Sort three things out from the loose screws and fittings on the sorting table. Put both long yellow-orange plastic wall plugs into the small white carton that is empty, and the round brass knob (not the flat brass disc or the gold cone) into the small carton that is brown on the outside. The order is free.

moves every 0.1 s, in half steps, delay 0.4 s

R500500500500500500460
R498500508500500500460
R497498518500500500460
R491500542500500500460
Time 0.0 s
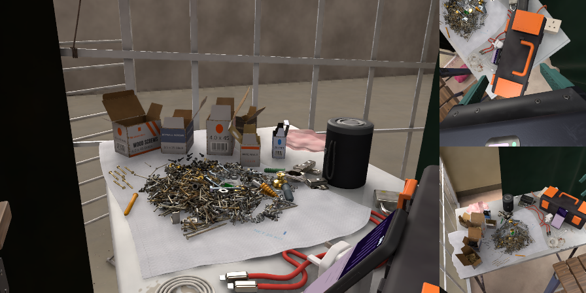C519 R547508291503590544599502490110e466361242

R486502569500500500460
R480510597500498500460
R477518619500498500460
R474528635500498498472
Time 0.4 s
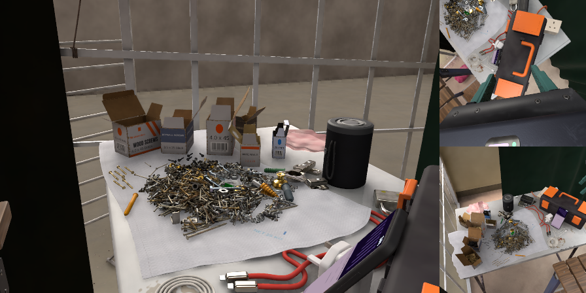C519 R547508292503590544599502490070e466361243

R471536640
R471544642498498498500
R471548640
R471552640
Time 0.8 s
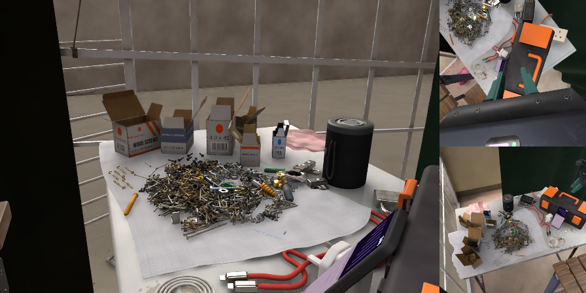C519 R544510307502590544600502491028e468362246

R471556638
R471560638
R472562636500498500500
R474566635
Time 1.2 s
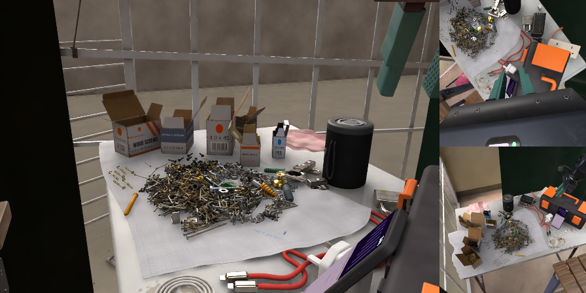C519 R540517328503590543600501492028e475365255

R472568633500498498500
R472572631500498498500
R474574629
R474580627
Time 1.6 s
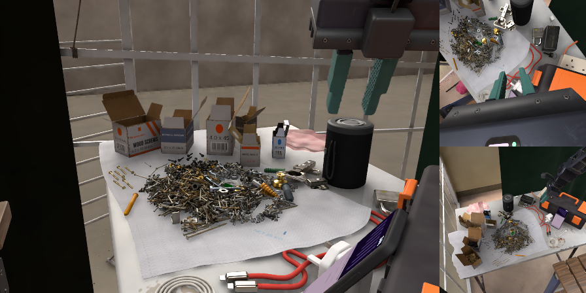C519 R536526349502590543600501492028e484370267

R474584625500498500500
R477584617
R479578605500498498500
R483566583
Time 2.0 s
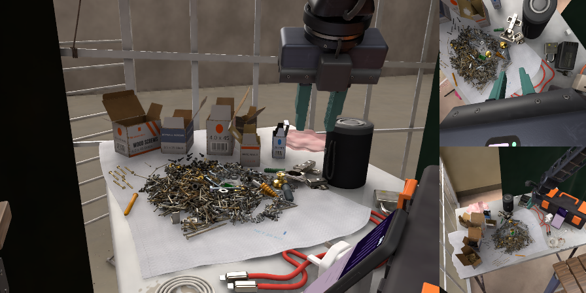C519 R532537369502591542600501493028e491379283

R486550561
R492532538
hold
hold
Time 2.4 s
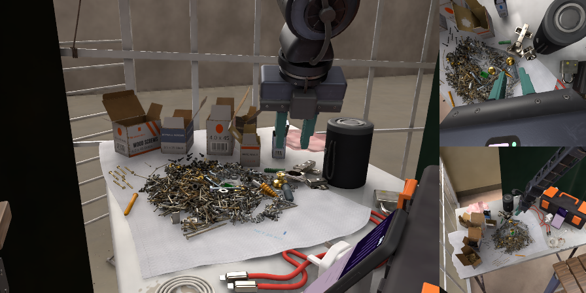C519 R528549387502591542600500494028e496390299

hold
hold
hold
R500502500500500500494
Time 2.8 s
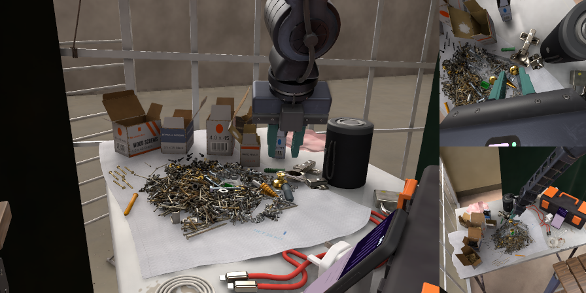C519 R527555393503591542600500494028e498396307

R500510500
R500522500
R500536500
R500548500
R500550500
R500546500
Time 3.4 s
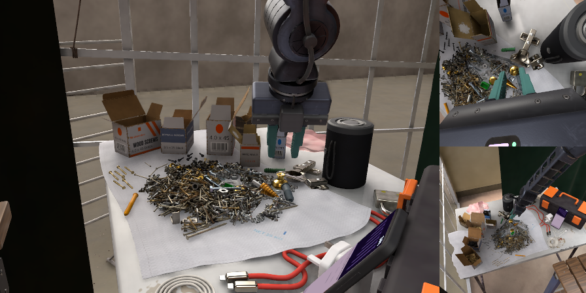C519 R527555393503591542600500494028e499396307

R500534500
R500526500
hold
hold
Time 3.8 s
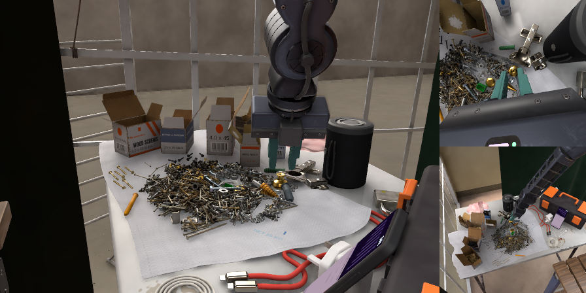C519 R527561393503591542600500494022e505401307

hold
R500500500500500500492
hold
hold
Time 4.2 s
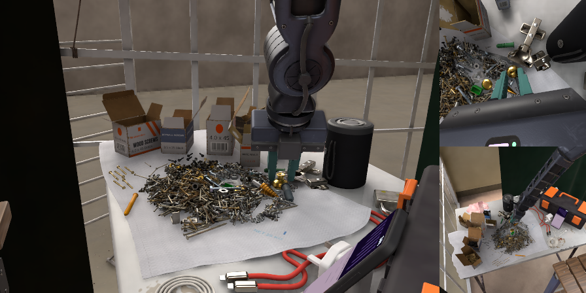C519 R527566393503591542600500494022e510404307

hold
hold
R500500500500500500495
hold
R500500500500500500495
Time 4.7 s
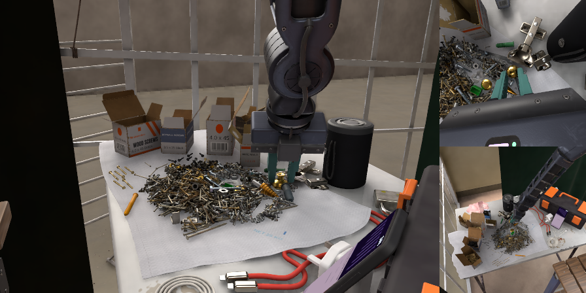C519 R527566393503591542600500494014e510405307

hold
hold
R500494500
R500488500
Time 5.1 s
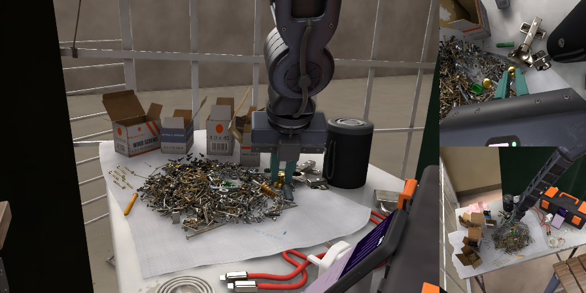C519 R527566393503591542600500494013e510405307

R504474502498498500500
R509462509498494500500
R517448523496486498500
R525436542492480496500e401472544
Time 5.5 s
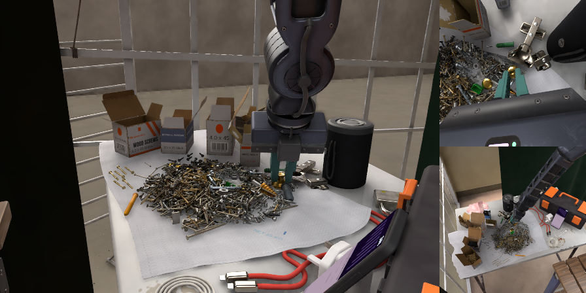C519 R527566393503591542600500494013e510405307

R532428564488470493500e392484559
R537424584486464493500e398500568
R534426600485458491500e413516571
R525430612485454491500
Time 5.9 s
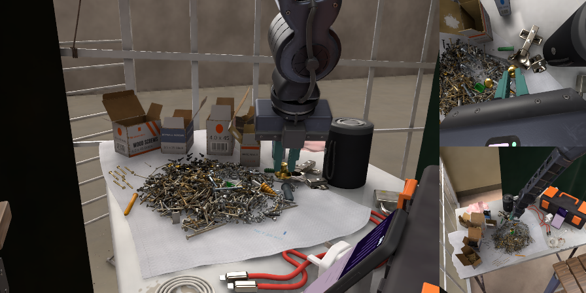C519 R528561395501591541600500498013e503401309

R515438621483454491500
R504444627483454491500
R494452630483454491500
R486458631485454489500
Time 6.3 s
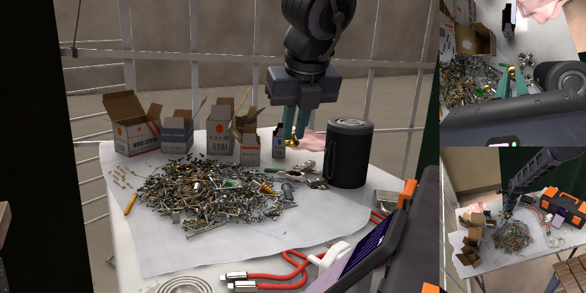C519 R533550407497594535598497517013e488400319

R478468631485454489500
R470476632485454491500
R462488632485452491500
R454500629485452491500
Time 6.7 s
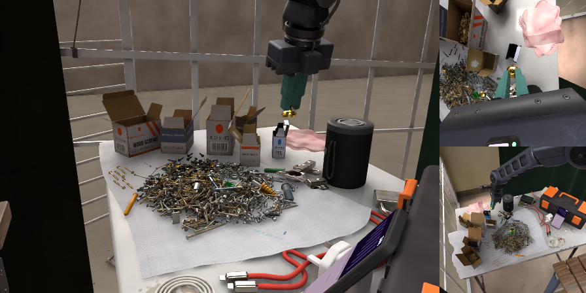C519 R534541426494597525591495541013e481407330

R446514625485452491500
R441526617485454491500
R438536602487458491500
R443542585488462493500
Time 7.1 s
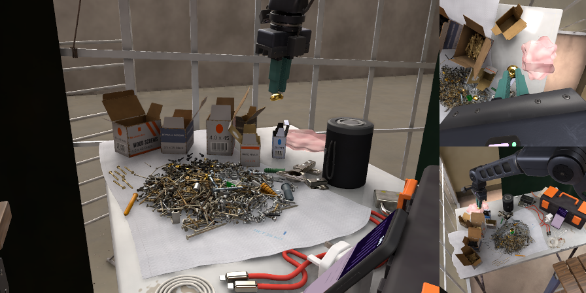C519 R530537447494599515578495563013e477419341

R452538563490470495500
R465532542492478496500
R479520523496488498500
R487510511
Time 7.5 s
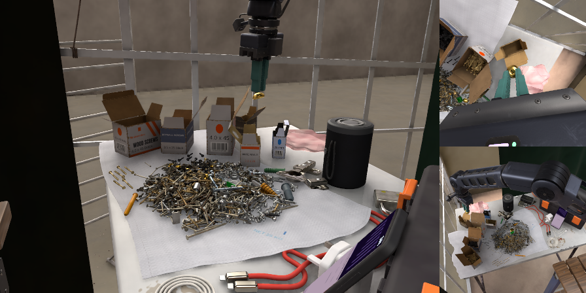C519 R521541464496600505560498580013e475438353

hold
hold
hold
hold
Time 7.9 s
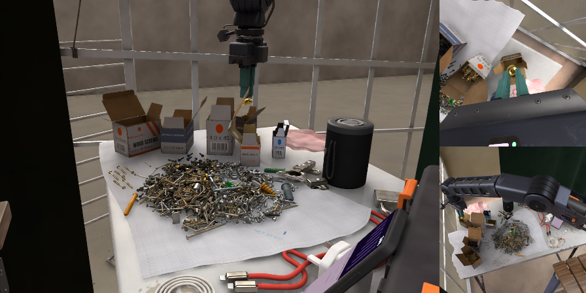C519 R516546471498600501551500586013e473451359

hold
hold
hold
hold
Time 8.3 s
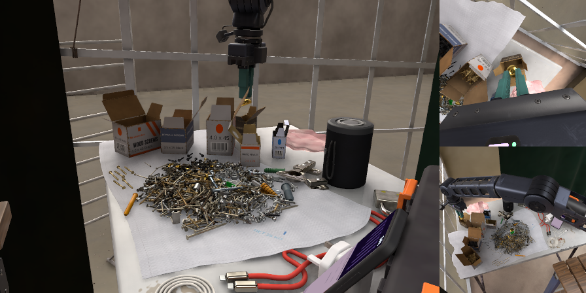C519 R515546471498600501550500586013e472452359

hold
hold
hold
hold
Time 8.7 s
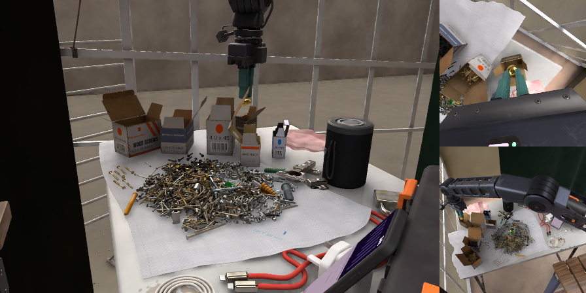C519 R515546471498600501550500586013e472452359

hold
hold
hold
hold
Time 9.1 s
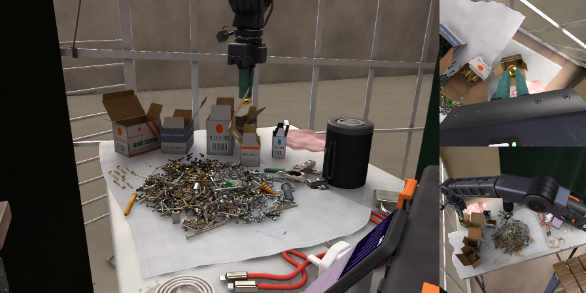C519 R515546471498600501550500586013e472452359

hold
hold
hold
hold
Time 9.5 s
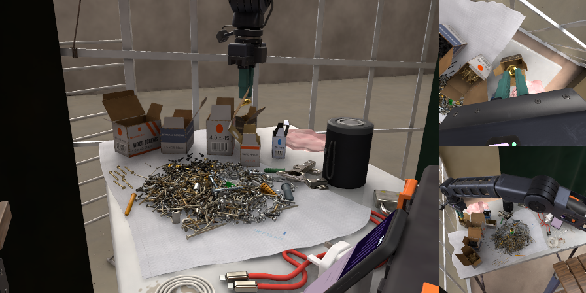C519 R515546471498600501550500586013e472452359

hold
hold
hold
hold
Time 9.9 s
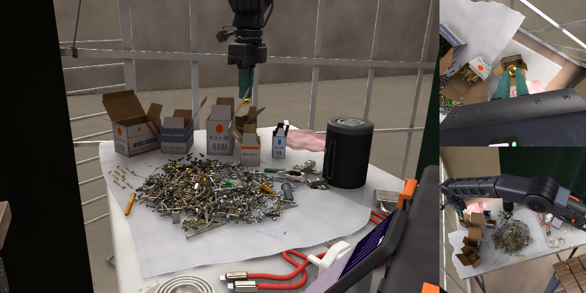C519 R515546471498600501550500586013e472452359

hold
hold
hold
hold
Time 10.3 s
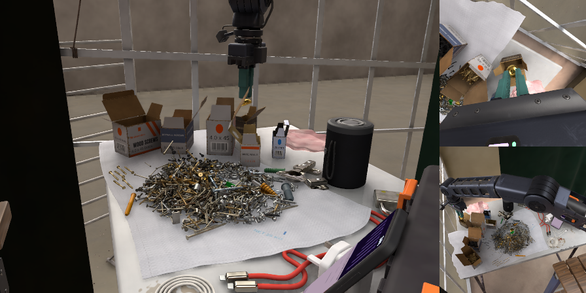C519 R515546471498600501550500586013e472452359

hold
hold
hold
hold
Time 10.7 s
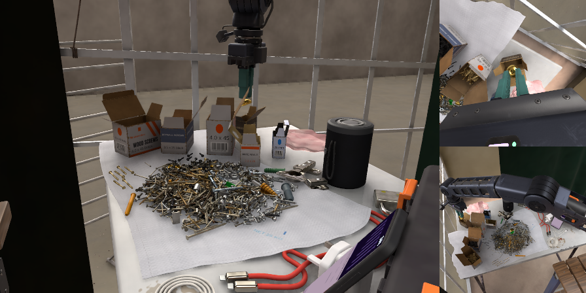C519 R515546471498600501550500586013e472452359

hold
hold
hold
hold
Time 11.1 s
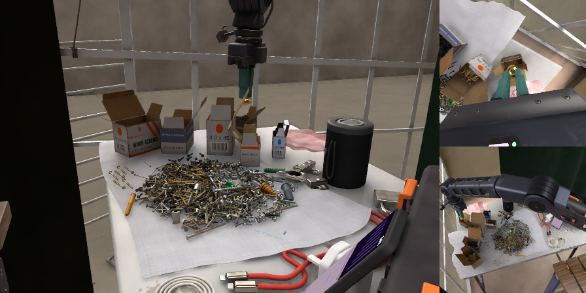C519 R515546471498600501550500586013e472452359

hold
hold
hold
hold
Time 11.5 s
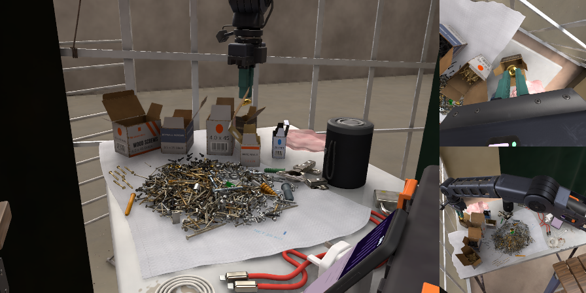C519 R515546471498600501550500586013e472452359

hold
hold
hold
hold
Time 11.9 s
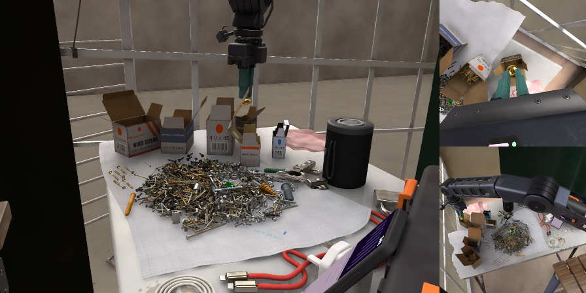C519 R515546471498600501550500586013e472452359

hold
hold
hold
hold
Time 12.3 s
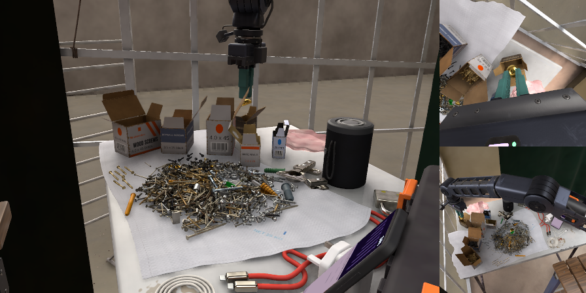C519 R515546471498600501550500586013e472452359

hold
hold
R504514500
R506526498
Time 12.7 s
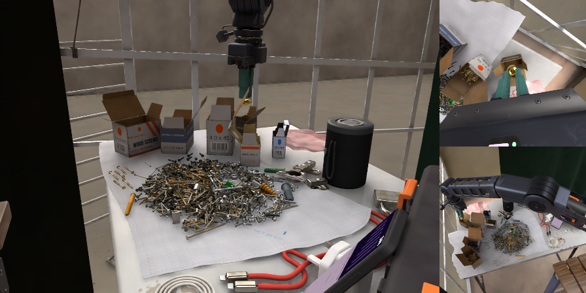C519 R515546471498600501550500586013e472452359

R506540498
R504542498
R502536500
R500530500
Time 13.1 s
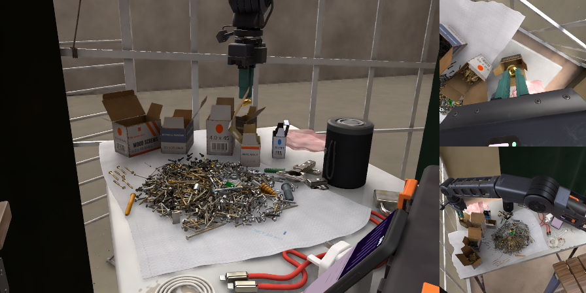C519 R516547471498600501550500586013e472452359

R498522502
R496516502
R496516502
R498518502
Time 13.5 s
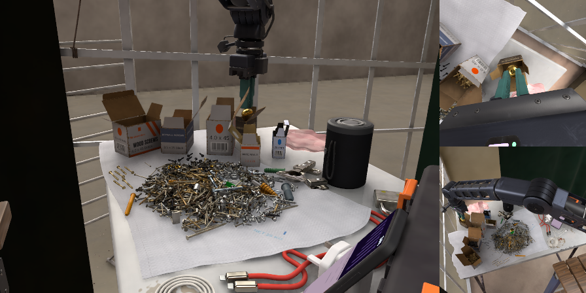C519 R516553471498600501550500586013e473455360

R500524500
R500528500
R500530500
R500530500
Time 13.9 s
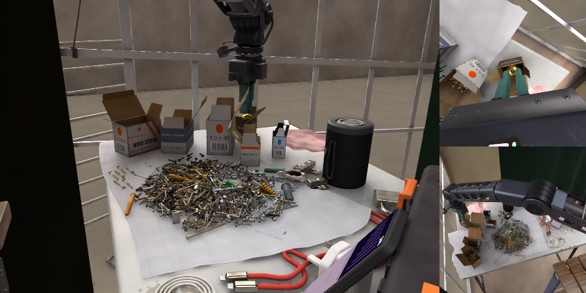C519 R516556471498600501550500586013e473457360

R500528500
R502526498500500500510
R500518500500500500504
hold
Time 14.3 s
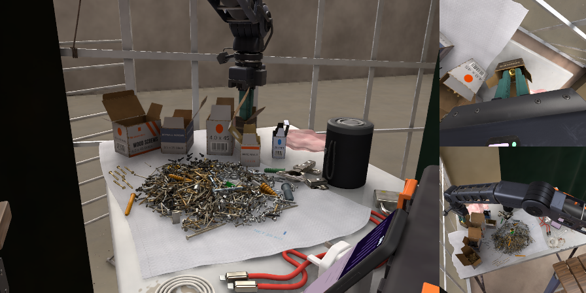C519 R516560471498600501550500586013e473459361

R500502500
hold
hold
hold
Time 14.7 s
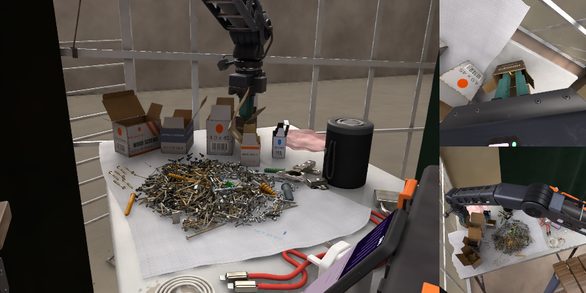C519 R516564471498600501550500586016e474462361

hold
R500490500
R500476500
R498452498
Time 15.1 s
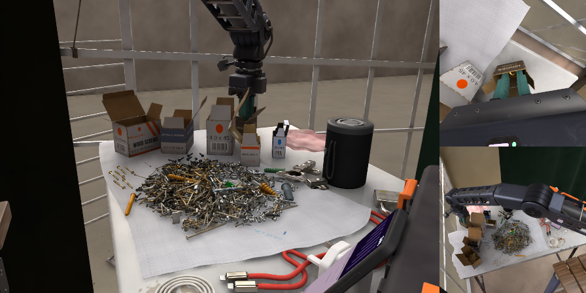C519 R516564471498600501550500586017e474462361

R496428494502504500500
R489406483506508502500
R482392469510516505500
R469390446513522509500
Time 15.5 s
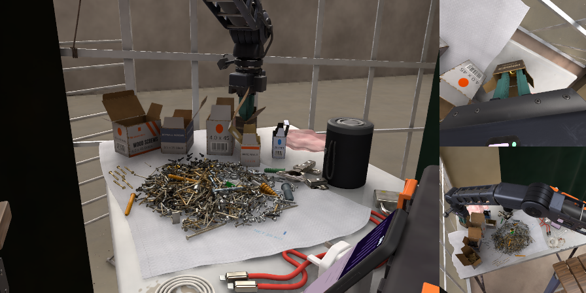C519 R516562471498600501550500586017e474461361

R457398423517528511500
R446418402519532511500
R439438386521534511500
R434462376521536513500
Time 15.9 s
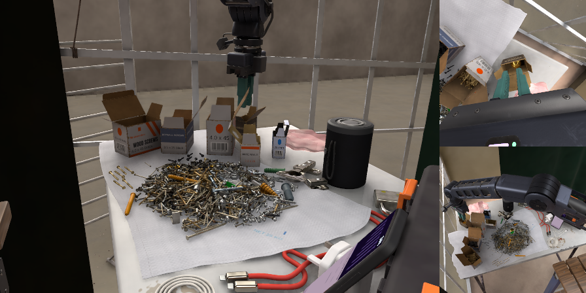C519 R514549469497600505554498584017e472450358

R434482370521536513503
R432500368521536513500
R430512367519534513500
R432522368519534513500
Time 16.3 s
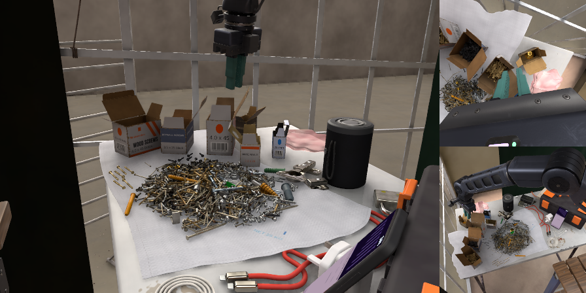C519 R506537455492598516568493573017e468422346

R432530370519534513500
R438534376519534511500
R441536384519532511500e557454423
R450534399517528511500
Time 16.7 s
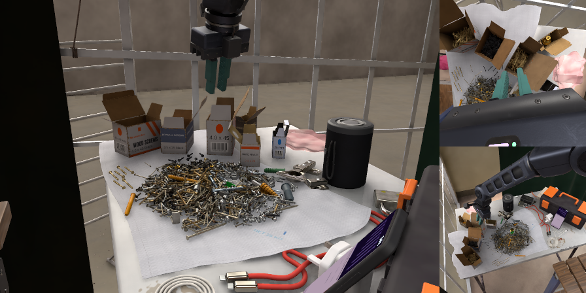C519 R496536435490595529581491558020e465402331

R459530415513522509500
R466526428512518507500
R468524436510516507500
R470524438510516507500
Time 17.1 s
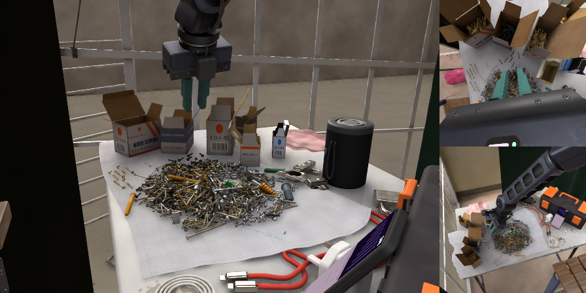C519 R486541416490591541590491542020e470391318

R470522438510518507500e642538441
R468522434512518507500e638546442
R466524432512520507500e623550450
R459530421515522509500e629564452
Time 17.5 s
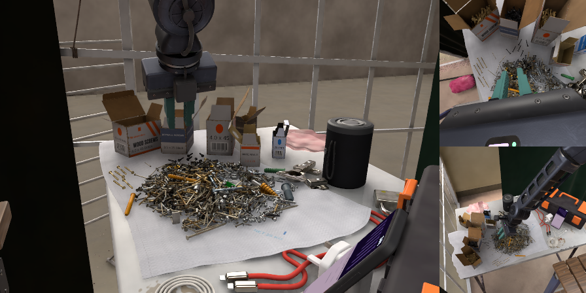C519 R481546405492587548594492532020e485390308

R450536405517528511500e643588453
R446538394519530511500e645604459
R446536394519530511500e632610466
R455528411517524509500e601596480
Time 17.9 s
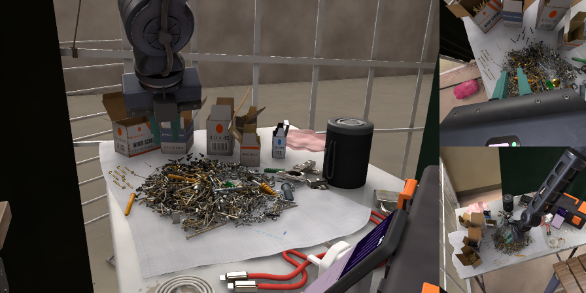C519 R476550395494585553597493522020e506396299

R466520434513518509500
R479512459
R487506477504506502500
hold
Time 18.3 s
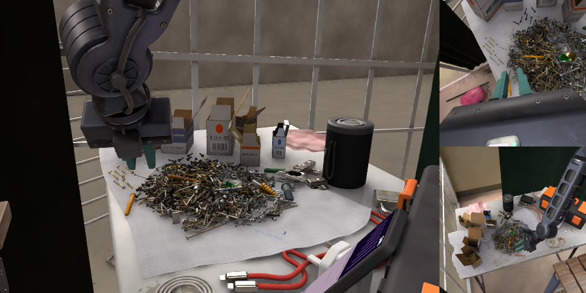C519 R468556379498579561600497506020e527409293

hold
hold
hold
hold
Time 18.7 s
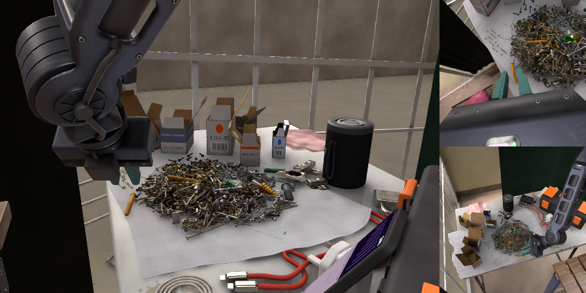C519 R465558372500576565600500500020e536419292

hold
hold
hold
hold
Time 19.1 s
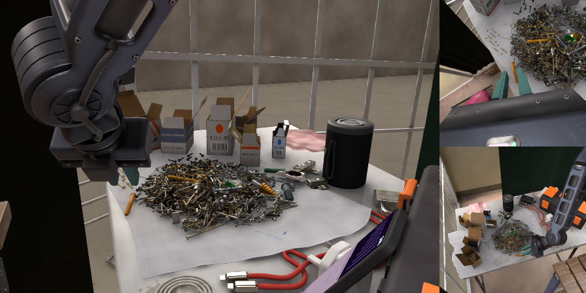C519 R464558372500576565600500500020e536419292

hold
hold
hold
hold
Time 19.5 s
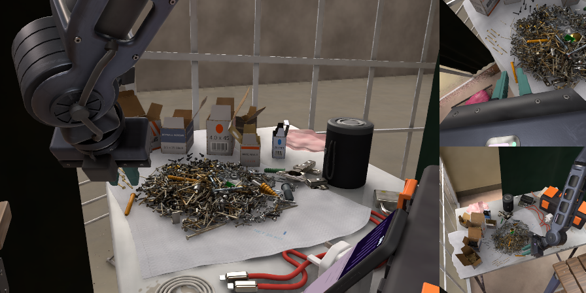C519 R464558372500576565600500500020e536419292

hold
hold
hold
hold
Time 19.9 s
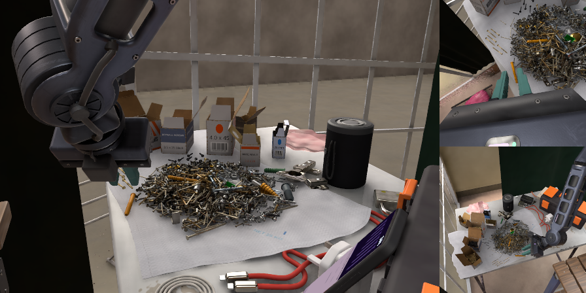C519 R464558372500576565600500500020e536419292

hold
hold
hold
R500510500500498500500
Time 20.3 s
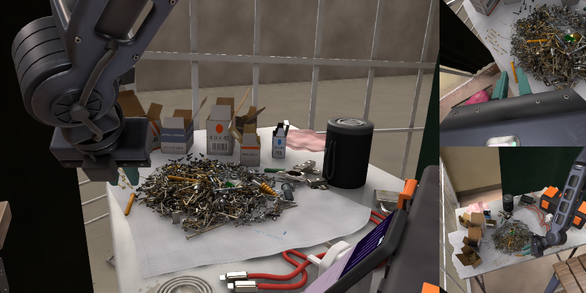C519 R464558372500576565600500500020e536419292

R500522500502496500500
R500538500502494500500
R500548500502492502500
R500550500500492502500
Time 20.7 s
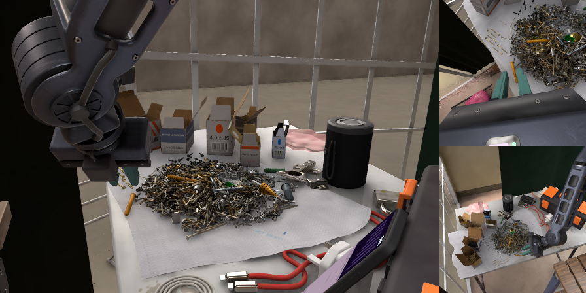C519 R464558372500576565600500500020e536419292

R500544498
R500532500
R500524500
R500514500
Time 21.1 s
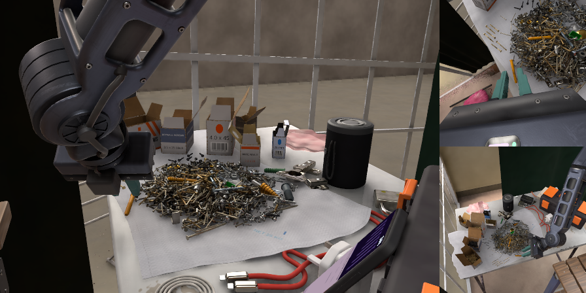C519 R464563372498575566600500503020e539425293

hold
hold
R500500500500500500494
hold
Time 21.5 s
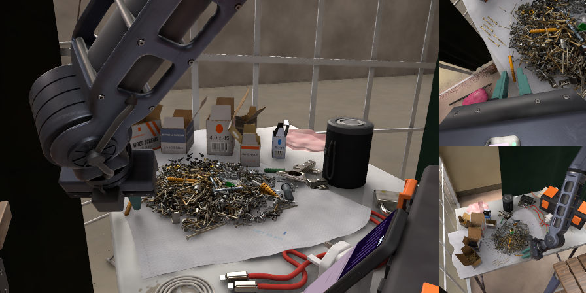C519 R464568372496576565600501505020e543432295

hold
hold
R500500500500500500495
hold
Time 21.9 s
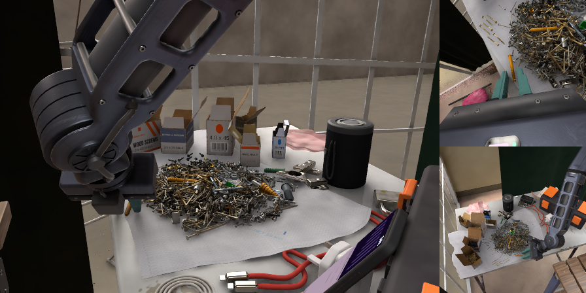C519 R464569372496576565600501505020e543433295

R500500500500500500497
hold
hold
hold
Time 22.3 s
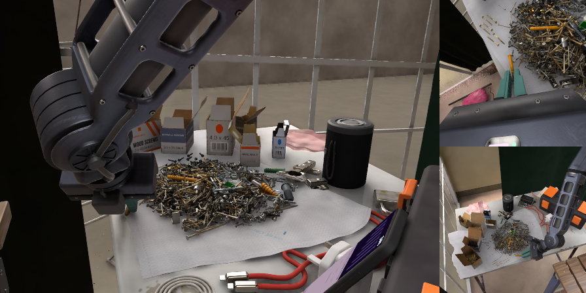C519 R464569372496576565600501505007e543433295

R500494500
R500486500
R504470504498500500500
R511456511494502498500
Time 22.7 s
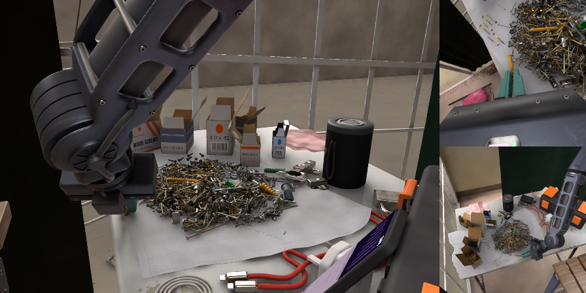C519 R464569372496576565600501505005e543433295

R525438524488504497500
R540428539480506497500
R553424551474506496500e379346484
R560426560470508498500e362352493
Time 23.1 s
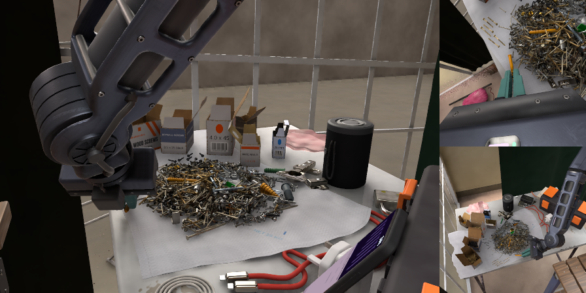C519 R465567372496576565600501505005e542431295

R560434560470508498500e353368507
R553446555476508499500e361394517
R545456549480506499500e370416524
R539464545482506499500e386438527
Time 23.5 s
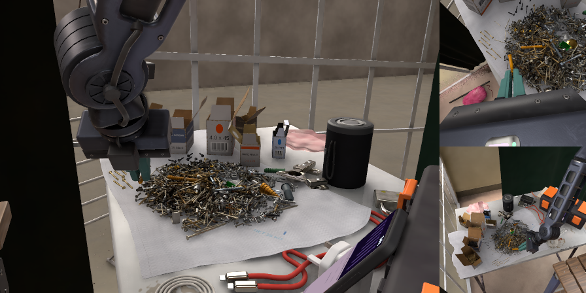C519 R471557378500582557600499502005e530412292

R539468543484506499500e414458523
R541468547484506497500e471488510
R553468555480506497500e540524496
R564466562474506496500
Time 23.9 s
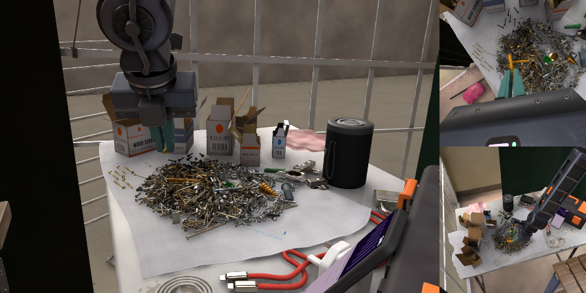C519 R479549386502589546600498499005e509395294

R576466575468508498500
R585466585464510500500
R594474594460510500500
R600486600460510500500
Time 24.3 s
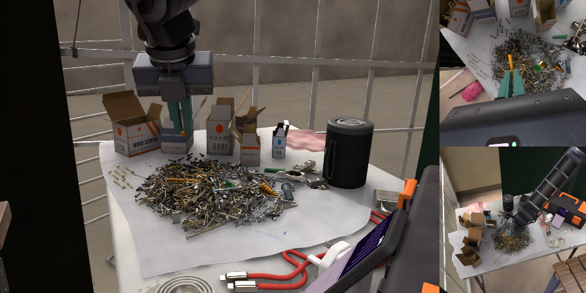C519 R486544394505593537600496496005e501391296

R596500596460510498500
R589514590464510496500
R572520573470508496500
R553522553478506497500
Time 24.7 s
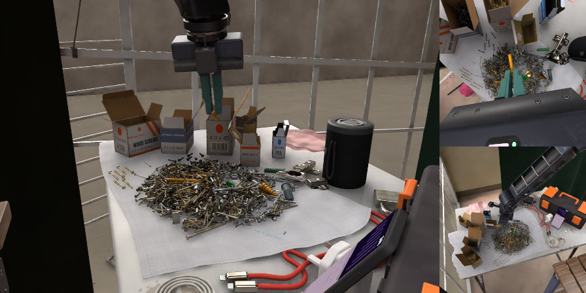C519 R499539407507598519599494491005e516403298

R534518532486504497500
hold
hold
hold
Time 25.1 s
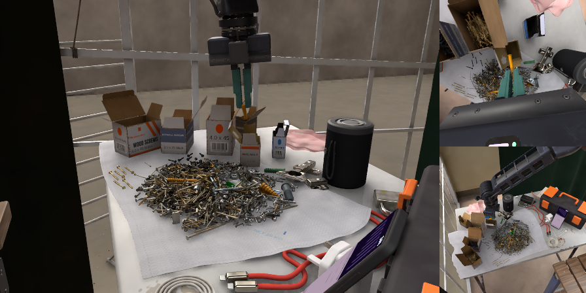C519 R513541420509600500599491488005e521418311

hold
hold
hold
R500502500498498494500
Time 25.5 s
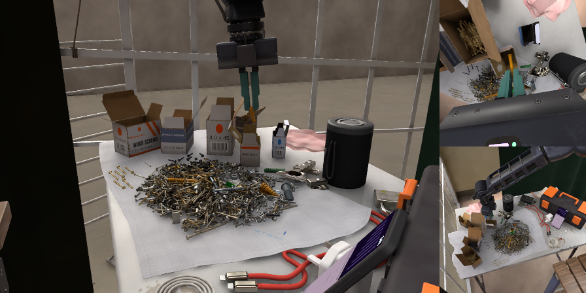C519 R516543423510599495599490487005e521424316

R500506500497494488500
R500510500493490478500
R500514502492486469500
R502522502492486469500
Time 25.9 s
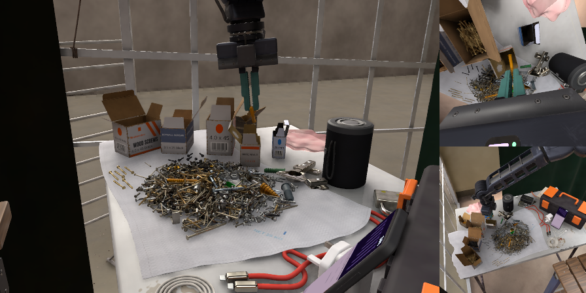C519 R516543423510599495599489487005e521424316

R502532502494490474500
R502544500
R500552500
R500556498
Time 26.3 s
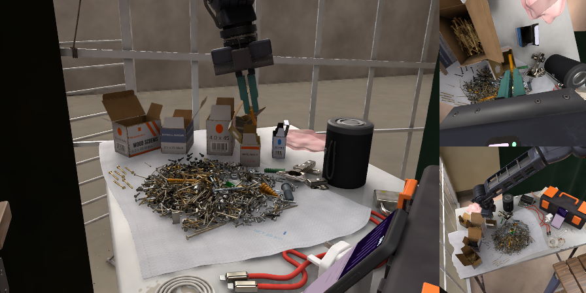C519 R516544423521597493597478493005e517423319

R500556500
R500550500
R500544500
R500534500
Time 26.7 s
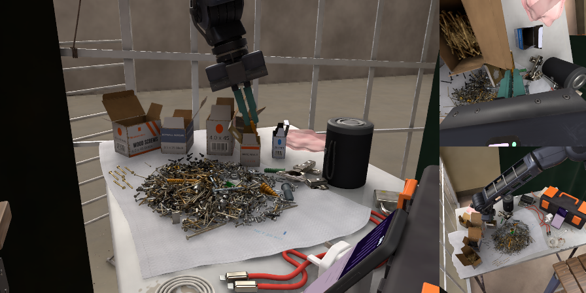C519 R516551423530595492595469496005e512424325

R500524500500498500510
R500516500500498500505
hold
R498504500500500500500
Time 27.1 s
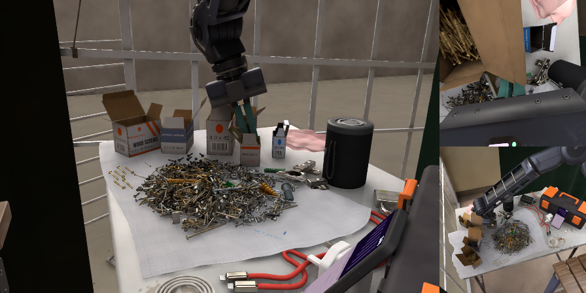C519 R516558423530595492595469496005e513429327

hold
hold
hold
hold
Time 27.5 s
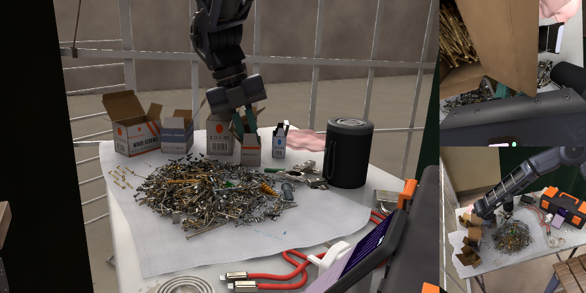C519 R516561423530595492595469497010e513430328

hold
R500492500
R500480500
R498460498502504500500
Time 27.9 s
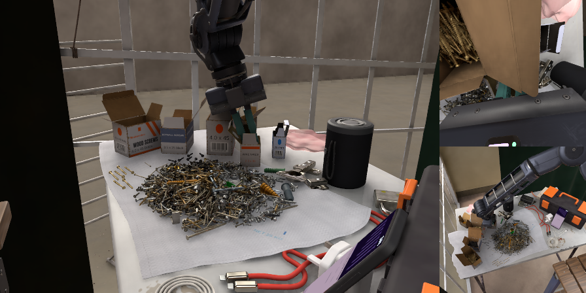C519 R516561423530595492595469497010e513430328

R496442498504510498497
R491428491510520497500
R485424485514532493500
R474434474521544491500
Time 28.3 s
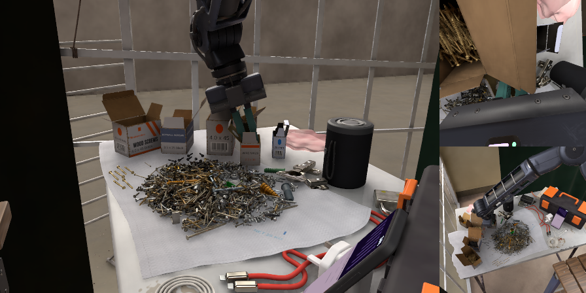C519 R516560423530595492595469497010e513430328

R464448470525554490505
R454466461527560488500
R449478457527564488515
R447492453529564488500
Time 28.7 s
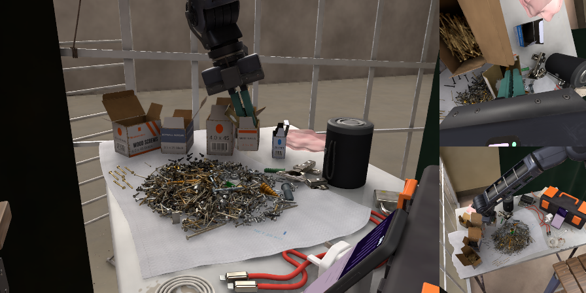C519 R514550422531595494594468485004e511423325

R445500452529566488500
R445510452529564488500
R445516452529566488500
R445520452529564488500
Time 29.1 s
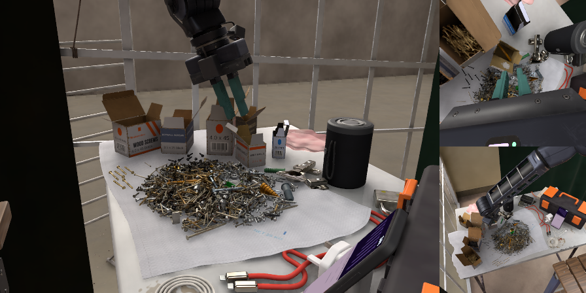C519 R508544416536593496582467453019e503412322

R447524451529564488500
R447526451529564486500
R447528453529566488500
R447530453529566488500
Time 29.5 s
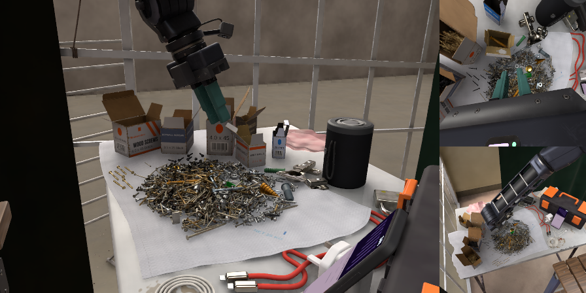C519 R499546409541591497558472424019e493405322

R449530455529564488500
R453528457527560488500
R458526461523554489500
R468520468519542491500
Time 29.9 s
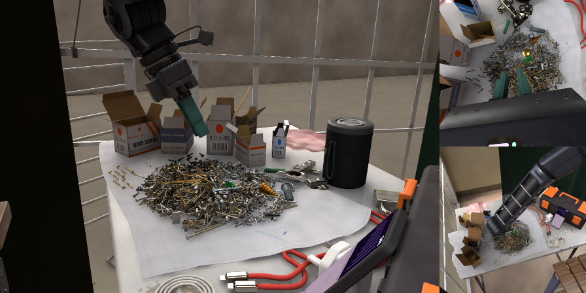C519 R491550401546589496527482405019e483402324

R475514478512530495500
R487508487508518497500
hold
hold
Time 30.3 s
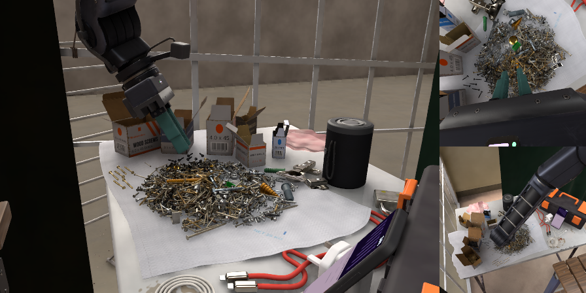C519 R484554395550587494496495400019e473401327

hold
hold
hold
R498510500498498494496
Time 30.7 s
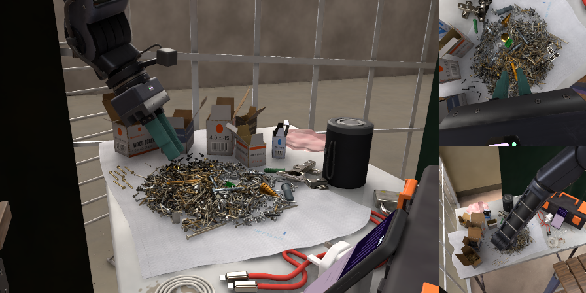C519 R482555393551586493485500401019e470402329

R498522500499496488500
R496542500497492478500
R496554500496492472500
R496558500496492474500
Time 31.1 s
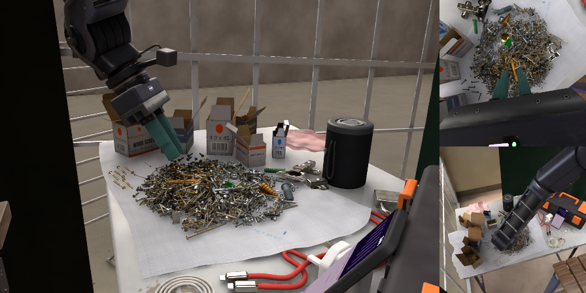C519 R482555393551586493485500401019e470402329

R496552500497494480500
R498540500499496488500
R498530500
hold
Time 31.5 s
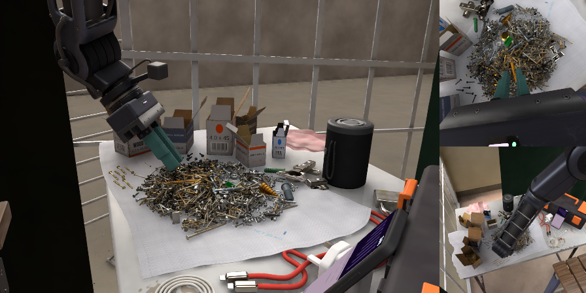C519 R481562393560580493489500401015e465406334

hold
hold
R500506500500500500495
hold
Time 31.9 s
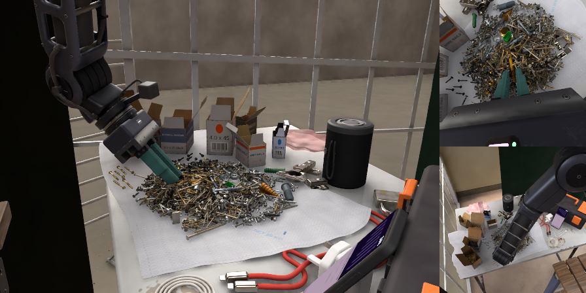C519 R481568393566575494491500400015e460412341

R500504498500500500495
hold
R502504498500500502497
R502504500
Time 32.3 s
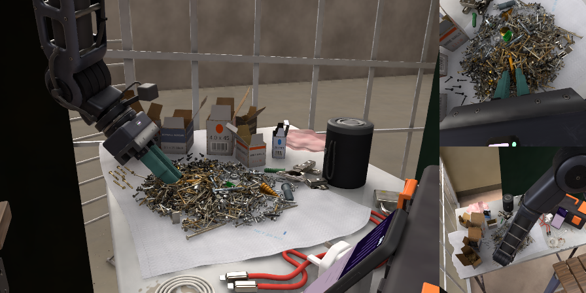C519 R481568393566575494491500400015e460413341

R502504500500500502497
hold
hold
R500504500500500500504
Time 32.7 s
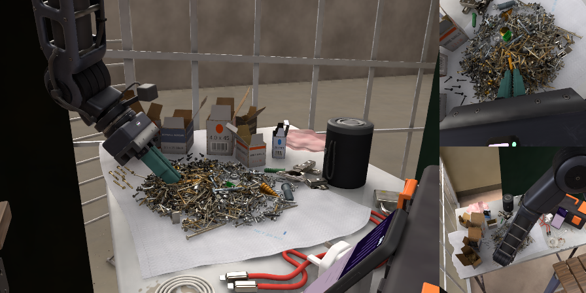C519 R481568393566575494491500400006e460413341

hold
hold
hold
hold
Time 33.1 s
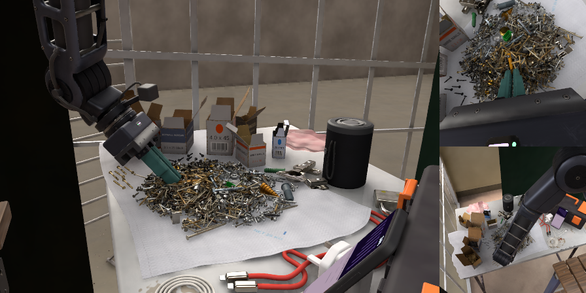C519 R481568393566575494491500400005e460413341

hold
hold
R502498500
R502492500
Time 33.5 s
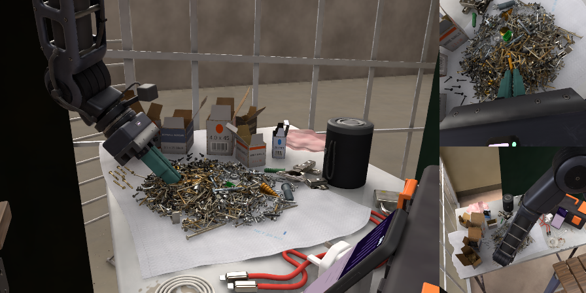C519 R481568393566575494491500400005e460413342

R502478500500496502500
R504464502498492504500
R506448506492480507500
R511442513487470511500
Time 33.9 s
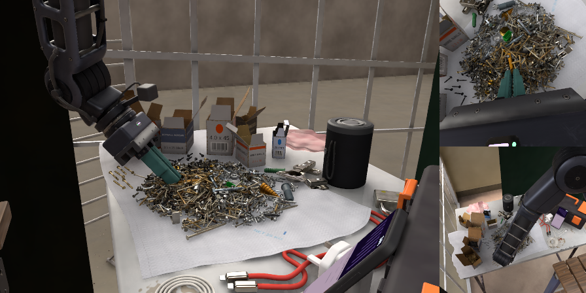C519 R481568393566575494491500400005e460413341

R517440517481456515500
R523440523479444519500
R528442528475438520500
R530446530475434522500
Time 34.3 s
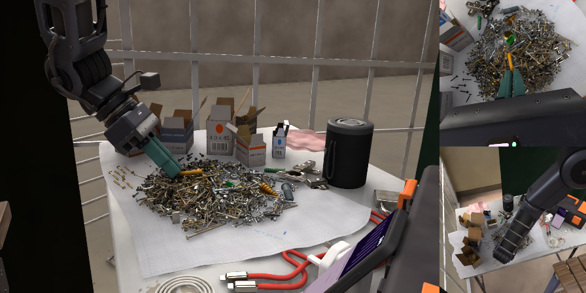C519 R481563393565576496496497400005e461409338

R534450532475432522500
R536454534475432522500
R540456537475432522500
R542460539473432522500
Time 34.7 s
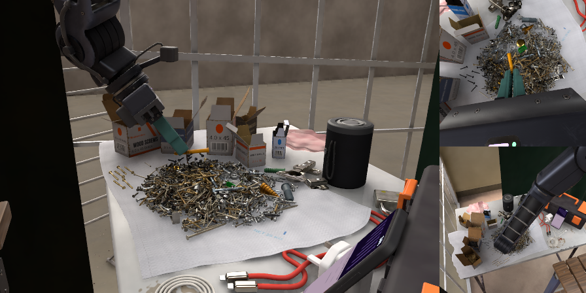C519 R485554397557582504525487404005e467401330

R546464539473432522500
R546468537472432524500
R548472537472432524500
R548476537472432524500
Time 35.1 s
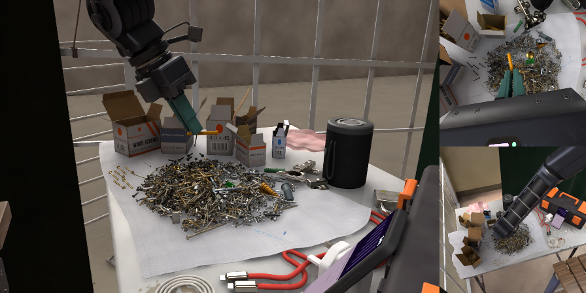C519 R490547402545589510558479421005e478397321

R550480539475430522500
R552484539475430522500
R554490539475430522500
R554494537472432524500
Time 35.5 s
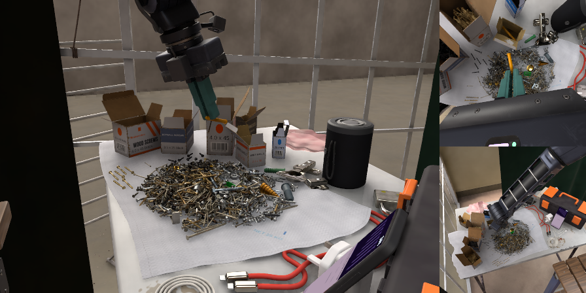C519 R497542408530595509584479450005e493398314

R552502537472432524500
R552508535475432522500
R548514531477436521500
R542518527479444519500
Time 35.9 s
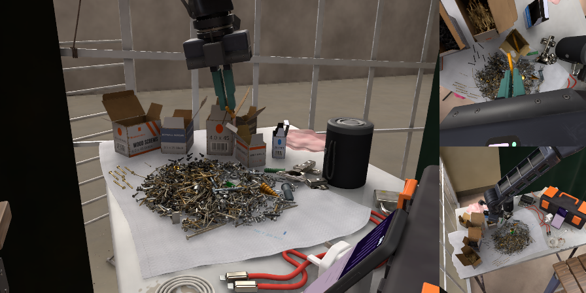C519 R505540414516599504598485486005e510408311

R533516520483456515500
R521514515487468511500
R511508509
hold
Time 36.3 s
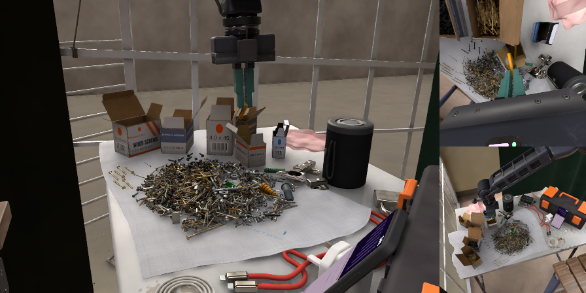C519 R513541419504600494597497522005e523422312

hold
hold
hold
hold
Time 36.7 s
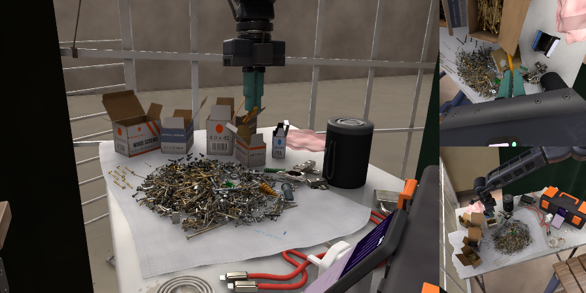C519 R516543421500599487592505538005e528432315

hold
hold
hold
hold
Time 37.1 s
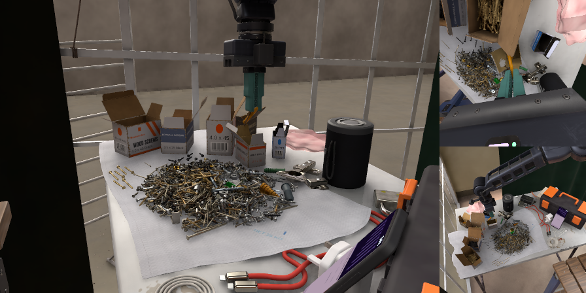C519 R516543421500599487592505539005e528432316

hold
hold
R500492500
R494484496
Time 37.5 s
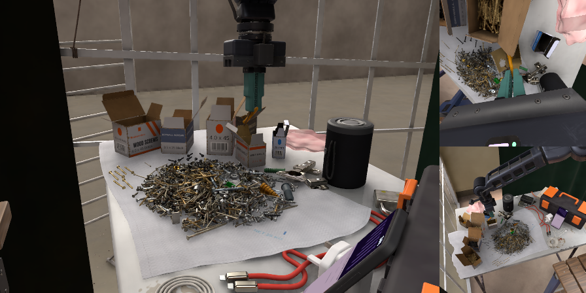C519 R516543421500599487592505539005e528432316

R479474487508500502500
R456470473516500505500
R422482463527500510500
R392498457537500514500
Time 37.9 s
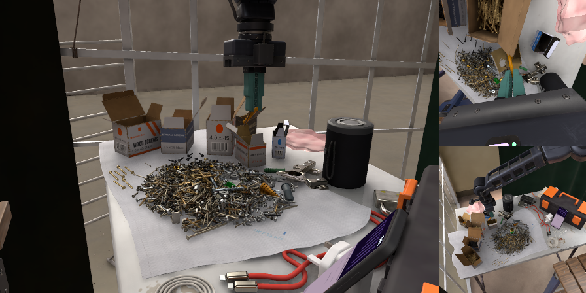C519 R516543421500599487592505539005e528432316

R370522462543500517500
R360536469547500517500
R355548481549500517500
R354556491549500519500
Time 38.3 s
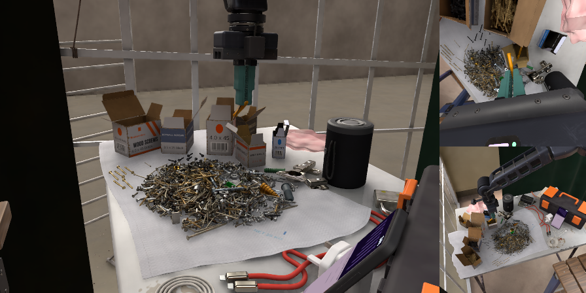C519 R509539418497600496592504539005e528427310

R356566503549500519500
R363568512547500519500e420464555
R389558511539500514500e410462563
R421544507527498512500e416466555
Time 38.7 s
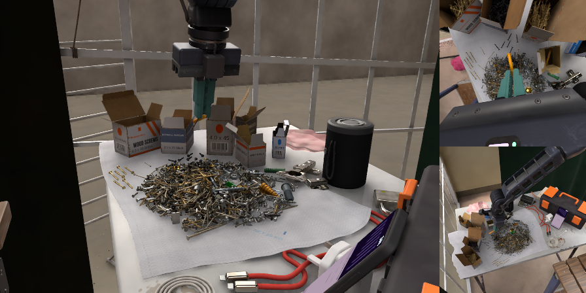C519 R489545413489597520592502540005e529420302

R450532505520500507500e439480542
R462528502514498507500
R466528502512500505500e515532517
R470528500512500505500e554558503
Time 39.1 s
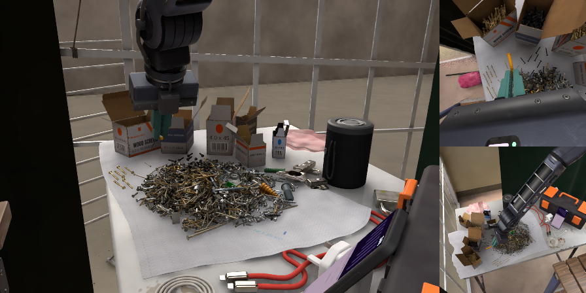C519 R469554415482589542592500540005e520415309

R480530493510500505500
R491530487510500505500
R501532480506500502500
R505532478
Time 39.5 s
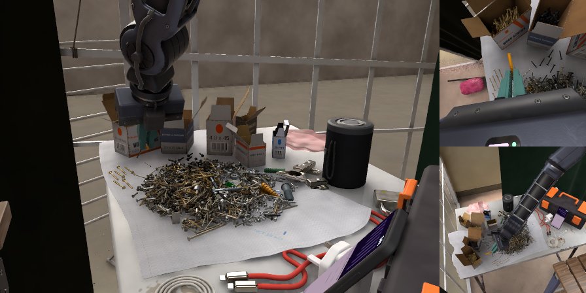C519 R463559415478585548591500540005e514414314

R507532482
R505528486
R504524492
R502516496500500500510
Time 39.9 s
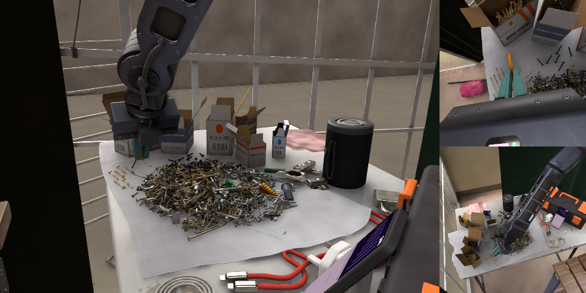C519 R461564413477582552592500540005e526425312

R502508498500500500509
R500504500
hold
hold
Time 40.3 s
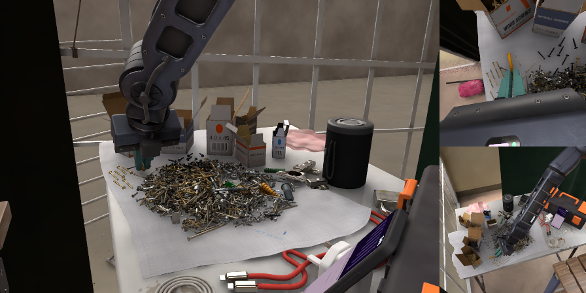C519 R462568411477582552591500540005e532432311

hold
hold
hold
R500500498508500502500
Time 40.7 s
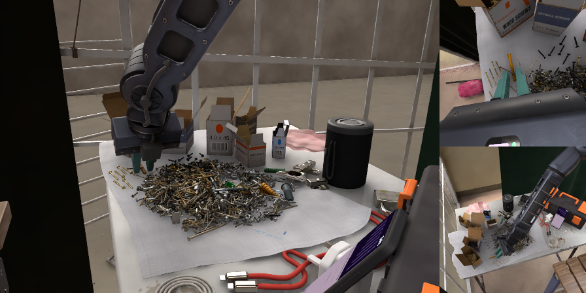C519 R462569411477582552591500540014e533433311

R500500496514498507500
R502502494521498509500
R502498496523498511500
R502498498517500509495
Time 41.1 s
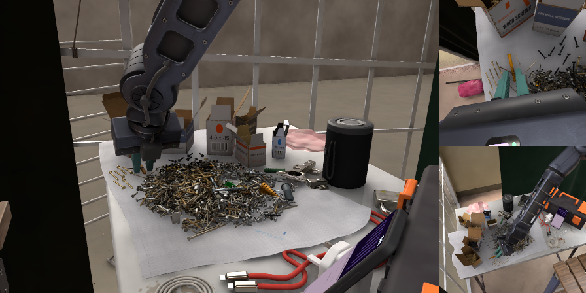C519 R462569411477582552591500540014e532433311

R502500500512500505500
R500500500506500502495
R500500500502500500500
R500500500500500500497
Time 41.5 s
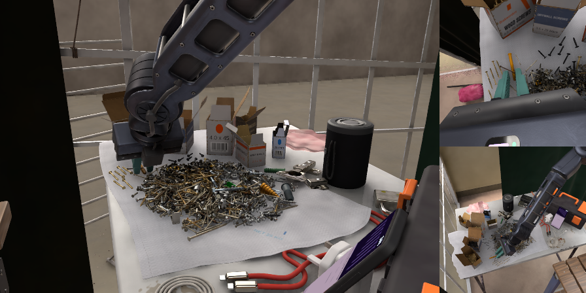C519 R462569410473575560591500541014e544446304

R500500500
hold
hold
hold
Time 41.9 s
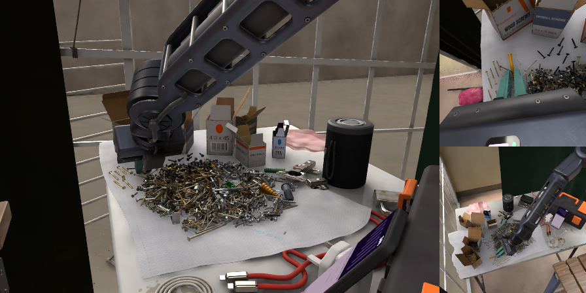C519 R462569410472573562591500541008e550454300

R500500500500500500497
R500500500500500500504
hold
hold
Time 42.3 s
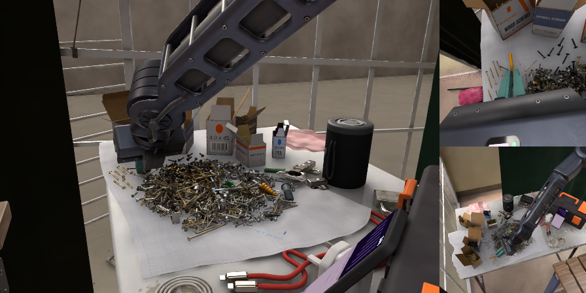C519 R462569410472573562591500541005e550454300

hold
hold
hold
hold
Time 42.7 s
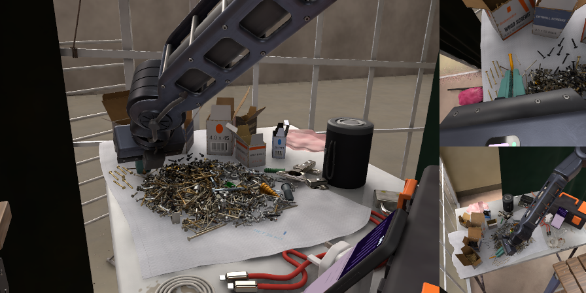C519 R462569410472573562591500541005e550454300

R502494500
R504486502
R510470505
R514456507
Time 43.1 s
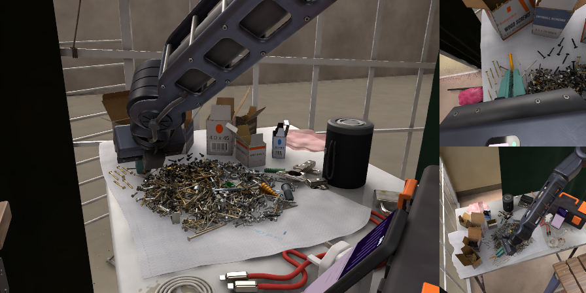C519 R462569410472573562591500541005e550454300

R518452507
R516456507
R512470505
hold
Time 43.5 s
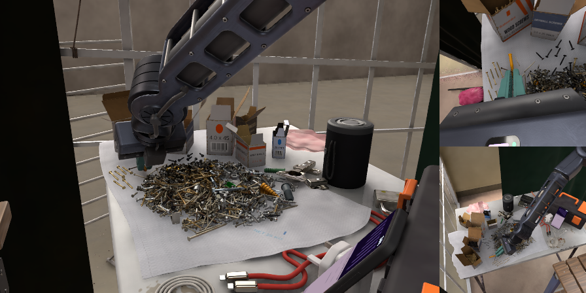C519 R463567411472573562591500541005e549452300

hold
hold
hold
hold
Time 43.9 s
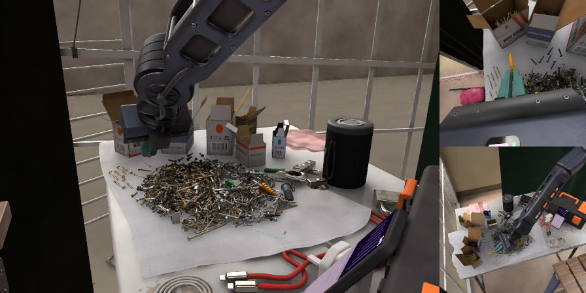C519 R465560412472573562591500541005e547443298

R504492496496500498500
R512484493492500498500
R521472491488500495500e433394510
R529466490484500493500e403366518
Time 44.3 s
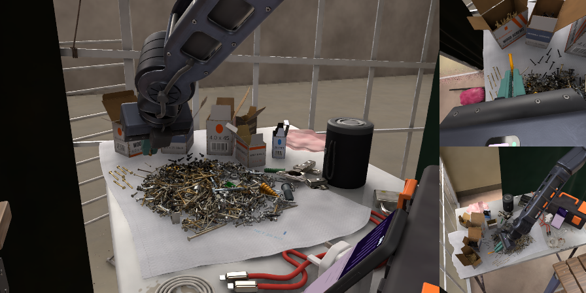C519 R465560412472573562591500541005e546442298

R531464488483500491500e366340528
R533464490483500491500
R534466494482502493500
R534468496484502493500
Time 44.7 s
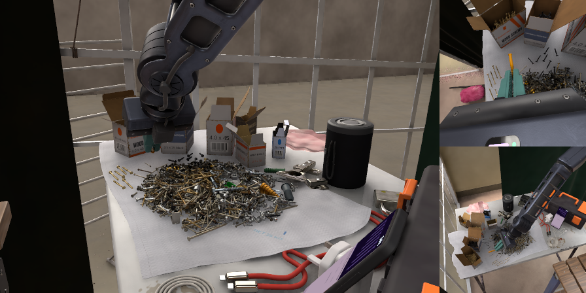C519 R467558411473576559591500541005e542435299

R534466500486502493500e292380551
R534466500488502493500
R534466500488502493500
R532470498486500493500e368450526
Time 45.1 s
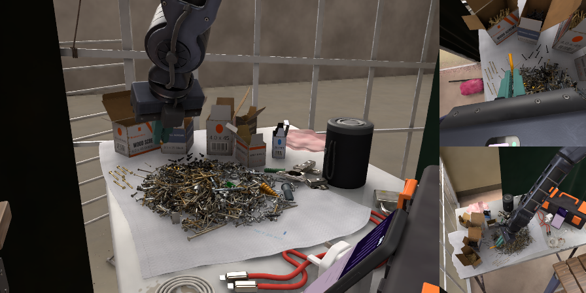C519 R472553409476582552591501541005e521411304

R542468501483500491500e374462526
R558464504477500491500e382472527
R576460507471502488500e394482529
R595458514465502484500e401500540
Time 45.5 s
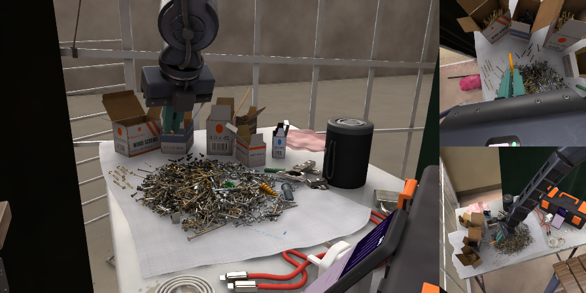C519 R477548409479586547591500540005e492395311

R611460523461502482500e408518554
R620472533457502479500e421542575
R624484544455502479500
R613500549457502479500
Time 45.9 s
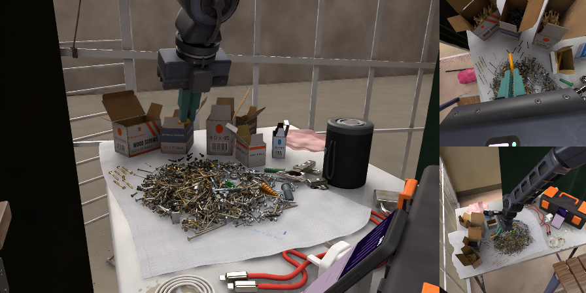C519 R486543410483591537591501540005e475390314

R599510550461502482500
R574516543471502484500
R552516531479500489500
R529512520
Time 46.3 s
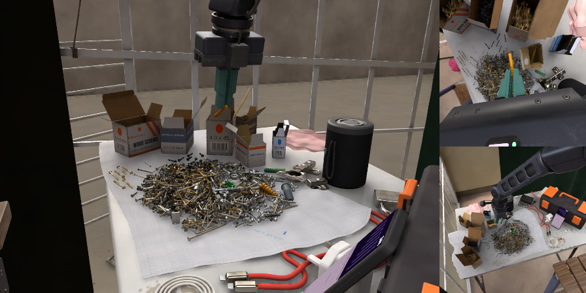C519 R504539415492598516592501540005e463394324

hold
hold
hold
hold
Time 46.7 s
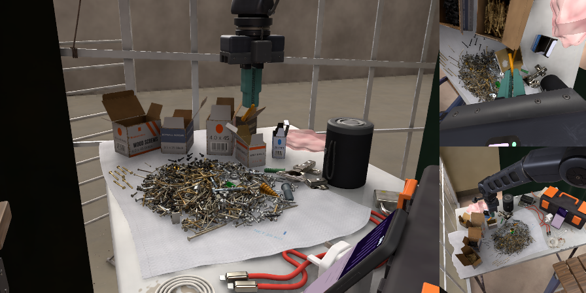C519 R515541421500600500592500539005e459407336

hold
hold
hold
hold
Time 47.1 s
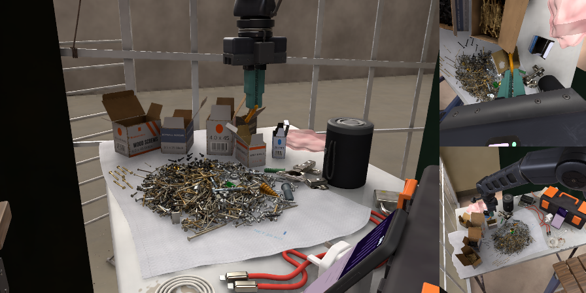C519 R516541422501600498592500539005e459409338

hold
hold
hold
hold
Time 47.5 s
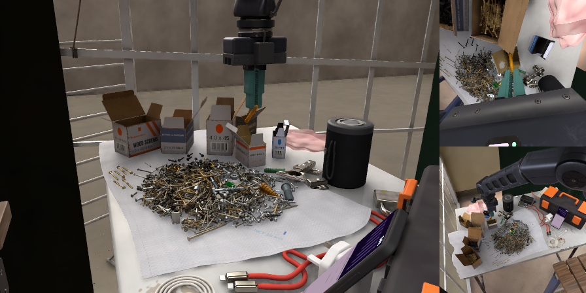C519 R516541422501600499592500539005e459409338

R500504500494500506500
R500508502487498511500
R500514502479496521500
R500522502474494526500
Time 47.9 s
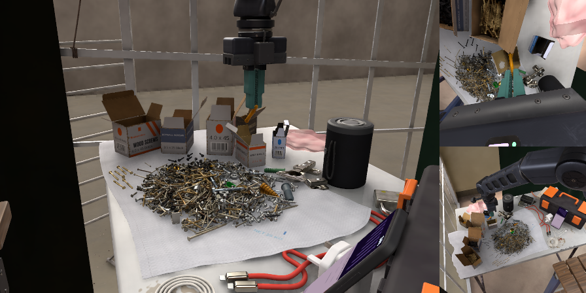C519 R516541422501600499592500539005e459409338

R500534502478494525500
R498548502485496519500
R500558500
R498564500
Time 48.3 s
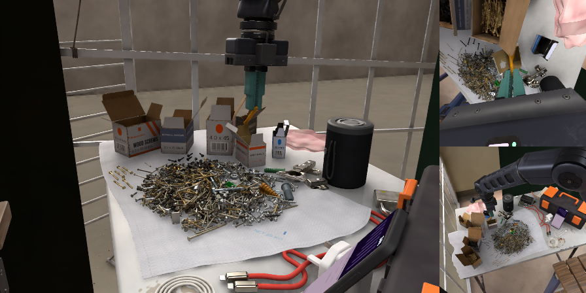C519 R516543422495600492591508540005e461412340

R500562500
R502556500
R502542500
R500532500500500500510
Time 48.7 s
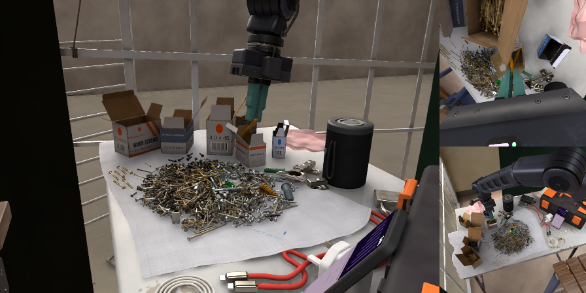C519 R516550422485597483589520540005e468421345

R500518500500500500505
hold
hold
hold
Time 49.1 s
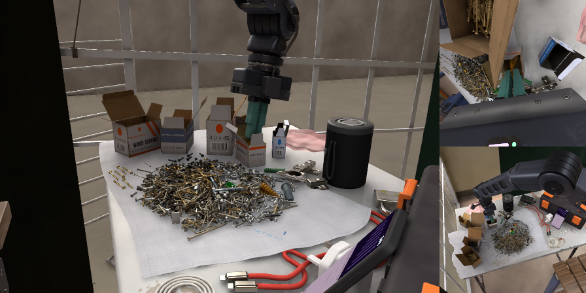C519 R516558422485597483589521541005e469426348

hold
hold
hold
R502494500
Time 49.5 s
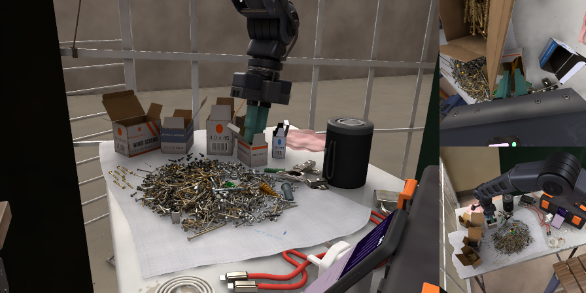C519 R516559422485597483589521541010e470427348

R502482500
R506462500
R508440500
R508424498504500498500
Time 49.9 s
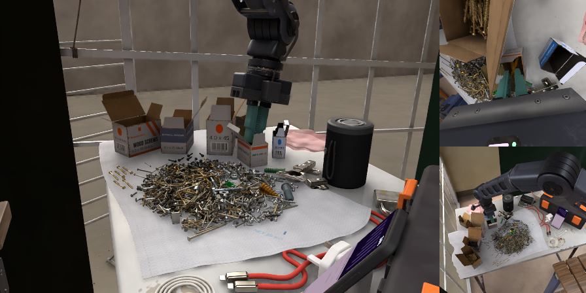C519 R516559422485597483589521541010e470427348

R506418496508500495535
R501422490517500489500
R497430486525502486500
R491440479533502480500
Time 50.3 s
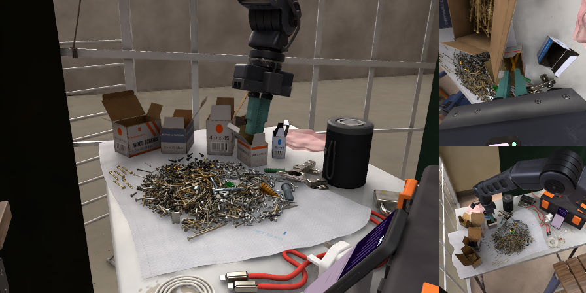C519 R517554422485597483589521541010e470425347

R487446477537502478500
R484448475542502477500
R484450473542502477500
R486452473540502476500
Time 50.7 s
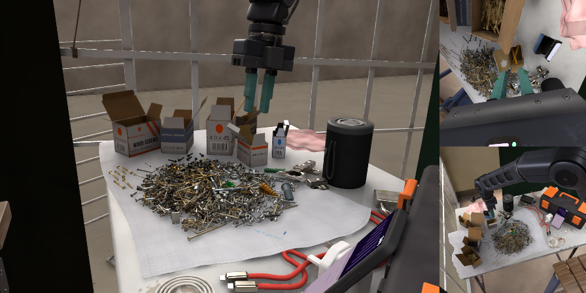C519 R517542421490599492590512542035e466415341

R485458477533502478500
R489466481527502484500
R493476488519500489500
R497486492
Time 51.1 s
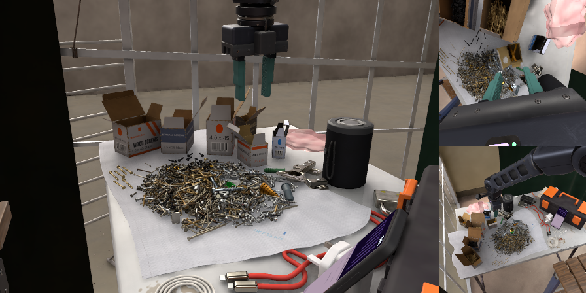C519 R515535417502599513591493541045e460400330

R498492496506500496500
hold
hold
hold
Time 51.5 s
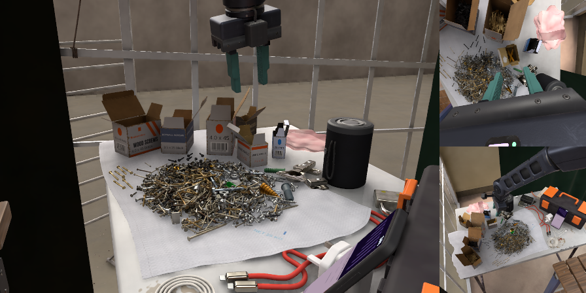C519 R514529414511596527590479538045e457390320

hold
hold
hold
hold
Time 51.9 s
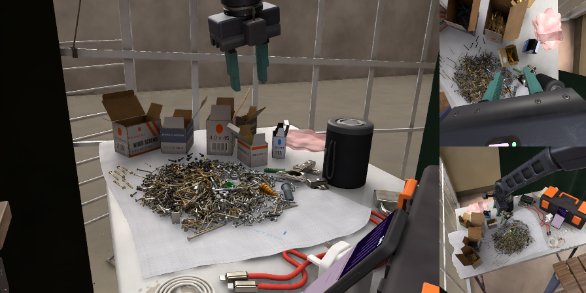C519 R513529414512595529590477538045e456389319

hold
hold
hold
hold
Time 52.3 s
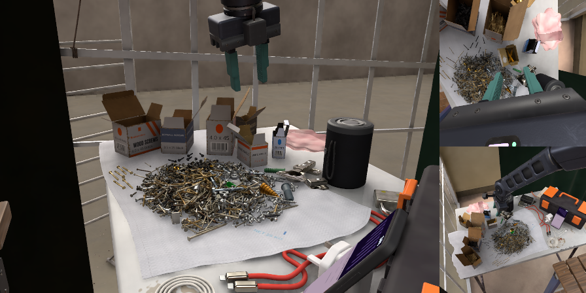C519 R513529414512595529590477538045e456389319

hold
hold
hold
hold
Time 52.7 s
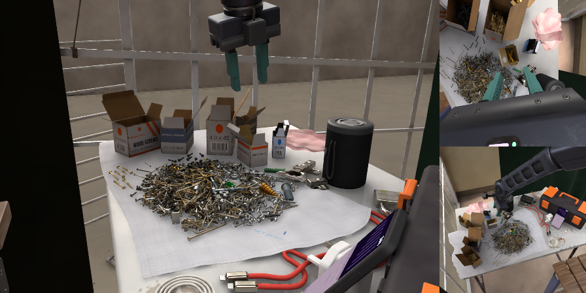C519 R513529414512595529590477538045e456389319

hold
hold
hold
hold
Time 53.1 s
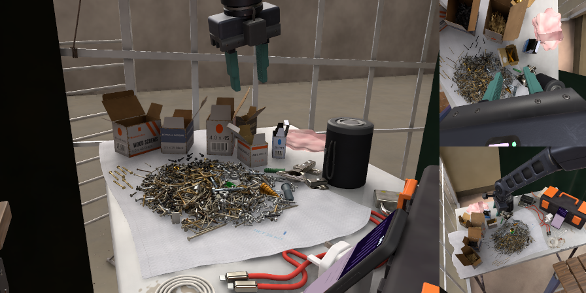C519 R513529414512595529590477538045e456389319

hold
hold
hold
hold
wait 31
done
